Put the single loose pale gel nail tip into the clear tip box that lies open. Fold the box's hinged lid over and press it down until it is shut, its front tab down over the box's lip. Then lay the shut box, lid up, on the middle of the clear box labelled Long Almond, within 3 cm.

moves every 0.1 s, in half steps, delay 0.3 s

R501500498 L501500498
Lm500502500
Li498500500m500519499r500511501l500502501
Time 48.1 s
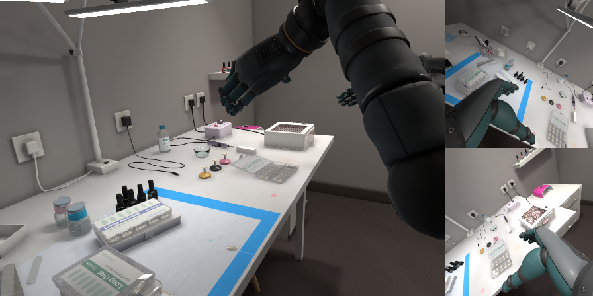C518 R607542494417548470477520595096t515488623i521606624m504606625r487607622l472604602e687557445 L515519388508558581597476507096t515512623i521394624m504394625r487393622l472396602e545533304

Li496500500m500544485r500542494l502524507
Li495500500m501554462r502563467l506554496
Lm502539457r503549448l507560467
Li498500500m502516471l505536455
Lm501503489l501509466
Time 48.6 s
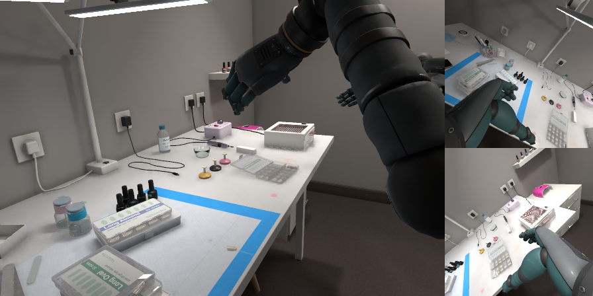C518 R607542495417548470477520595096t515488623i521606624m504606625r487607622l472604602e687557445 L515519388508558581597476507080t515512623i517394624m505441607r488440612l474426609e545533304

Lm500501494l500499485
Li500501500m500500495r500499495
L498510496496502502500t500494502i500506502l500499498e495508503
L494526495492504503500t500489501i500511501e486524509
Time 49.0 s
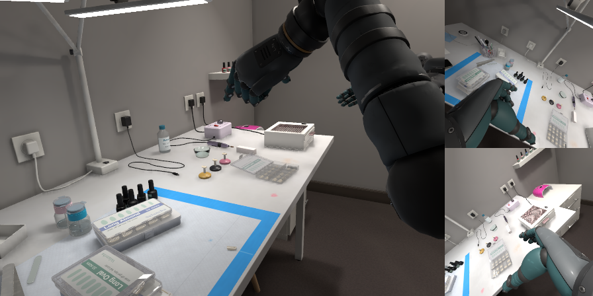C518 R607542494417548470477520595096t515488623i521606624m504606625r487607622l472604602e687557445 L515519388508558581597476507072t515512623i515395624m506456579r490461571l479462563e545533304

R501498498 L484544494485508505500t500489501i500515498e478538516
L471560491478510507500t500490499i500511495e476546521
L465572488474510509500t500491495i500510488e480552523
L465576491474510509500t500489489i501511485e497540513
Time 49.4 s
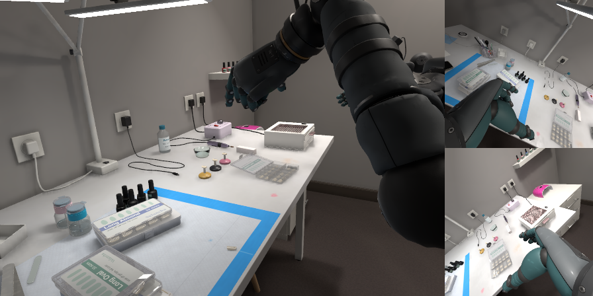C518 R607542494417548470477520595096t515488623i521606624m504606625r487607622l472604602e686557445 L513525387510564577598479505055t515502625i515408625m506456574r490460566l478461560e542538305

L463584494469512510500t500489484i501511489e513520501
L463594494465514512500t501490487i501509495e518508495
L467598495465514512500t501490493i500502499e514502493
L473590497468514512500t500497497i500503499e507496495
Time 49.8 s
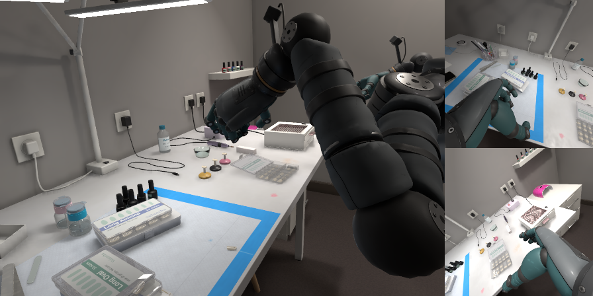C518 R607542495417548470477520595096t515488623i521606624m504606625r487607622l472604602e687557445 L504543385511579561599486500033t516488614i516423609m506456574r490460566l478461560e541547308

L479588500468514512500t500496499e501486496
L483596501465514512500t500499500i501504499l501500499e493476496
L493602502465514512500t501491498i502510496m500500497r500500497l501500498
L502604501465514512500t500499500i500500501m500500501r499500500l501500500
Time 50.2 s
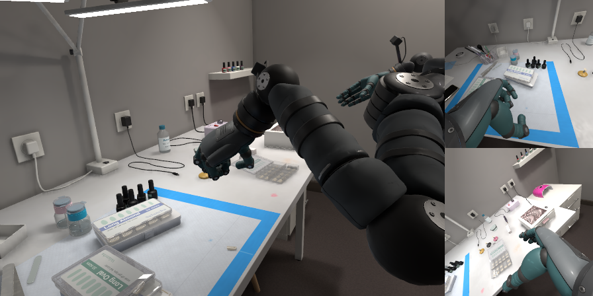C518 R607542495417548470477520595096t515488623i521606624m504606625r487607622l472604602e687557445 L498565384510592537599493491023t516480606i517428608m506456574r490460566l478461560e543546307

L508594499469512510500m500500501r500500501l500500501e468468509
L515580498475510510500t500503501i499495502e465462509
L515562498482508508500e464468516
L507544498486506507500e466478518
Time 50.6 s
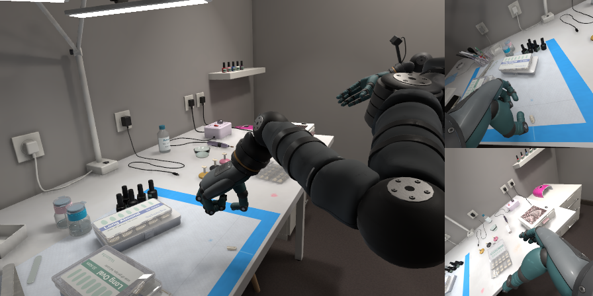C518 R607542495417548470477520595096t515488623i521606624m504606625r487607622l472604602e687557445 L497588384504599512598498481018t517476606i517431608m506456574r490460566l479461559e539541308

L501526498492504503500e478492513
hold
hold
hold
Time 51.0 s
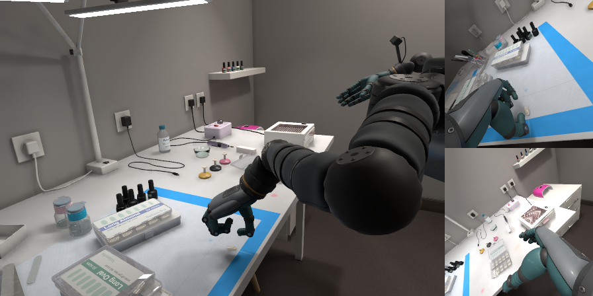C518 R607542495417548470477520595096t515488623i521606624m504606625r487607622l472604602e687557445 L499598383500600501597500476020t517477606i517429608m506456574r490460566l479461560e533536310

hold
hold
L503498497
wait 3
L501502498
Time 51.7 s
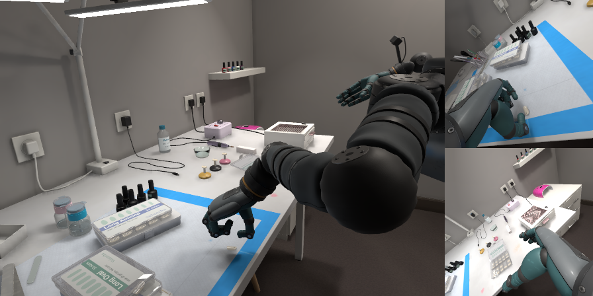C518 R607542495417548470477520595096t515488623i521606624m504606625r487607622l472604602e687557445 L499598383500600500597500476020t517477606i517429608m506456574r490460566l479461560e533536311

L503506497500498500500
L503508497
L503510497499498502500
L503510497
L503510497500498500500
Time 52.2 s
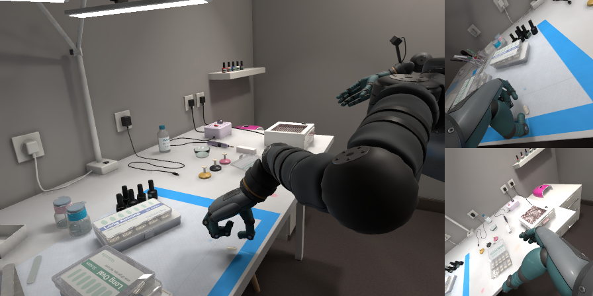C518 R607542495417548470477520595096t515488623i521606624m504606625r487607622l472604602e687557445 L499599383500600500597500477020t517477606i517429608m506456574r490460566l479461560e532536311

L503510497
L503510500
L503510500500498500500
L501510498
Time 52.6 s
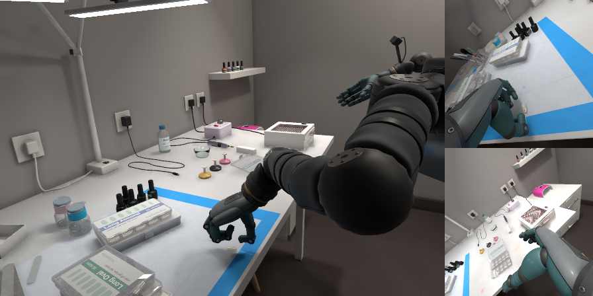C518 R607542495417548470477520595096t515488623i521606624m504606625r487607622l472604602e687557445 L499602382500600500597500478020t517477606i517429608m506456574r490460566l479461560e532536311

L503510497
L503508497
L501504498
L501504498
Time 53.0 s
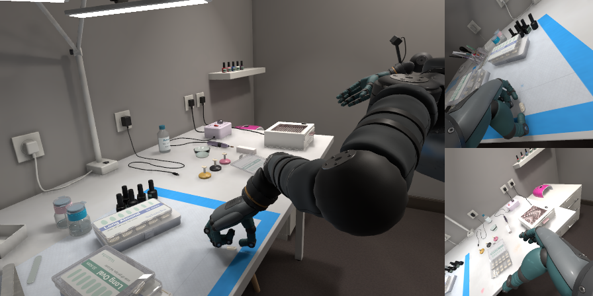C518 R607542495417548470477520595096t515488623i521606624m504606625r487607622l472604602e687557445 L499604382500600500598500479020t517477606i517429608m506456574r490460566l479461560e531537312

L501504498
L501504498
L501504498
L501506498
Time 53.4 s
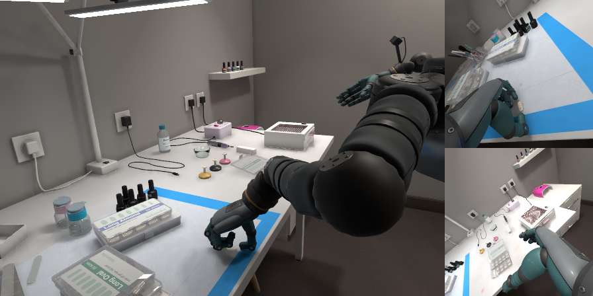C518 R607542494417548470477520595096t515488623i521606624m504606625r487607622l472604602e687557445 L499606382500600500598500479020t517477606i517429608m506456574r490460566l479461560e531537312

L501506498
L501498498
Li500499501
L501500498
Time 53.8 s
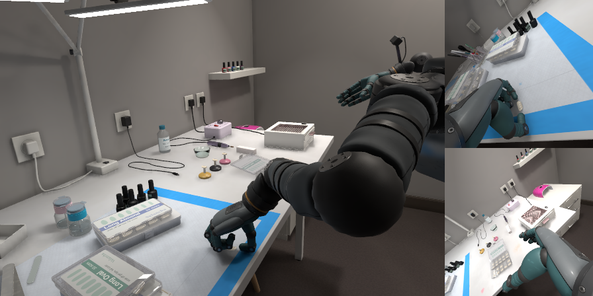C518 R607542494417548470477520595096t515488623i521606624m504606625r487607622l472604602e687557445 L499606382499600500598501479020t517477606i517430607m506456574r490460566l479461560e531538312

hold
hold
hold
L503498500500498500500
L502496501
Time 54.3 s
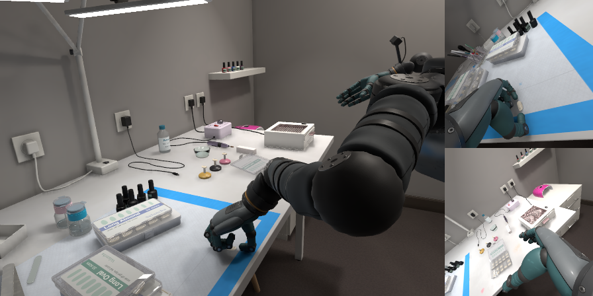C518 R607542494417548470477520595096t515488623i521606624m504606625r487607622l472604602e687557445 L499606382500600500598500479020t517477606i517429608m506456574r490460566l479461560e531537312

L500496500500498500500
hold
hold
L500500500500498500500t500497500i500503500
L500500500500496500500t501495500i501505500
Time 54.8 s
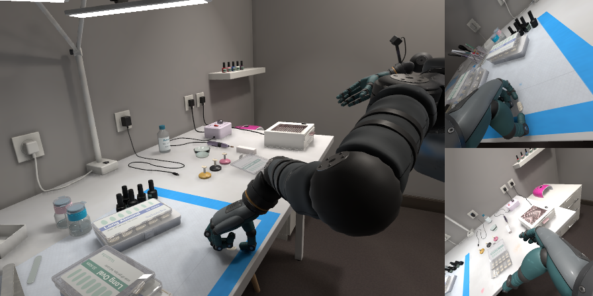C518 R607542495417548470477520595096t515488623i521606624m504606625r487607622l472604602e687557445 L499606383500600500598500480020t517477606i517429608m506456574r490460566l479461560e530538313

Li501505500
Li500505500
Lt500498500i500505500
hold
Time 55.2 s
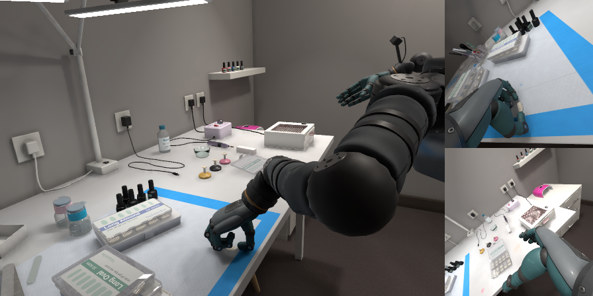C518 R607542495417548470477520595096t515488623i521606624m504606625r487607622l472604602e687557445 L499606383500600500598500482014t517473606i518433608m506456574r490460566l479461560e530538313

Lt500497500
Lt500497500
Lt500501499i500501499m500500499r500500499l500500499
Lt500501499i500502499m500500498r500500498l500500498
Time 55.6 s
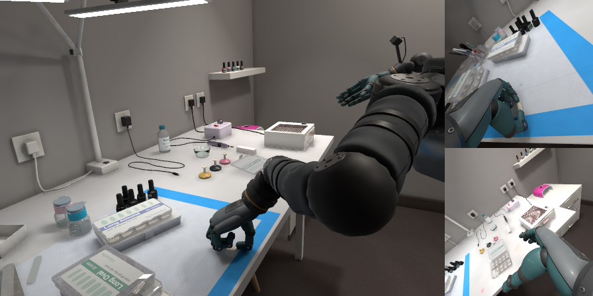C518 R607542494417548470477520595096t515488623i521606624m504606625r487607622l472604602e687557445 L499606383500600500598500482009t517471606i518438608m506456574r490460566l479461560e530538313

hold
Li500501500
Li500502500m500500499r500499499
Li500500499
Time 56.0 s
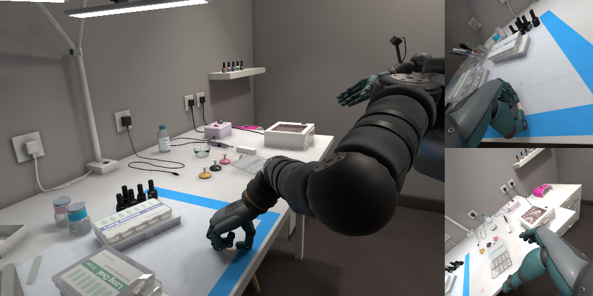C518 R607542495417548470477520595096t515488623i521606624m504606625r487607622l472604602e687557445 L499606383500600500598500482008t517471606i518439607m506457572r490460564l479461558e530538313

Li500501499
Li500501500
R503502497 L501498498
R504512490508496497500 L498488499
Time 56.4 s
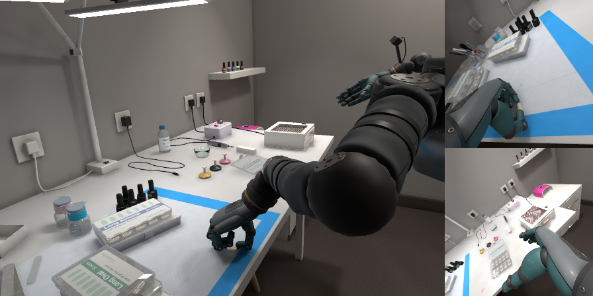C518 R607542495417548470477520595096t515488623i521606624m504606625r487607622l472604602e687557445 L499606383500600500598500482008t517471606i518439607m506457572r490459564l479461558e530538313

R503526481518492492500 L498478499
R505546470525486487500 L493468499503502503500
R506560463531482482500 L485462502508504507500
R507570458540478479500 L482462511511506509500
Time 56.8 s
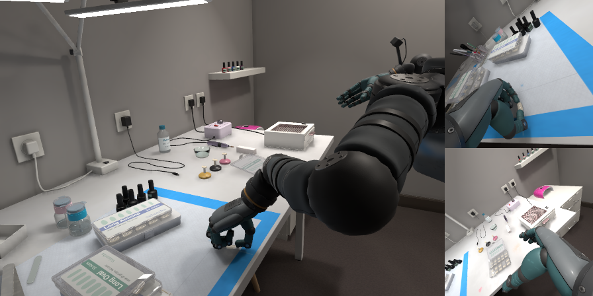C518 R607545493420552471475515596096t515488623i521606624m504606625r487607622l472604602e688559444 L499604383500600500598500482008t517471606i518439608m506457571r490459564l479461558e530537313

R510576458544476477500 L483466522511508509500
R512578462547474477500 L488472540511508512500
R512578465547474477500 L497478561514508515500e471522527
R512574468545476476500 L504476583517510517500
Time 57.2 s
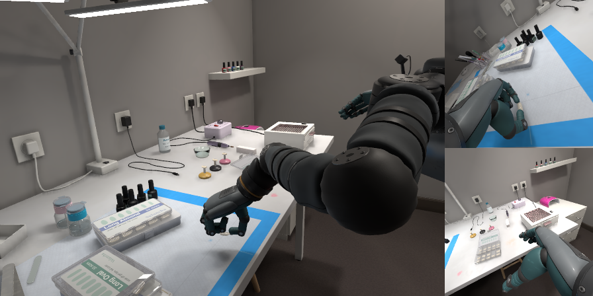C518 R609561484434572477460493591096t515488623i521606624m504606625r487607622l472604602e695564436 L494596386495600506597507478008t517471606i518439608m506457571r490459564l479461558e532536311

R512570471545476476500 L509472601520512520500
R513568477545474476500 L517470611521514518500e419474589
R513564479544476477500e527490476 L524472615521514518500e411448613
R510554482540478479500e529476488 L540476612518512519500e420448637
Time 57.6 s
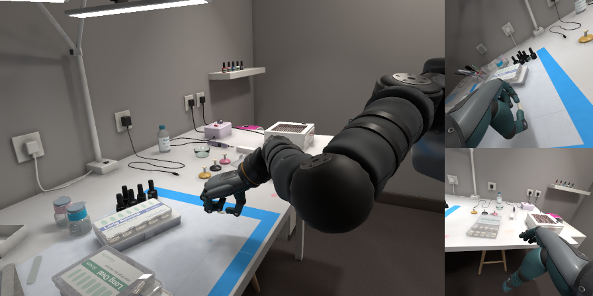C518 R612577479450586492443474578096t515488623i521606624m504606625r487607622l472604602e700566429 L494591401485597517594520473008t517471606i518439608m506457571r490459564l479461558e526539317

R509544487534482482500e525472498 L557478608517512515500
R508530491525486487500e516480500 L573482602516514512500
R507518492515490492500e508490499 L585484591514514512500e484494648
R504508495e503496500 L597488580511516509500
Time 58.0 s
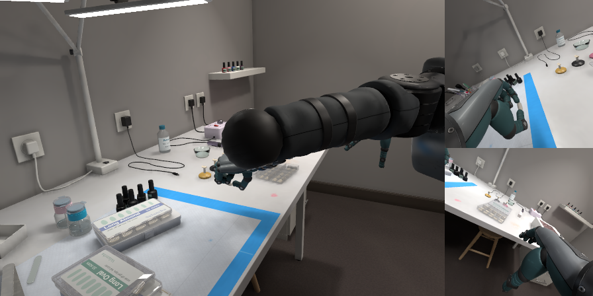C518 R614591475467593516424463553096t515488623i521606624m504606625r487607622l472604602e708562424 L502585430473590535586538467008t517471606i518439608m506457571r490459564l479461558e506530349

R503502497503500500500e500498500 L605494571508520507500
L604498570505524504500
R500500497 L600508574501526498500
L590518579494526495500
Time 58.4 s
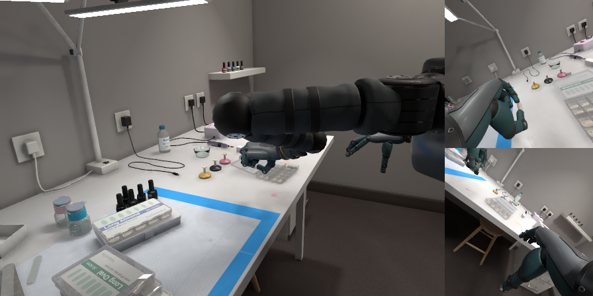C518 R615594475469593522420463547096t515488623i521606624m504606625r487607622l472604602e709561423 L523582449472584546579547461008t517471606i518439608m506457571r490459564l479461558e506529381

L579522580489526491500e536498571
L564520575489522491500
L550516565491518492500
L534512549494514495500i500502499
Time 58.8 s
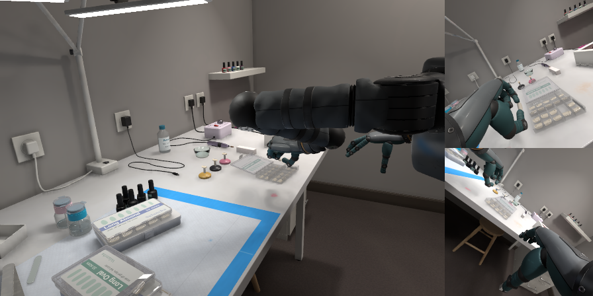C518 R615594475469593522420463547096t515488623i521606624m504606625r487607622l472604602e709561423 L544586467484587547571543445008t517471606i518439608m506457571r490459564l479461558e514531401

L521508534497510497500
L511502518
L503500503500502497500
hold
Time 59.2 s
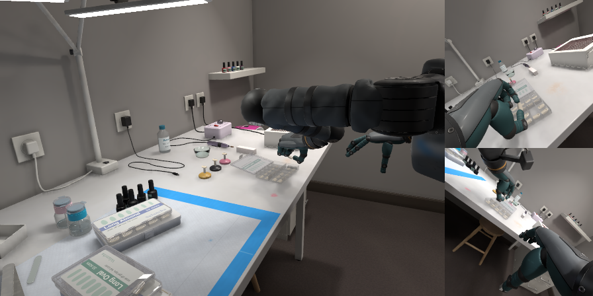C518 R615594475469593522420462547096t515488623i521606624m504606625r487607622l472604602e709561423 L553589478492590543566537435008t518471606i518440608m506457571r490459564l479461558e519532408

hold
L498498499
hold
L497502500497500500500
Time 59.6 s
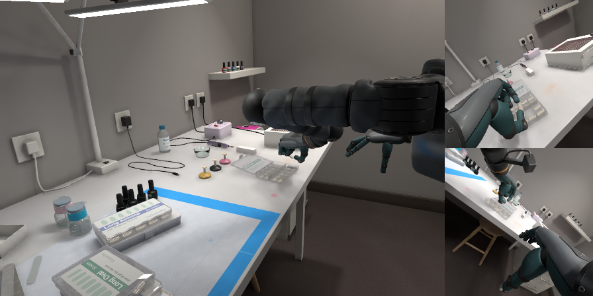C518 R615594475469593522420462547096t515488623i521606624m504606625r487607622l472604602e709561423 L553589479494590543566536434008t518471606i518440608m506457571r490459564l479461558e519532408

L496506505490500499500
L496512510483498498500
L495518514477498496500e512486516
L494520516473500495500
L491520516470498495500
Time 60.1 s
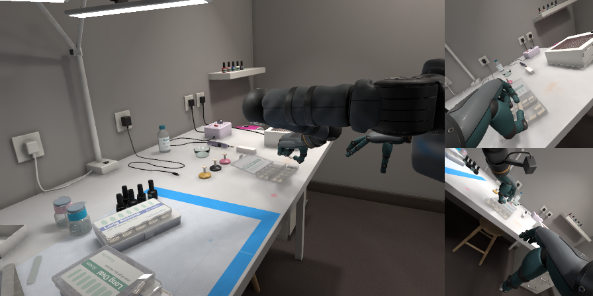C518 R615594475469593522420462547096t515488623i521606624m504606625r487607622l472604602e709561423 L553590480494592538566532433008t518471606i518440608m506457571r490459564l479461558e520531409

L495520514474498496500
L498518511480500496500
L496522505486500498500
L497526503
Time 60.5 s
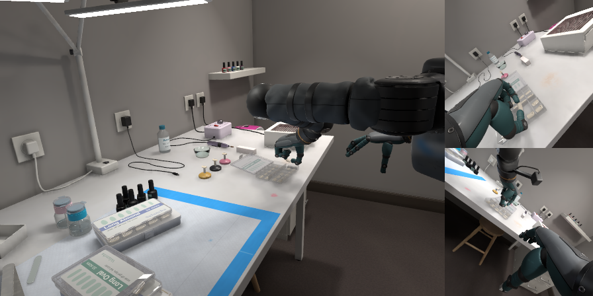C518 R615594475469593522420462547096t515488623i521606624m504606625r487607622l472604602e709561423 L551595483497598518568515429008t518471606i518440608m506457571r490459564l479461558e524529413

L498522499497500500500
hold
hold
hold
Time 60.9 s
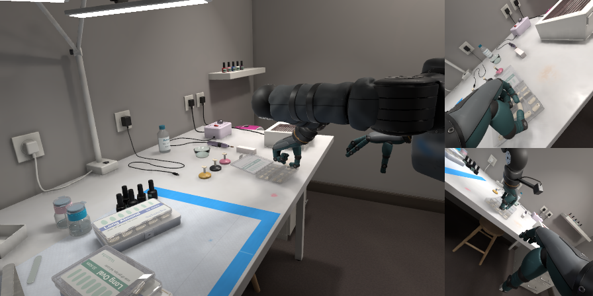C518 R615594475469593522420462547096t515488623i521606624m504606625r487607622l472604602e709561423 L551601484498600509568508427008t518471606i518440608m506457571r490459564l479461558e526531415

Li500501500
L498500499i500501500
Lt500501500i500499500
Lt500502500i500498500
Lt500503500i500497500
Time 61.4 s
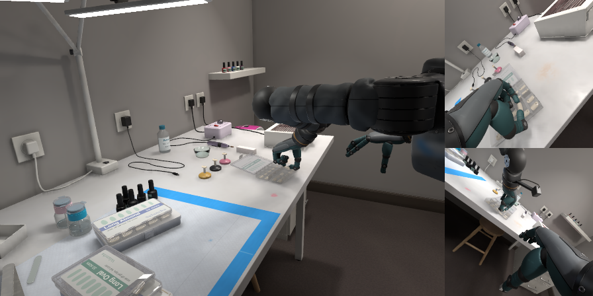C518 R615594475469593522420462547096t515488623i521606624m504606625r487607622l472604602e709561423 L551601484498600508568507427008t518471606i518440608m506457571r490459564l479461558e526532415

Lt499504501i499493500m500500501r500500501l500500501
Lt500501501m500500502r500500502
Lm500500502
L500488497500504500500r500501501
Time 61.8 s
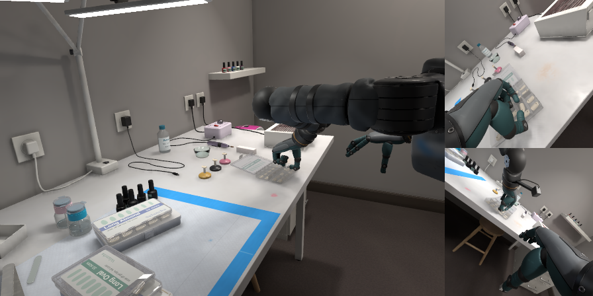C518 R615594475469593522420462547096t515488623i521606624m504606625r487607622l472604602e709561423 L551601484498600508568507427012t517473606i518437608m506457571r490459564l479461558e526532415

L498470496500510500500m500500501
L487462491499516502500l501500501
L469466484497520503500e468474467
Re499498502 L449478471497526503500e456476448
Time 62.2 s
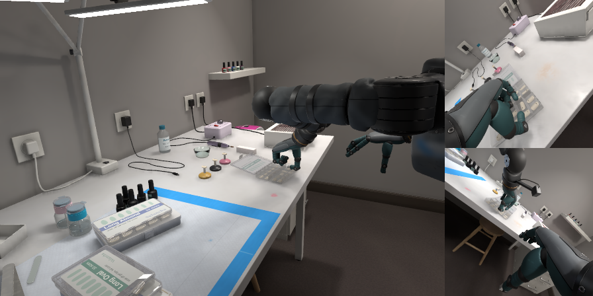C518 R615594475469593522420462547096t515488623i521606624m504606625r487607622l472604602e709561423 L551600484498600508567507427015t517474607i517432608m506457573r490459565l478461559e525531415

L425494458497532503500e444486421
L409502449497536503500e443494404
L400502444496540505500e451492395
L396504443496542505500e462494398
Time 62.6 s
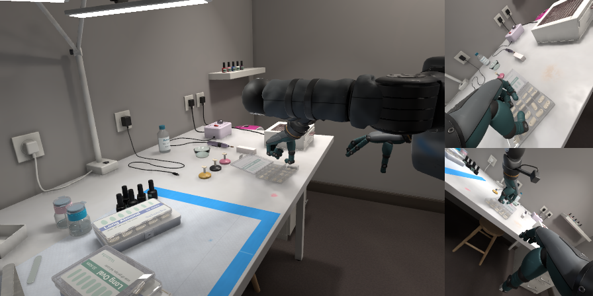C518 R615594475469593522420462547096t515488623i521606624m504606625r487607622l472604602e709561423 L542593480497600507552507415015t517474607i517432608m506457574r490460566l479461560e514525402

L400504444496542505500e476494412
L407502448496538505500
L421502457497532503500
L434502463499528504500
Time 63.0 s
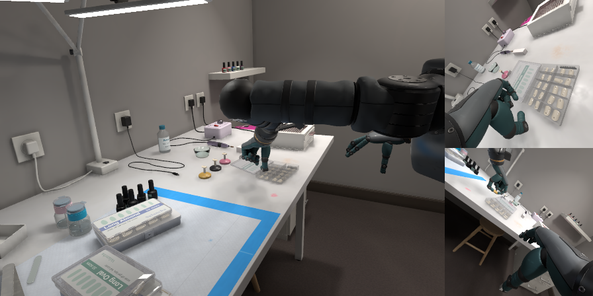C518 R615594475469593522420462547096t515488623i521606624m504606625r487607622l472604602e709561423 L519594468497600505524506403015t517474607i517432608m506457574r490460566l479461560e505524379

L450500472499522504500
L465500480497516503500
L484500488499510502500
hold
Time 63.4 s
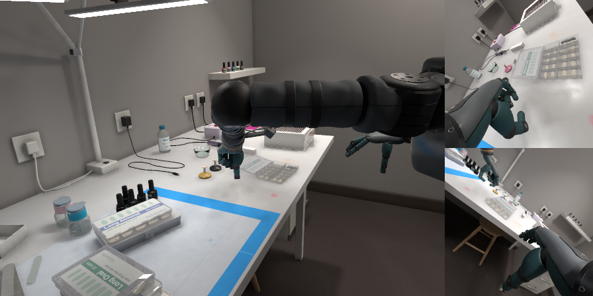C518 R615594475469593522420463547096t515488623i521606624m504606625r487607622l472604602e709561423 L502595459495600505501505400015t517474607i517432608m506457574r490460566l479461560e504525370

hold
hold
hold
hold
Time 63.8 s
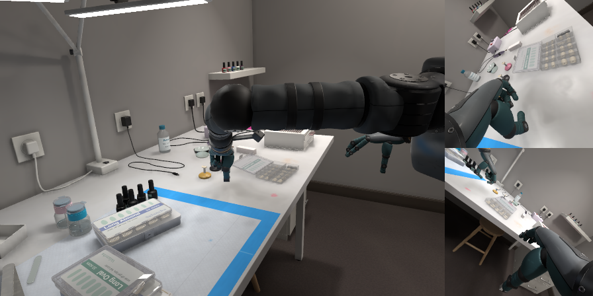C518 R615594475469593522420463547096t515488623i521606624m504606625r487607622l472604602e709561423 L498595457495600504495504400015t517474607i517432608m506457574r490460566l479461560e504525369

L503498497
hold
L503500497
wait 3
Lt513495502i500492503m500500506r500500502
Lt535477500i500470510m498490531r499500516l500501506
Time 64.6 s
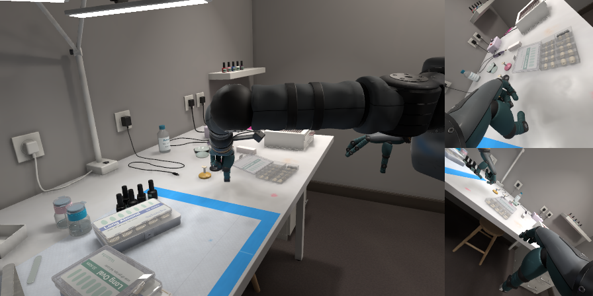C518 R615594475469593522420463547096t515488623i521606624m504606625r487607622l472604602e709561423 L499595457495600504495504400015t517474607i517432608m506457574r490460566l479461560e504525369

Lt545458489i502445502m497447550r496474548l496493528
Lt534445475i508439485m498403527r493423546l487461543
Lt506445467i508463484m500405492r493403514l479425522
Lt490462475i507486490r497430485l484428495
Lt486481488i504494494r500472484
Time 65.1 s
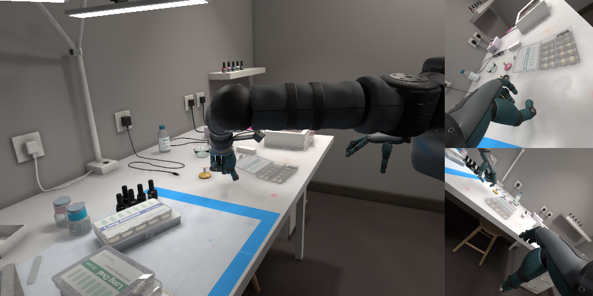C518 R615594475469593522420463547096t515488623i521606624m504606625r487607622l472604602e709561423 L499595457495600504495504400024t561444604i518386616m503425622r488449605l480458581e504525369

Lt492495499i502495495m501496495r500490491l501487489
Lt496499501r499493493l502495495
Rt517509502i501507497m500503500r500501500 Lt500500501m500499499
Rt548539497i502520490m500516497r499508497l499502499 Lt499500500
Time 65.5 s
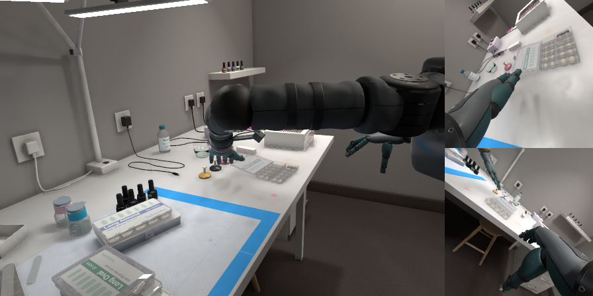C518 R615594475469593522420463547096t515488623i521606624m504606625r487607622l472604602e709561423 L499595457495600504495504400029t558397574i527359599m504348604r483361603l458381588e504525369

Rt558569479i504529482m500529491r498521491l496506496
Rt535586459i505530476m500536482r497525487l492512490 Lt500500499
Rt496576456m501528481r496525482l491514488 Lt499499500
Rt481546472m501514489r497516487l492513487 Lt498499500
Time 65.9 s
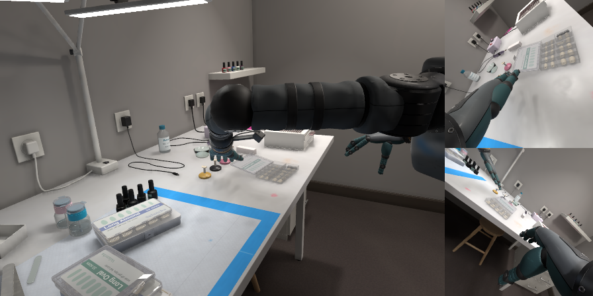C518 R615594475469593522420463547092t552511624i523619618m504618624r487612620l471606602e709561423 L499595457495600504495504400031t557397575i527356597m504347602r482355597l460377585e504525369

Rt483522486m500507493r498510490
Rt491508494m500503497 Lt500500499
R498500499t494503499r500500499 Lt501500500
R484502497498500499500r500499500l500501499 L503506500
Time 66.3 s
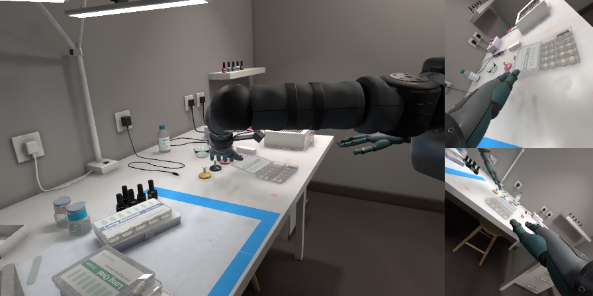C518 R615594475469593522420463547035t566596579i526640601m505651605r483641602l462619590e709561423 L499595457495600504495504400030t556396574i527356597m504347602r482355597l460377585e504525369

R464504495495500496500r500503496e469516529 L503514503
R440508495495500493500e448516547 L505518504
R422510492494500492500e427528547 L505520504499500502500
R410510490494500492500e409536543 L505520504
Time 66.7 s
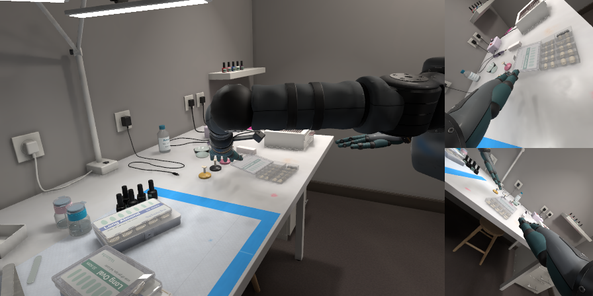C518 R612595474470593521420464548028t556604574i527640601m504654602r483640603l460623585e705563426 L499596457495600504495504400030t556396574i527356597m504347602r482355597l460377585e504526370

R409512489494498492500e405522547 L503520505
R407512490492498491500e404508546 L506524505
R409512492492500491500e402496545 L508524507
R414514491494500492500e410488536 L508518509
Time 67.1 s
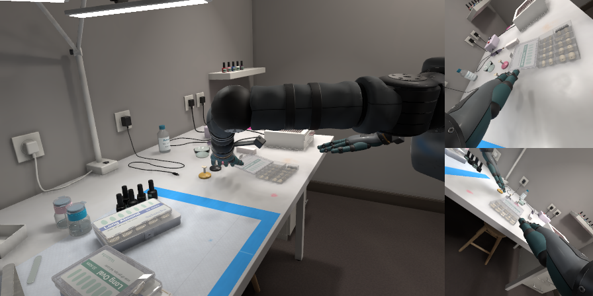C518 R594597473476596516418472549028t556604575i527640601m504654602r483642602l460623585e687569437 L499601459494600504495503400030t556396574i527356597m504347602r482355597l460377585e504526373

R425518495495500493500e421484526 L508514509500500500500
R446524501e441492512 L511508512
R466530502498500499500e460502503 L512504513
R480530504e476498503 L512500513
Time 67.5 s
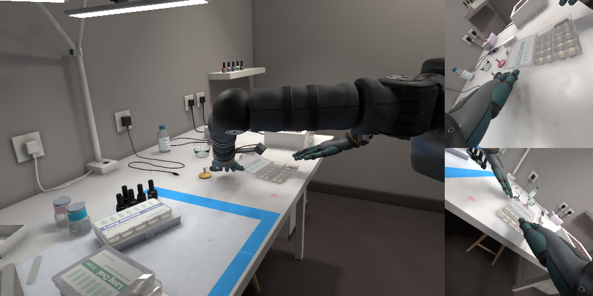C518 R576600472483598510416480550028t556604575i527640601m504654602r483642601l460623585e671567444 L500606460494600504495503400030t556396574i527356597m504347602r482355597l460377585e505527376

R489526504e485492505 L512500513
R496514502e492494503 L512500513
Re496498502 L511500512i500499499
Rm500499501r500503496 L511498512
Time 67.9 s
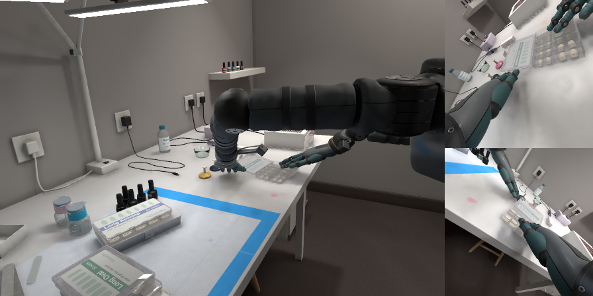C518 R567607473486599508415483551029t556604575i527640601m504654602r483642601l460623585e661566446 L502608464495600503495503400030t556396574i527356597m504347602r482355597l460377585e506528381

Ri500503496 L514496512i501500500
Rm500498502r500503495 L510484506i501502501
Rm501497503r500503495 L506470500
Rr500503495 L510456495i501499498
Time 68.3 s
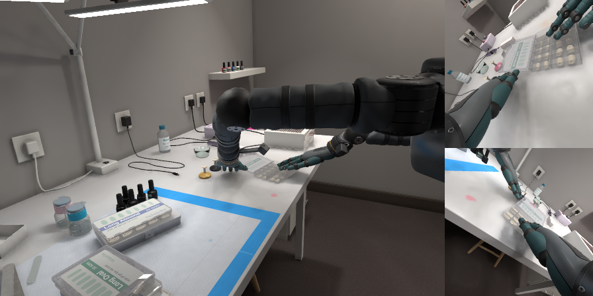C518 R566608473485598509416482551029t556604575i527640601m504655600r482643600l460623585e661565446 L503608467495600503495503400030t556396574i526356597m504347602r482355597l460377585e506528383

Rm501497504r500503494 L515450489
Rr500503494 L526444483i501498497
R501502498m501496504r500503494 L534446477i501498498
Rm501496505r501500498 L542452470
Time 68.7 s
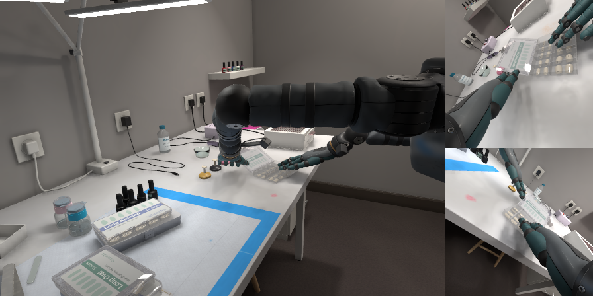C518 R566608473485598509416482551029t556604575i526641601m504655600r482643600l460623585e661565446 L505602467494600503495503400029t556396574i527358598m504347602r482355597l460377585e506526382

Rm501496505r500504492 L549460466
Rm502495505r500505491 L554472463
Rm502496505r500503494 L554484463i501500500
R503502497m502495505r500499503 L550498464i500501501
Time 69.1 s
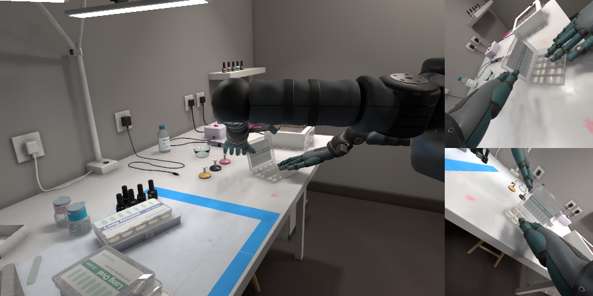C518 R566608473484598509416482551029t556604575i526641601m504655600r482644599l460623585e661566446 L512590461494600504495503400030t556396574i527356596m504347602r482355597l460377585e504522371

R503500497r500499503 L545506467
R503494497r500497505 L538512472
R504488498m502495505 L531514477
R514486493m501496505r500498502 L524516481
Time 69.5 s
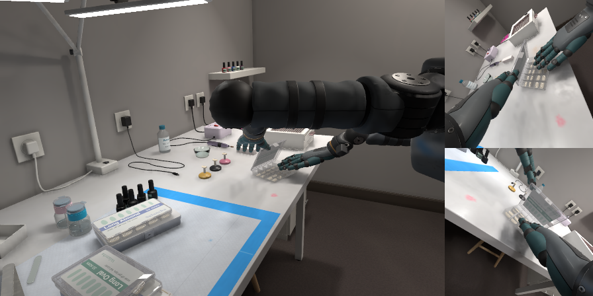C518 R566608473484598509416482551029t556604575i526641601m504654601r482648592l460623585e661566446 L522587455494600504495504400030t556396574i527356596m504347602r482355597l460377585e504523366

R524486484m501496504 L522514484
R540488476m500501499 L520516486
R556490469m499504496 L518518486
R575488470502500501500 L519522485
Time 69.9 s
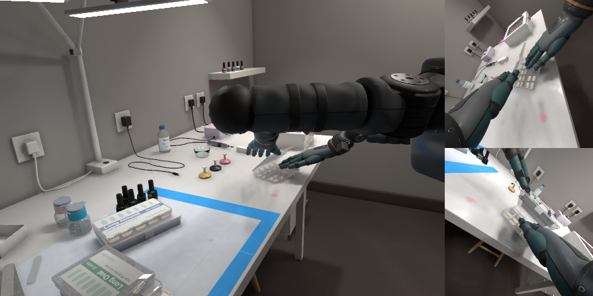C518 R568606472485598509415483550027t556604575i526641601m506650606r482645598l460623585e664565447 L529591449494600504495503400030t556396574i527357597m504347602r482355597l460377585e504525364

R586484475502500504500m499502498 L520524486
R589482493505500507500 L518526489
R586478514508500509500 L512526492
R583476527508500512500 L509524492
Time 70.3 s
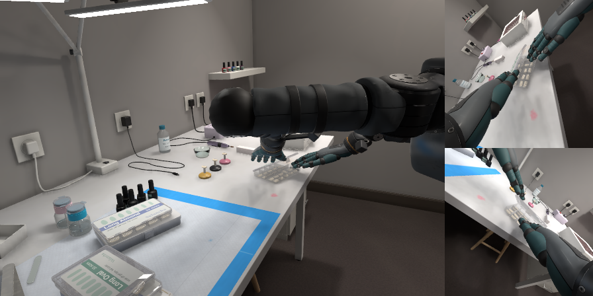C518 R579604466484598509416482550028t556604575i526641601m505652603r482645597l460623585e675565445 L533595446494600503495503400030t556396574i527357597m504347602r482355597l460377585e504526364

R581476532508500512500 L508516494
R577478530509500511500 L507498498500498500500
R566478528508500509500 L510482501500496500500
R550484522505500507500 L517482505500492500500
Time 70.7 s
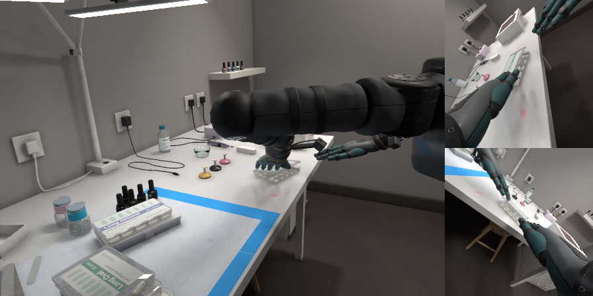C518 R600599469476596515418472549028t556604575i526641601m505653602r482645597l460623585e700556437 L535601444495600503495503400030t556396574i527357597m504347602r482355597l460377585e504528365

R535490515503500505500 L526492507498484499500
R517496507503500503500 L539498510498476499500
L551498515500472497500e508498576
L555500519500468497500e514496590
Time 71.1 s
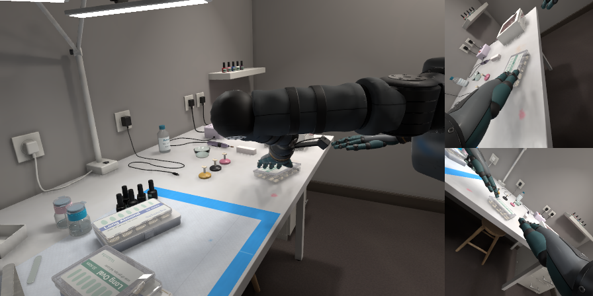C518 R613594475470593520420464547028t556604575i526641600m505653602r482645597l460623585e710549432 L538599445495600503500503400030t556396574i527357597m504347602r482355597l460377585e504527369

L555498522500466497500
L557498523500466497500
L555498525500466497500
L551500526500468497500
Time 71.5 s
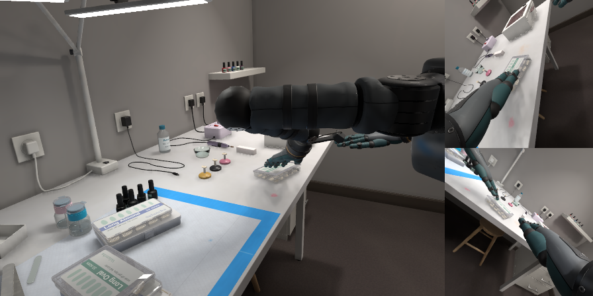C518 R614594476469593521420463547028t556604575i526641600m505653602r482645597l460623585e710549431 L549598449496600501523502403030t556396574i527357597m504347602r482355597l460377585e507527387

L547500525500470497500
L538500520500474497500
L526504515500482497500
L515512508501490498500
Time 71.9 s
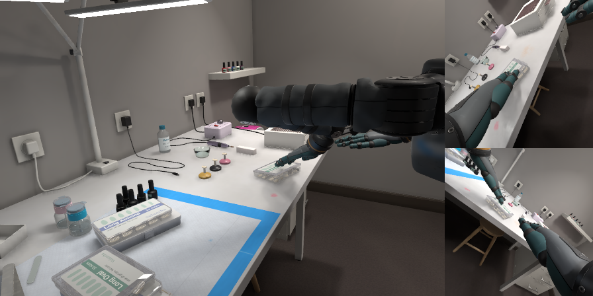C518 R614594476469593521420463547028t556604575i526641600m505653602r482645597l460623585e710549431 L560598454498600500544501410030t556396574i527357597m504347602r482355597l460377585e515530402

L506520502500496500500
L502520501500498500500
L498514499
L500514497e505500504
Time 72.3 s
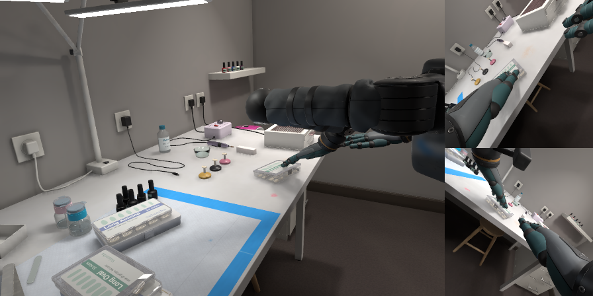C518 R614594476469593521420463547028t556604575i526641600m505653602r482645597l460623585e710549431 L567600458500600500557500418030t556396574i527357597m504347602r482355597l460377585e522533411

L500514497
L500516497
L498518496i500500501m501504504
L498520496m501505506
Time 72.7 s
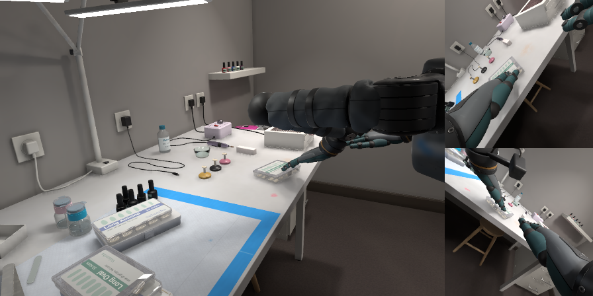C518 R614594476469593521420463547028t556604575i526641600m505653602r482645597l460623585e710548431 L567603458499600501558501419031t556396574i527357596m504344599r482355597l460377585e523534412

L498522496i499502502r501502502
Li500501501m501505506
L498514493m501506508r501503503
Li500503503m501509510
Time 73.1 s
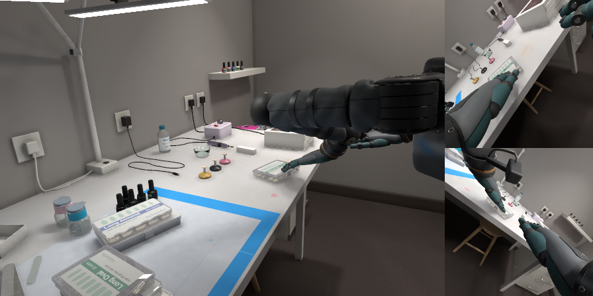C518 R614594476469593521420463547028t556604575i526641600m505653602r482645597l460623585e710548431 L567605458498600503558504419033t556396574i527355595m504342596r482354595l460377585e524536413

Li499503503m501510511
Li499503504m501509510r500503504
Lm501508509
R498498496 Li499503503r500503504
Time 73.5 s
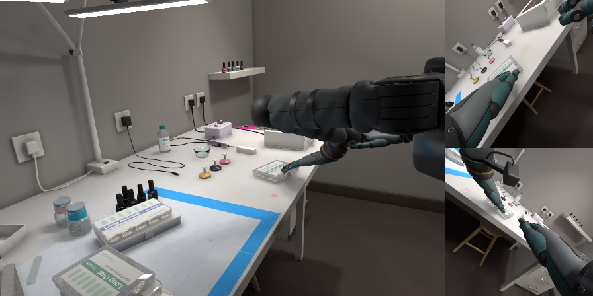C518 R614594476469593521420463547028t556604575i526641600m505653602r482645597l460623585e710548431 L567605459497600504558505419032t556396574i527355595m504343597r482354596l460377585e524536413

Li499502502m502508510
Li499503503m502509510r501503504
Lm502510511
Lm502511513
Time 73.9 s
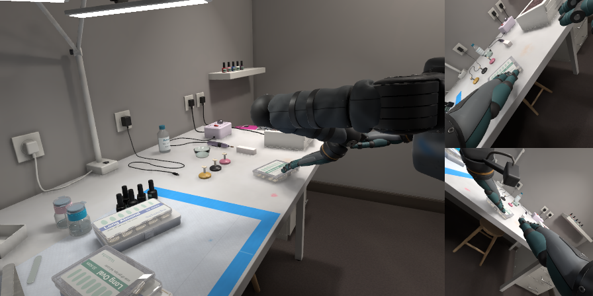C518 R614594475469593521420463547029t556604575i526641600m505653602r482645597l460623585e710549431 L567605459497600504558505419032t556396574i527356596m504344598r482354597l460377585e524536413

hold
L499504492i499503503m501513514
L499486492m501511512r500503503
L498468496i500502502r500503503
L493458502494500492500i501499499m501510509r499499499
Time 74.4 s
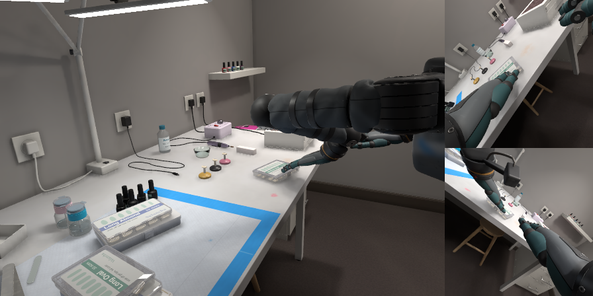C518 R614594475469593521420463547029t556604575i526641600m505653602r482645597l460623585e710549431 L567605459496600504558506419031t556396574i527357597m505344599r483355598l460377585e524536413

L478458516501498490500i501498498m500504504r499497497
R498498496 L461468535508494488500i500498498m499495495r500498497
L447476552510492485500m499492492e472484468
L436476564513492482500i500499499e475484468
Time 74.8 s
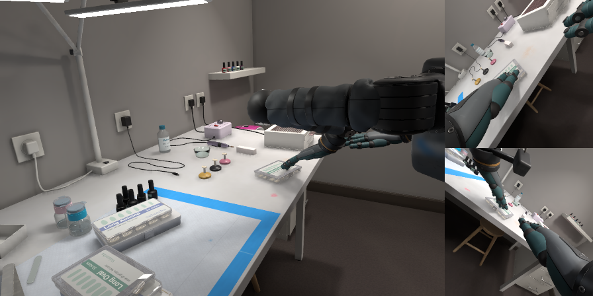C518 R614594476469593521420463547029t556604575i526641600m505653602r482645597l460623585e710548431 L566599459499600501558501419024t556396574i526359599m506355611r483358600l460377585e522532411

L433474564516490482500m500496495
L436474561516490482500
L448480550512492486500
L464486535509494492500
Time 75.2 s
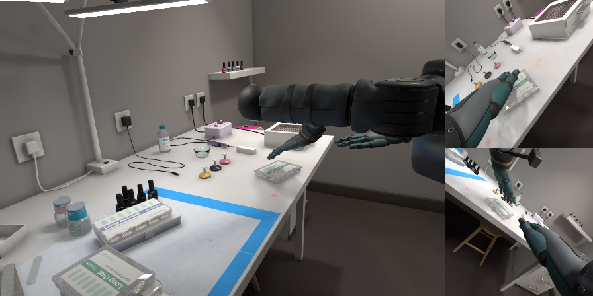C518 R614594475469593521420463547029t556604575i526641600m505653602r482645597l460623585e710549431 L554592473512599510563500422029t556396574i527357597m505348604r483356598l460377585e515528402

L480492520507496495500
L492496506
hold
hold
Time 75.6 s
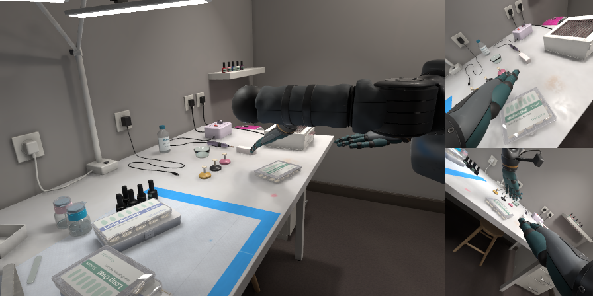C518 R614594475469593521420463547029t556604575i526641600m505653602r482645597l460623585e710549431 L544588483521596518567500426030t556396574i527357597m505347602r483356597l460377585e513529400

hold
hold
hold
L500500497
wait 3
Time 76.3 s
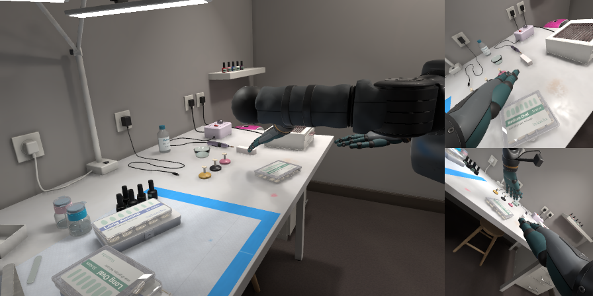C518 R614594475469593521420463547029t556604575i526642600m505653602r482645597l460623585e710549431 L543588484521596519568500426030t556396574i527357597m505347602r483356597l460377585e513529400

Lt504502501i500501501
Lt523521509i498504504m499503503r500500501
Lt529553525i496508507m499508505r502504503l501500500
Lt508584537i495510508m499518506r503508505l505499499
Ri500501499 Lt465599531i497509506m500517503r504508504l508499500
Lt435587508m500509500r503508503l507500500
Ri500502497 Lt445553493m500505499r502506502l504499499
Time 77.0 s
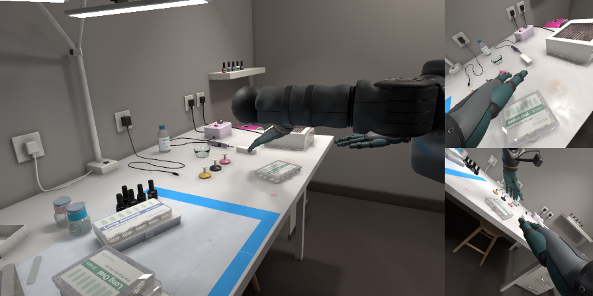C518 R614594475469593521420463547029t556604575i526642600m505653602r482645597l460623585e710549431 L543588484521596519568500426058t582431592i524363603m504354607r484358600l461377585e513529400

Ri500501498 Lt470525488
Lt494509492l501499499
Ri500500499 L501504498t497499500i499504503m500504503r500504504l501502503
L501518496501500498500t498491507i499510508m500509508r500510508l502507508
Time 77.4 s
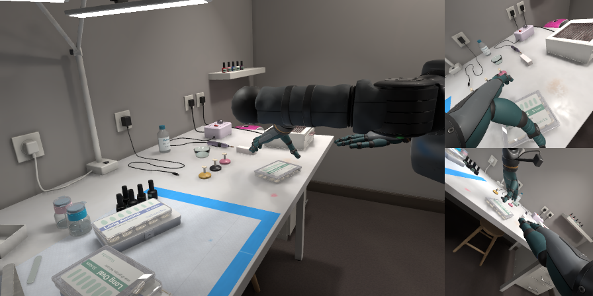C518 R614594475469593521420463547029t556604575i526642599m505653602r482645597l460623585e710549431 L543588484521596519568500426096t520531612i522370607m504369608r487369605l469376584e513529400

Ri500501499 L501534496t498488509i500512510m500511510r500511509l502509510
Ri501504495 L501542496t499496504i500501500m500499499r500504503l501504504
L503542497t500497502i500501500m500500499r500503502l501503503e508516509
L501536498t500502499i500503502m500504503r500502501e508512509
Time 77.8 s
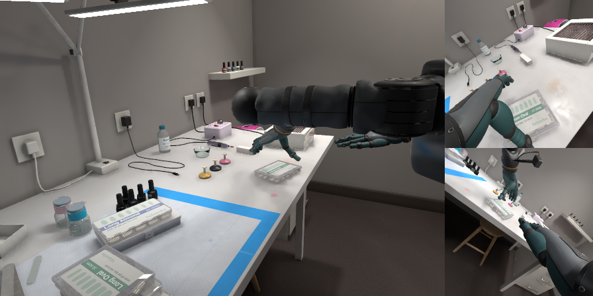C518 R614594475469593521420463547028t556604575i526639602m505653602r482645597l460623585e710549431 L543591483521596520568500426096t515530612i521377613m504376614r488376611l471380589e513531400

L500528497t500500499i500503503m500504504e506510508
Ri500503496 L500516497t500499500i500503502m500504503e503510503
Lt500499500m500501500e502504501
Lt500495503i500504502m500503501
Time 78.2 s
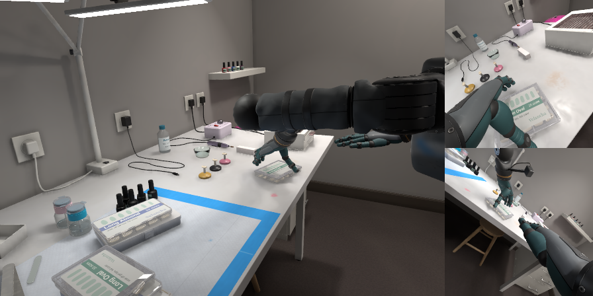C518 R614594475469593521420463547028t556604575i527640601m505653602r482645597l460623585e710548431 L543599483522596520568500426096t515526615i521380615m504378615r488380614l472385594e514534401

Lt500497503i500504503m500504503r500504503l500503503
Lt500491506i500508506m500509506r500509506l500509507
Lt500490505i500510506m500511506r500512507l500511508
Lt500491504i500513505m500512504r500513504l500509506
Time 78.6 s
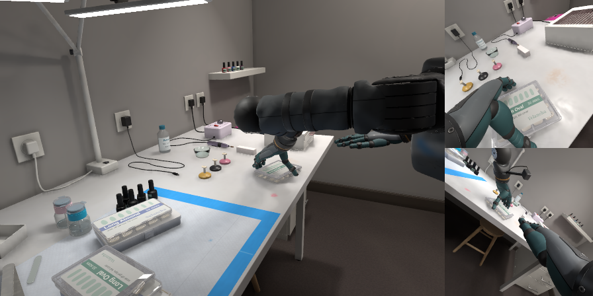C518 R614594475469593521420463547028t556604575i526641601m505653602r482645597l460623585e710549431 L543601483522596520568500426096t515523617i521384618m504383618r488381614l472385594e514535401

Lt500491504i500514503m500511502r500513502l501509505
Lt500501500i500498500m500510501r500512500l500499500
Lt500497501i500504501m500501500r499506500
Lt499491503i500507502m500499500r499500500
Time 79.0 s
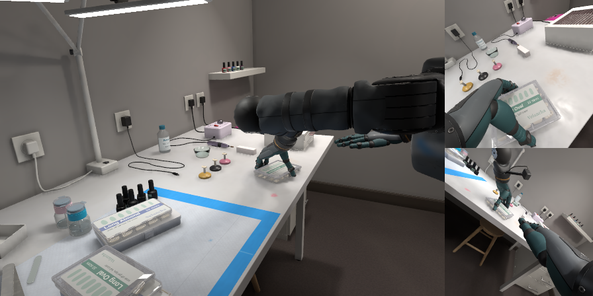C518 R614594475469593521420463547028t556604575i526641601m505653602r482645597l460623585e710549431 L543601483522596520568500426096t515515621i521394624m504394625r488394621l472395602e514535401

Lt499485504i500510502m500500501r500501500
Lt499481505i500507501m500502500r500503501
Lt500483504m500502500
Lt500484504r500502500
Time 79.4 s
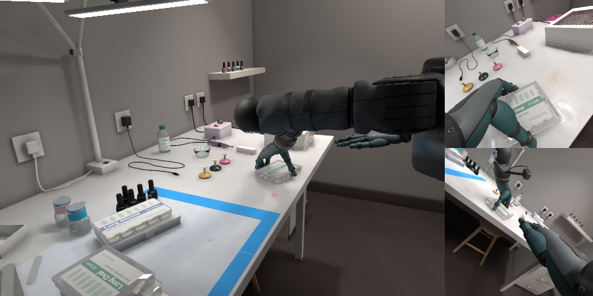C518 R614594475469593521420463547028t556604575i526641601m505653602r482645597l460623585e710548431 L543601483521596520568500426096t515519621i521397625m504400625r487402621l472395602e514535401

Lr500501500
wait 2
L500488497
L500470497
L495444496
L491428489
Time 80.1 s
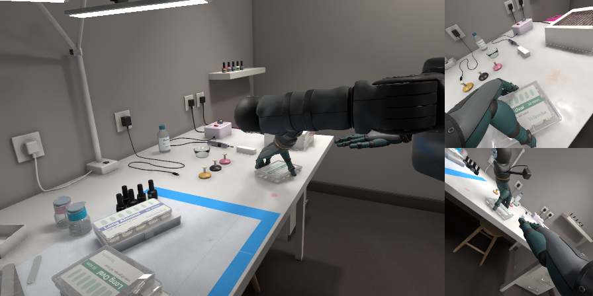C518 R614594475469593521420463547028t556604575i526641601m505653602r482645597l460623585e710549431 L543600483521596520568500426096t515516622i521396625m504400625r487401621l472395601e514534401

L479428479m501503500r501504501
L464436468
Re497500503 L446452455498498499500e475476441
L431468445e474484427
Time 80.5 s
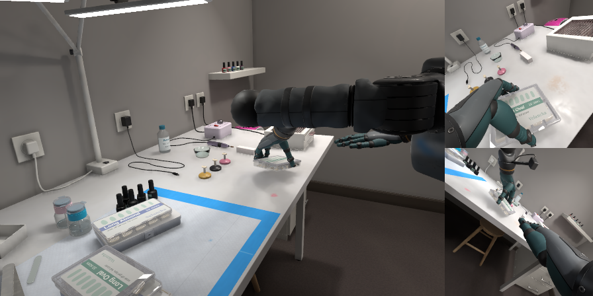C518 R614594475469593521420463547028t556604575i526641600m505653602r482645597l460623585e710549431 L542590482521596520568500426096t516515622i521397625m504399625r487400621l472395601e512530398

L422482437e476496415
L421488433e483500413
L421490433
L421492433
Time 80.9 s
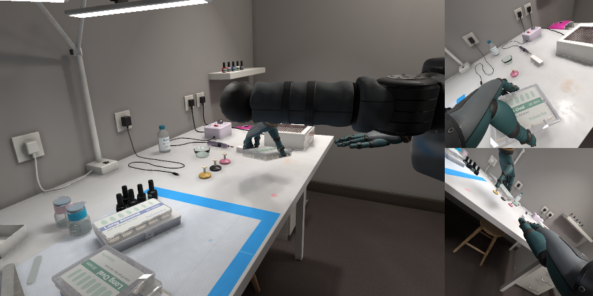C518 R614594475469593521420463547028t556604575i526641600m505653602r482645597l460623585e710548431 L528579472522596520568500427096t516515622i522397625m504399625r487400621l472395601e505525380

L422492434
L421492436i498506501r501503501
L419494434
L421496433
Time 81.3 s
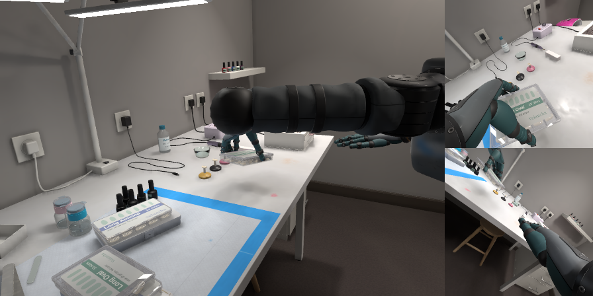C518 R614594475469593521420463547028t556604575i526641600m505653602r482645597l460623585e710548431 L512577459522596520568499427096t516515622i522397625m504399625r487400621l472395601e504526365

L421496433
L421498433
L422498434
L422498434
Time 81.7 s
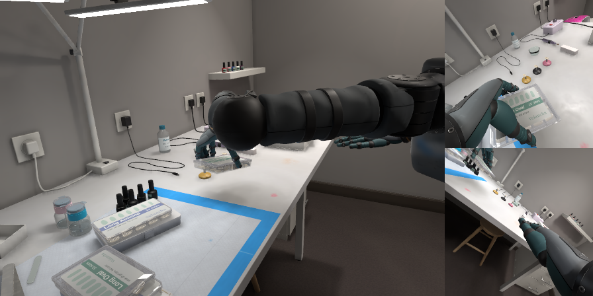C518 R613594475469593521420463547028t556604575i526641600m505653602r482645597l460623585e710548431 L492576443522595520568499427096t516515622i521397625m504399625r488400622l472395601e507527346

L422500434e509508484
L421502433e507512492
L422502434
L424502435
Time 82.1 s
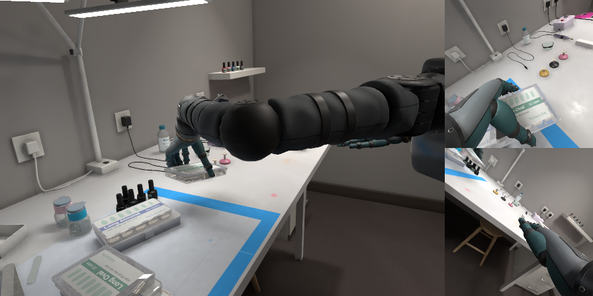C518 R613594475469593521420463547028t556604575i526641600m505653602r482645597l460623585e710548431 L476576430522595520568499427096t516515622i521397625m504399625r488400622l472395601e508528341

L424504435499500502500m500504501r500502500
L427502438
L438504446
L453510459
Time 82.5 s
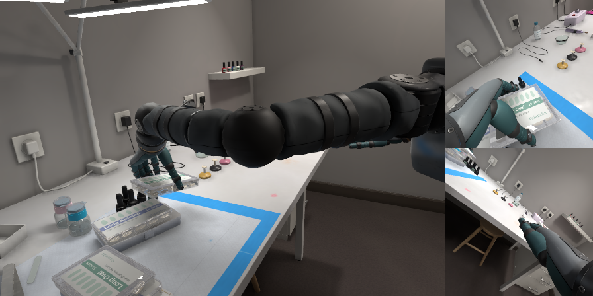C518 R613594475469593521420463547028t556604575i526641600m505653602r482645597l460623585e710548431 L457577415522595520568499427096t516515622i521397625m504399625r488400622l472395601e509529340

L471522472
L485534484
L494536492
L500532497
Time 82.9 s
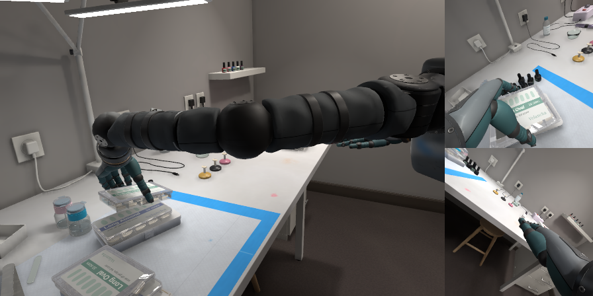C518 R613594475469593521420463547028t556604575i526641600m505653602r482645597l460623585e710548431 L442579404522595520568499427096t516515622i521397625m504399626r487400621l472395601e506528348

L503526497
L504518498
L504510498
hold
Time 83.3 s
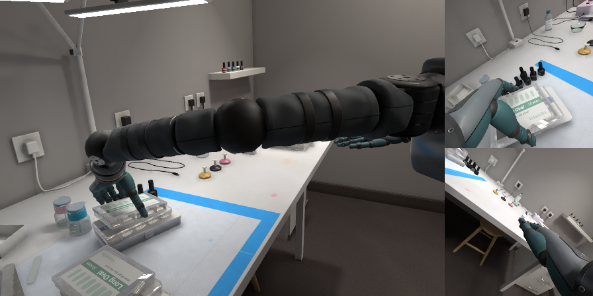C518 R613594475469593521420463547028t556604575i526641600m505653602r482645597l460623585e710548431 L440587402522596520568499427096t516515622i520397625m504399626r487400621l472395601e505529351

Lt498486503i500507501r500503501
L504508498
L501500498500500500500
hold
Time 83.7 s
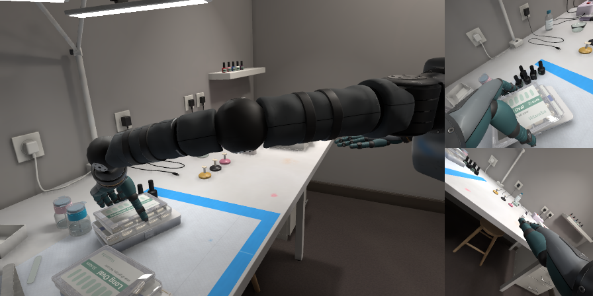C518 R614594475469593521420463547029t556604575i526641600m505653602r482645597l460623585e710549432 L440588402521595521569501427096t516515622i521396625m504399626r487400622l472395601e505529352

hold
hold
L504500498
L501498498500500500500
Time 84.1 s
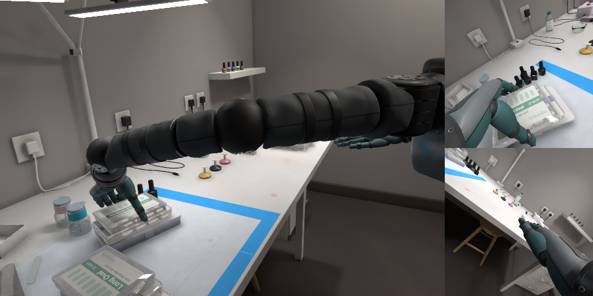C518 R613594475469593521420463547029t556604575i526641600m505653602r482645597l460623585e710549432 L440587402520595522569502427096t515515622i521396625m504399626r487399622l472395601e505529351

hold
hold
L504498498
hold
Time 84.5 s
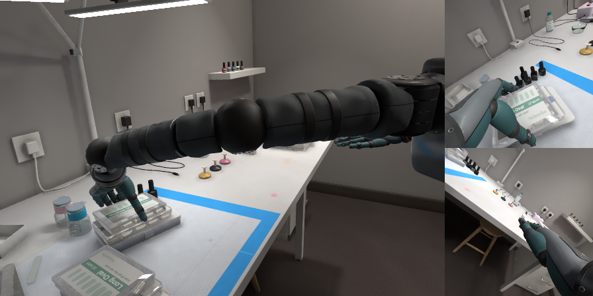C518 R613594475469593521420463547029t556604575i526641600m505653602r482645597l460623585e710548431 L440587402520595522569502427096t515515622i521396625m504399626r487399622l472395601e505529351

L501498498
hold
hold
Ri500500499
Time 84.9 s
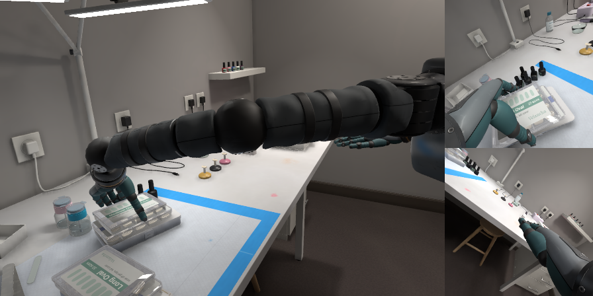C518 R613594475469593521420463547029t556604575i526641600m505653602r482645597l460623585e710548431 L440587402521595522569502427096t515514622i521396625m504399626r487399622l472395601e505529352

Lt499492502i499504501m501503500r500502500
Ri500500499 Lt500498501i500501501m500501500r500501500
Ri501504495 Lt500501500i500499500m500499500r500499500
Li500498499m500498500r500498500l500498499
L504498498502500501500t500501500i500498499m500497500r500497500l500497498
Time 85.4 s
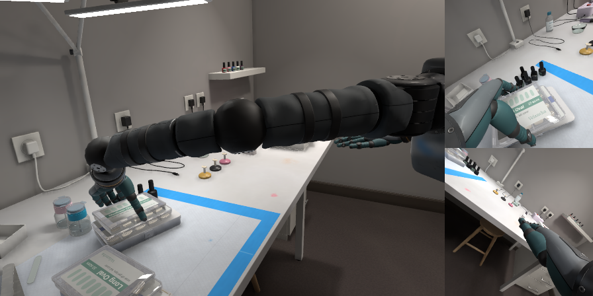C518 R613594475469593521420463547027t556604575i526639602m505653602r482645597l460623585e710548431 L440587402521595522569502427096t515515622i521396625m504399626r487399622l472395601e505529352

Li500497499m500497500r500497500l500497498
Ri500503496 Lt500505498i500491496m500493497r500492498l500495496
Lt500509494i500485491m500488493r500489495l500491492
Lt500507495i500491494m500488493r500488493
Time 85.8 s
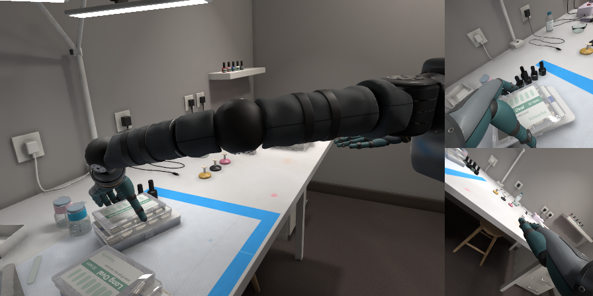C518 R613594475469593521420463547028t556604575i527640601m505653602r482645597l460623585e710548431 L440587402520595523569503427096t515518621i521396625m504396626r487396622l472392600e505529351

Li500494495
Li500498498
Lt498500499m500499499l499497498
Lt500499499l499498499
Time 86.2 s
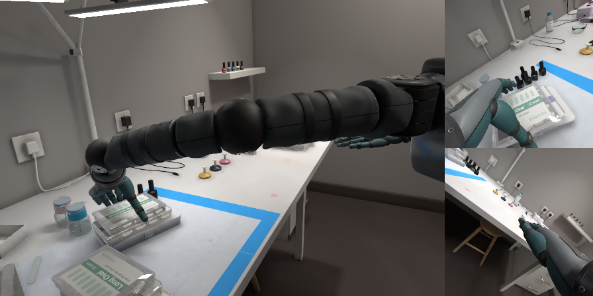C518 R613594475469593521420463547028t556604575i526640601m505653602r482645597l460623585e710548431 L440587402520595523569503427096t515526616i521384618m504384619r487384616l473386595e505529351

Lt500499500
L504492501498500499500
L507480501494500498500
L510466498
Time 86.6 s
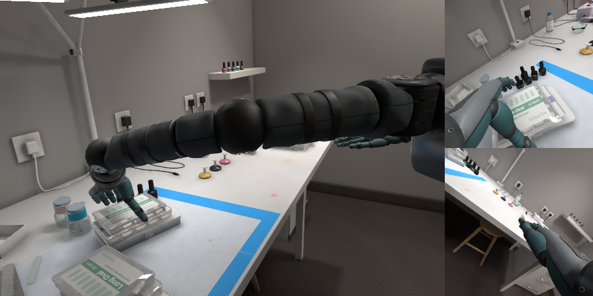C518 R613594475469593521420463547028t556604575i526640601m505653602r482645597l460623585e710548431 L440587402520595523569503427096t515525616i521382617m504382618r487382614l472385594e505529351

L511450496499500502500
L512444495502498507500
L518456495504498517500
L524470491506496524500
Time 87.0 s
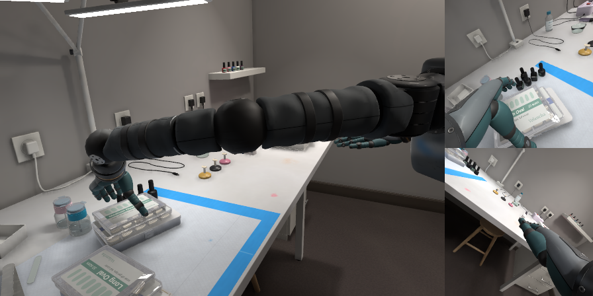C518 R613594475469593521420463547028t556604575i526640601m505653602r482645597l460623585e710548431 L441582402521596520569500427096t515524616i521382616m504382618r487382614l472386595e506528348

L529474491509496529500
L534476492509496532500
L536476492511496533500
L536476492511498533500e546510442
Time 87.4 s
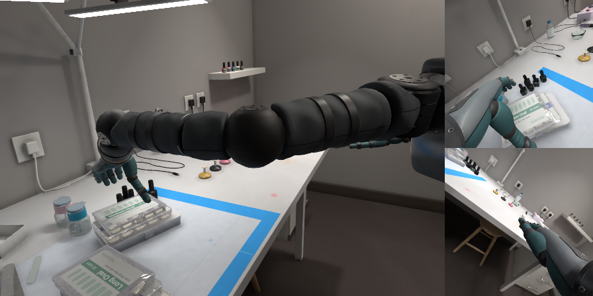C518 R613594475469593521420463547028t556604575i526641601m505653602r482645597l460623585e710548431 L444573401507597524570513429096t515524616i521382616m504382618r487382614l472386595e512530333

L536476492509498535500
L535476494509496532500
L534478492509496529500
L529482494507498528500
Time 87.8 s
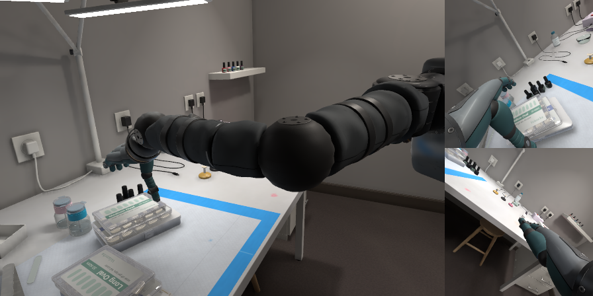C518 R614594475469593521420463547028t556604575i526641601m505653602r482645597l460623585e710548431 L449569399484594530566533433096t515524616i521382616m504382618r487382614l472386595e520531322

L522486496506498521500
L514490496505498512500
hold
hold
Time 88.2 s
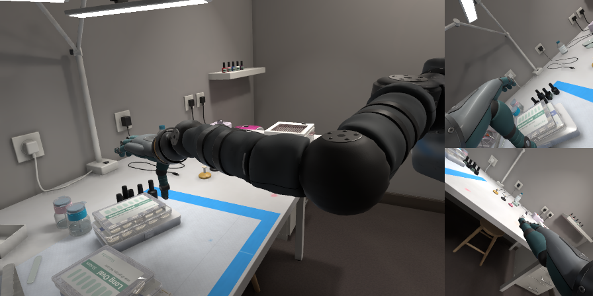C518 R614594475469593521420463547028t556604575i526641601m505653602r482645597l460623585e710549432 L455564398461585536558553437096t515524616i521382616m504382618r487382614l472386595e529534313

hold
L501498498499500502500
hold
hold
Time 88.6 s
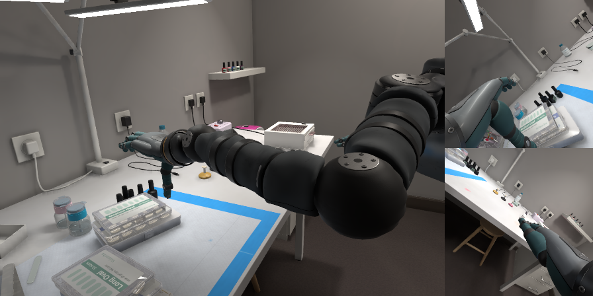C518 R613594475469593521420463547028t556604575i526641601m505653602r482645597l460623585e710549432 L456562398457582537555557439096t515524616i521382616m504382618r487382614l472386595e531538312

hold
hold
hold
hold
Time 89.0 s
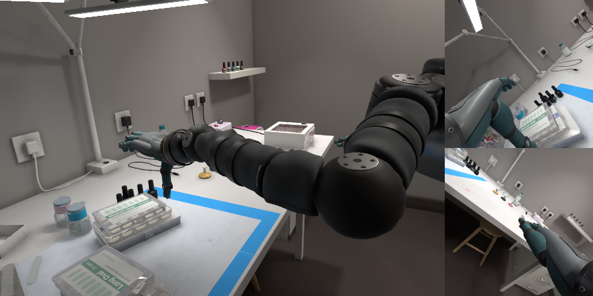C518 R613594475469593521420463547028t556604575i526641601m505653602r482645597l460623585e710549432 L456562398456582537555557439096t515524616i521382616m504382618r487382614l472386595e531538312

hold
hold
hold
hold
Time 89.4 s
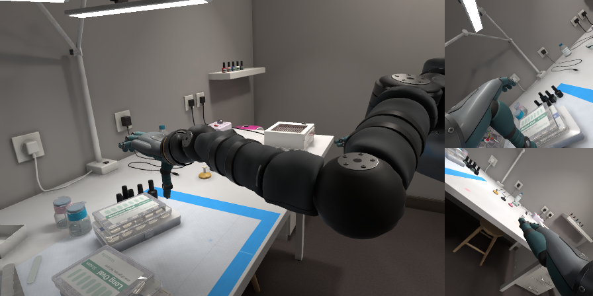C518 R613594475469593521420463547028t556604575i526641601m505653602r482645597l460623585e710549432 L456562398456582537555557439096t515524616i521382616m504382618r487382614l472386595e531538312

hold
hold
hold
hold
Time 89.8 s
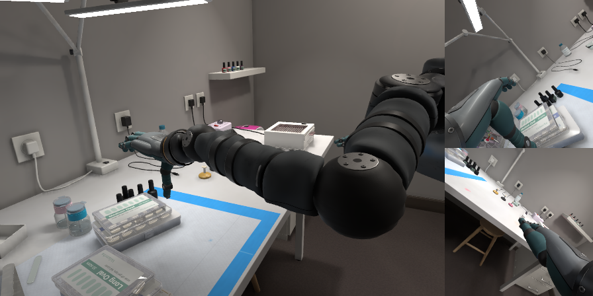C518 R613594475469593521420463547028t556604575i526641600m505653602r482645597l460623585e710549432 L456562398456582537555557439096t515524616i521382616m504382618r487382614l472386595e531538312

done
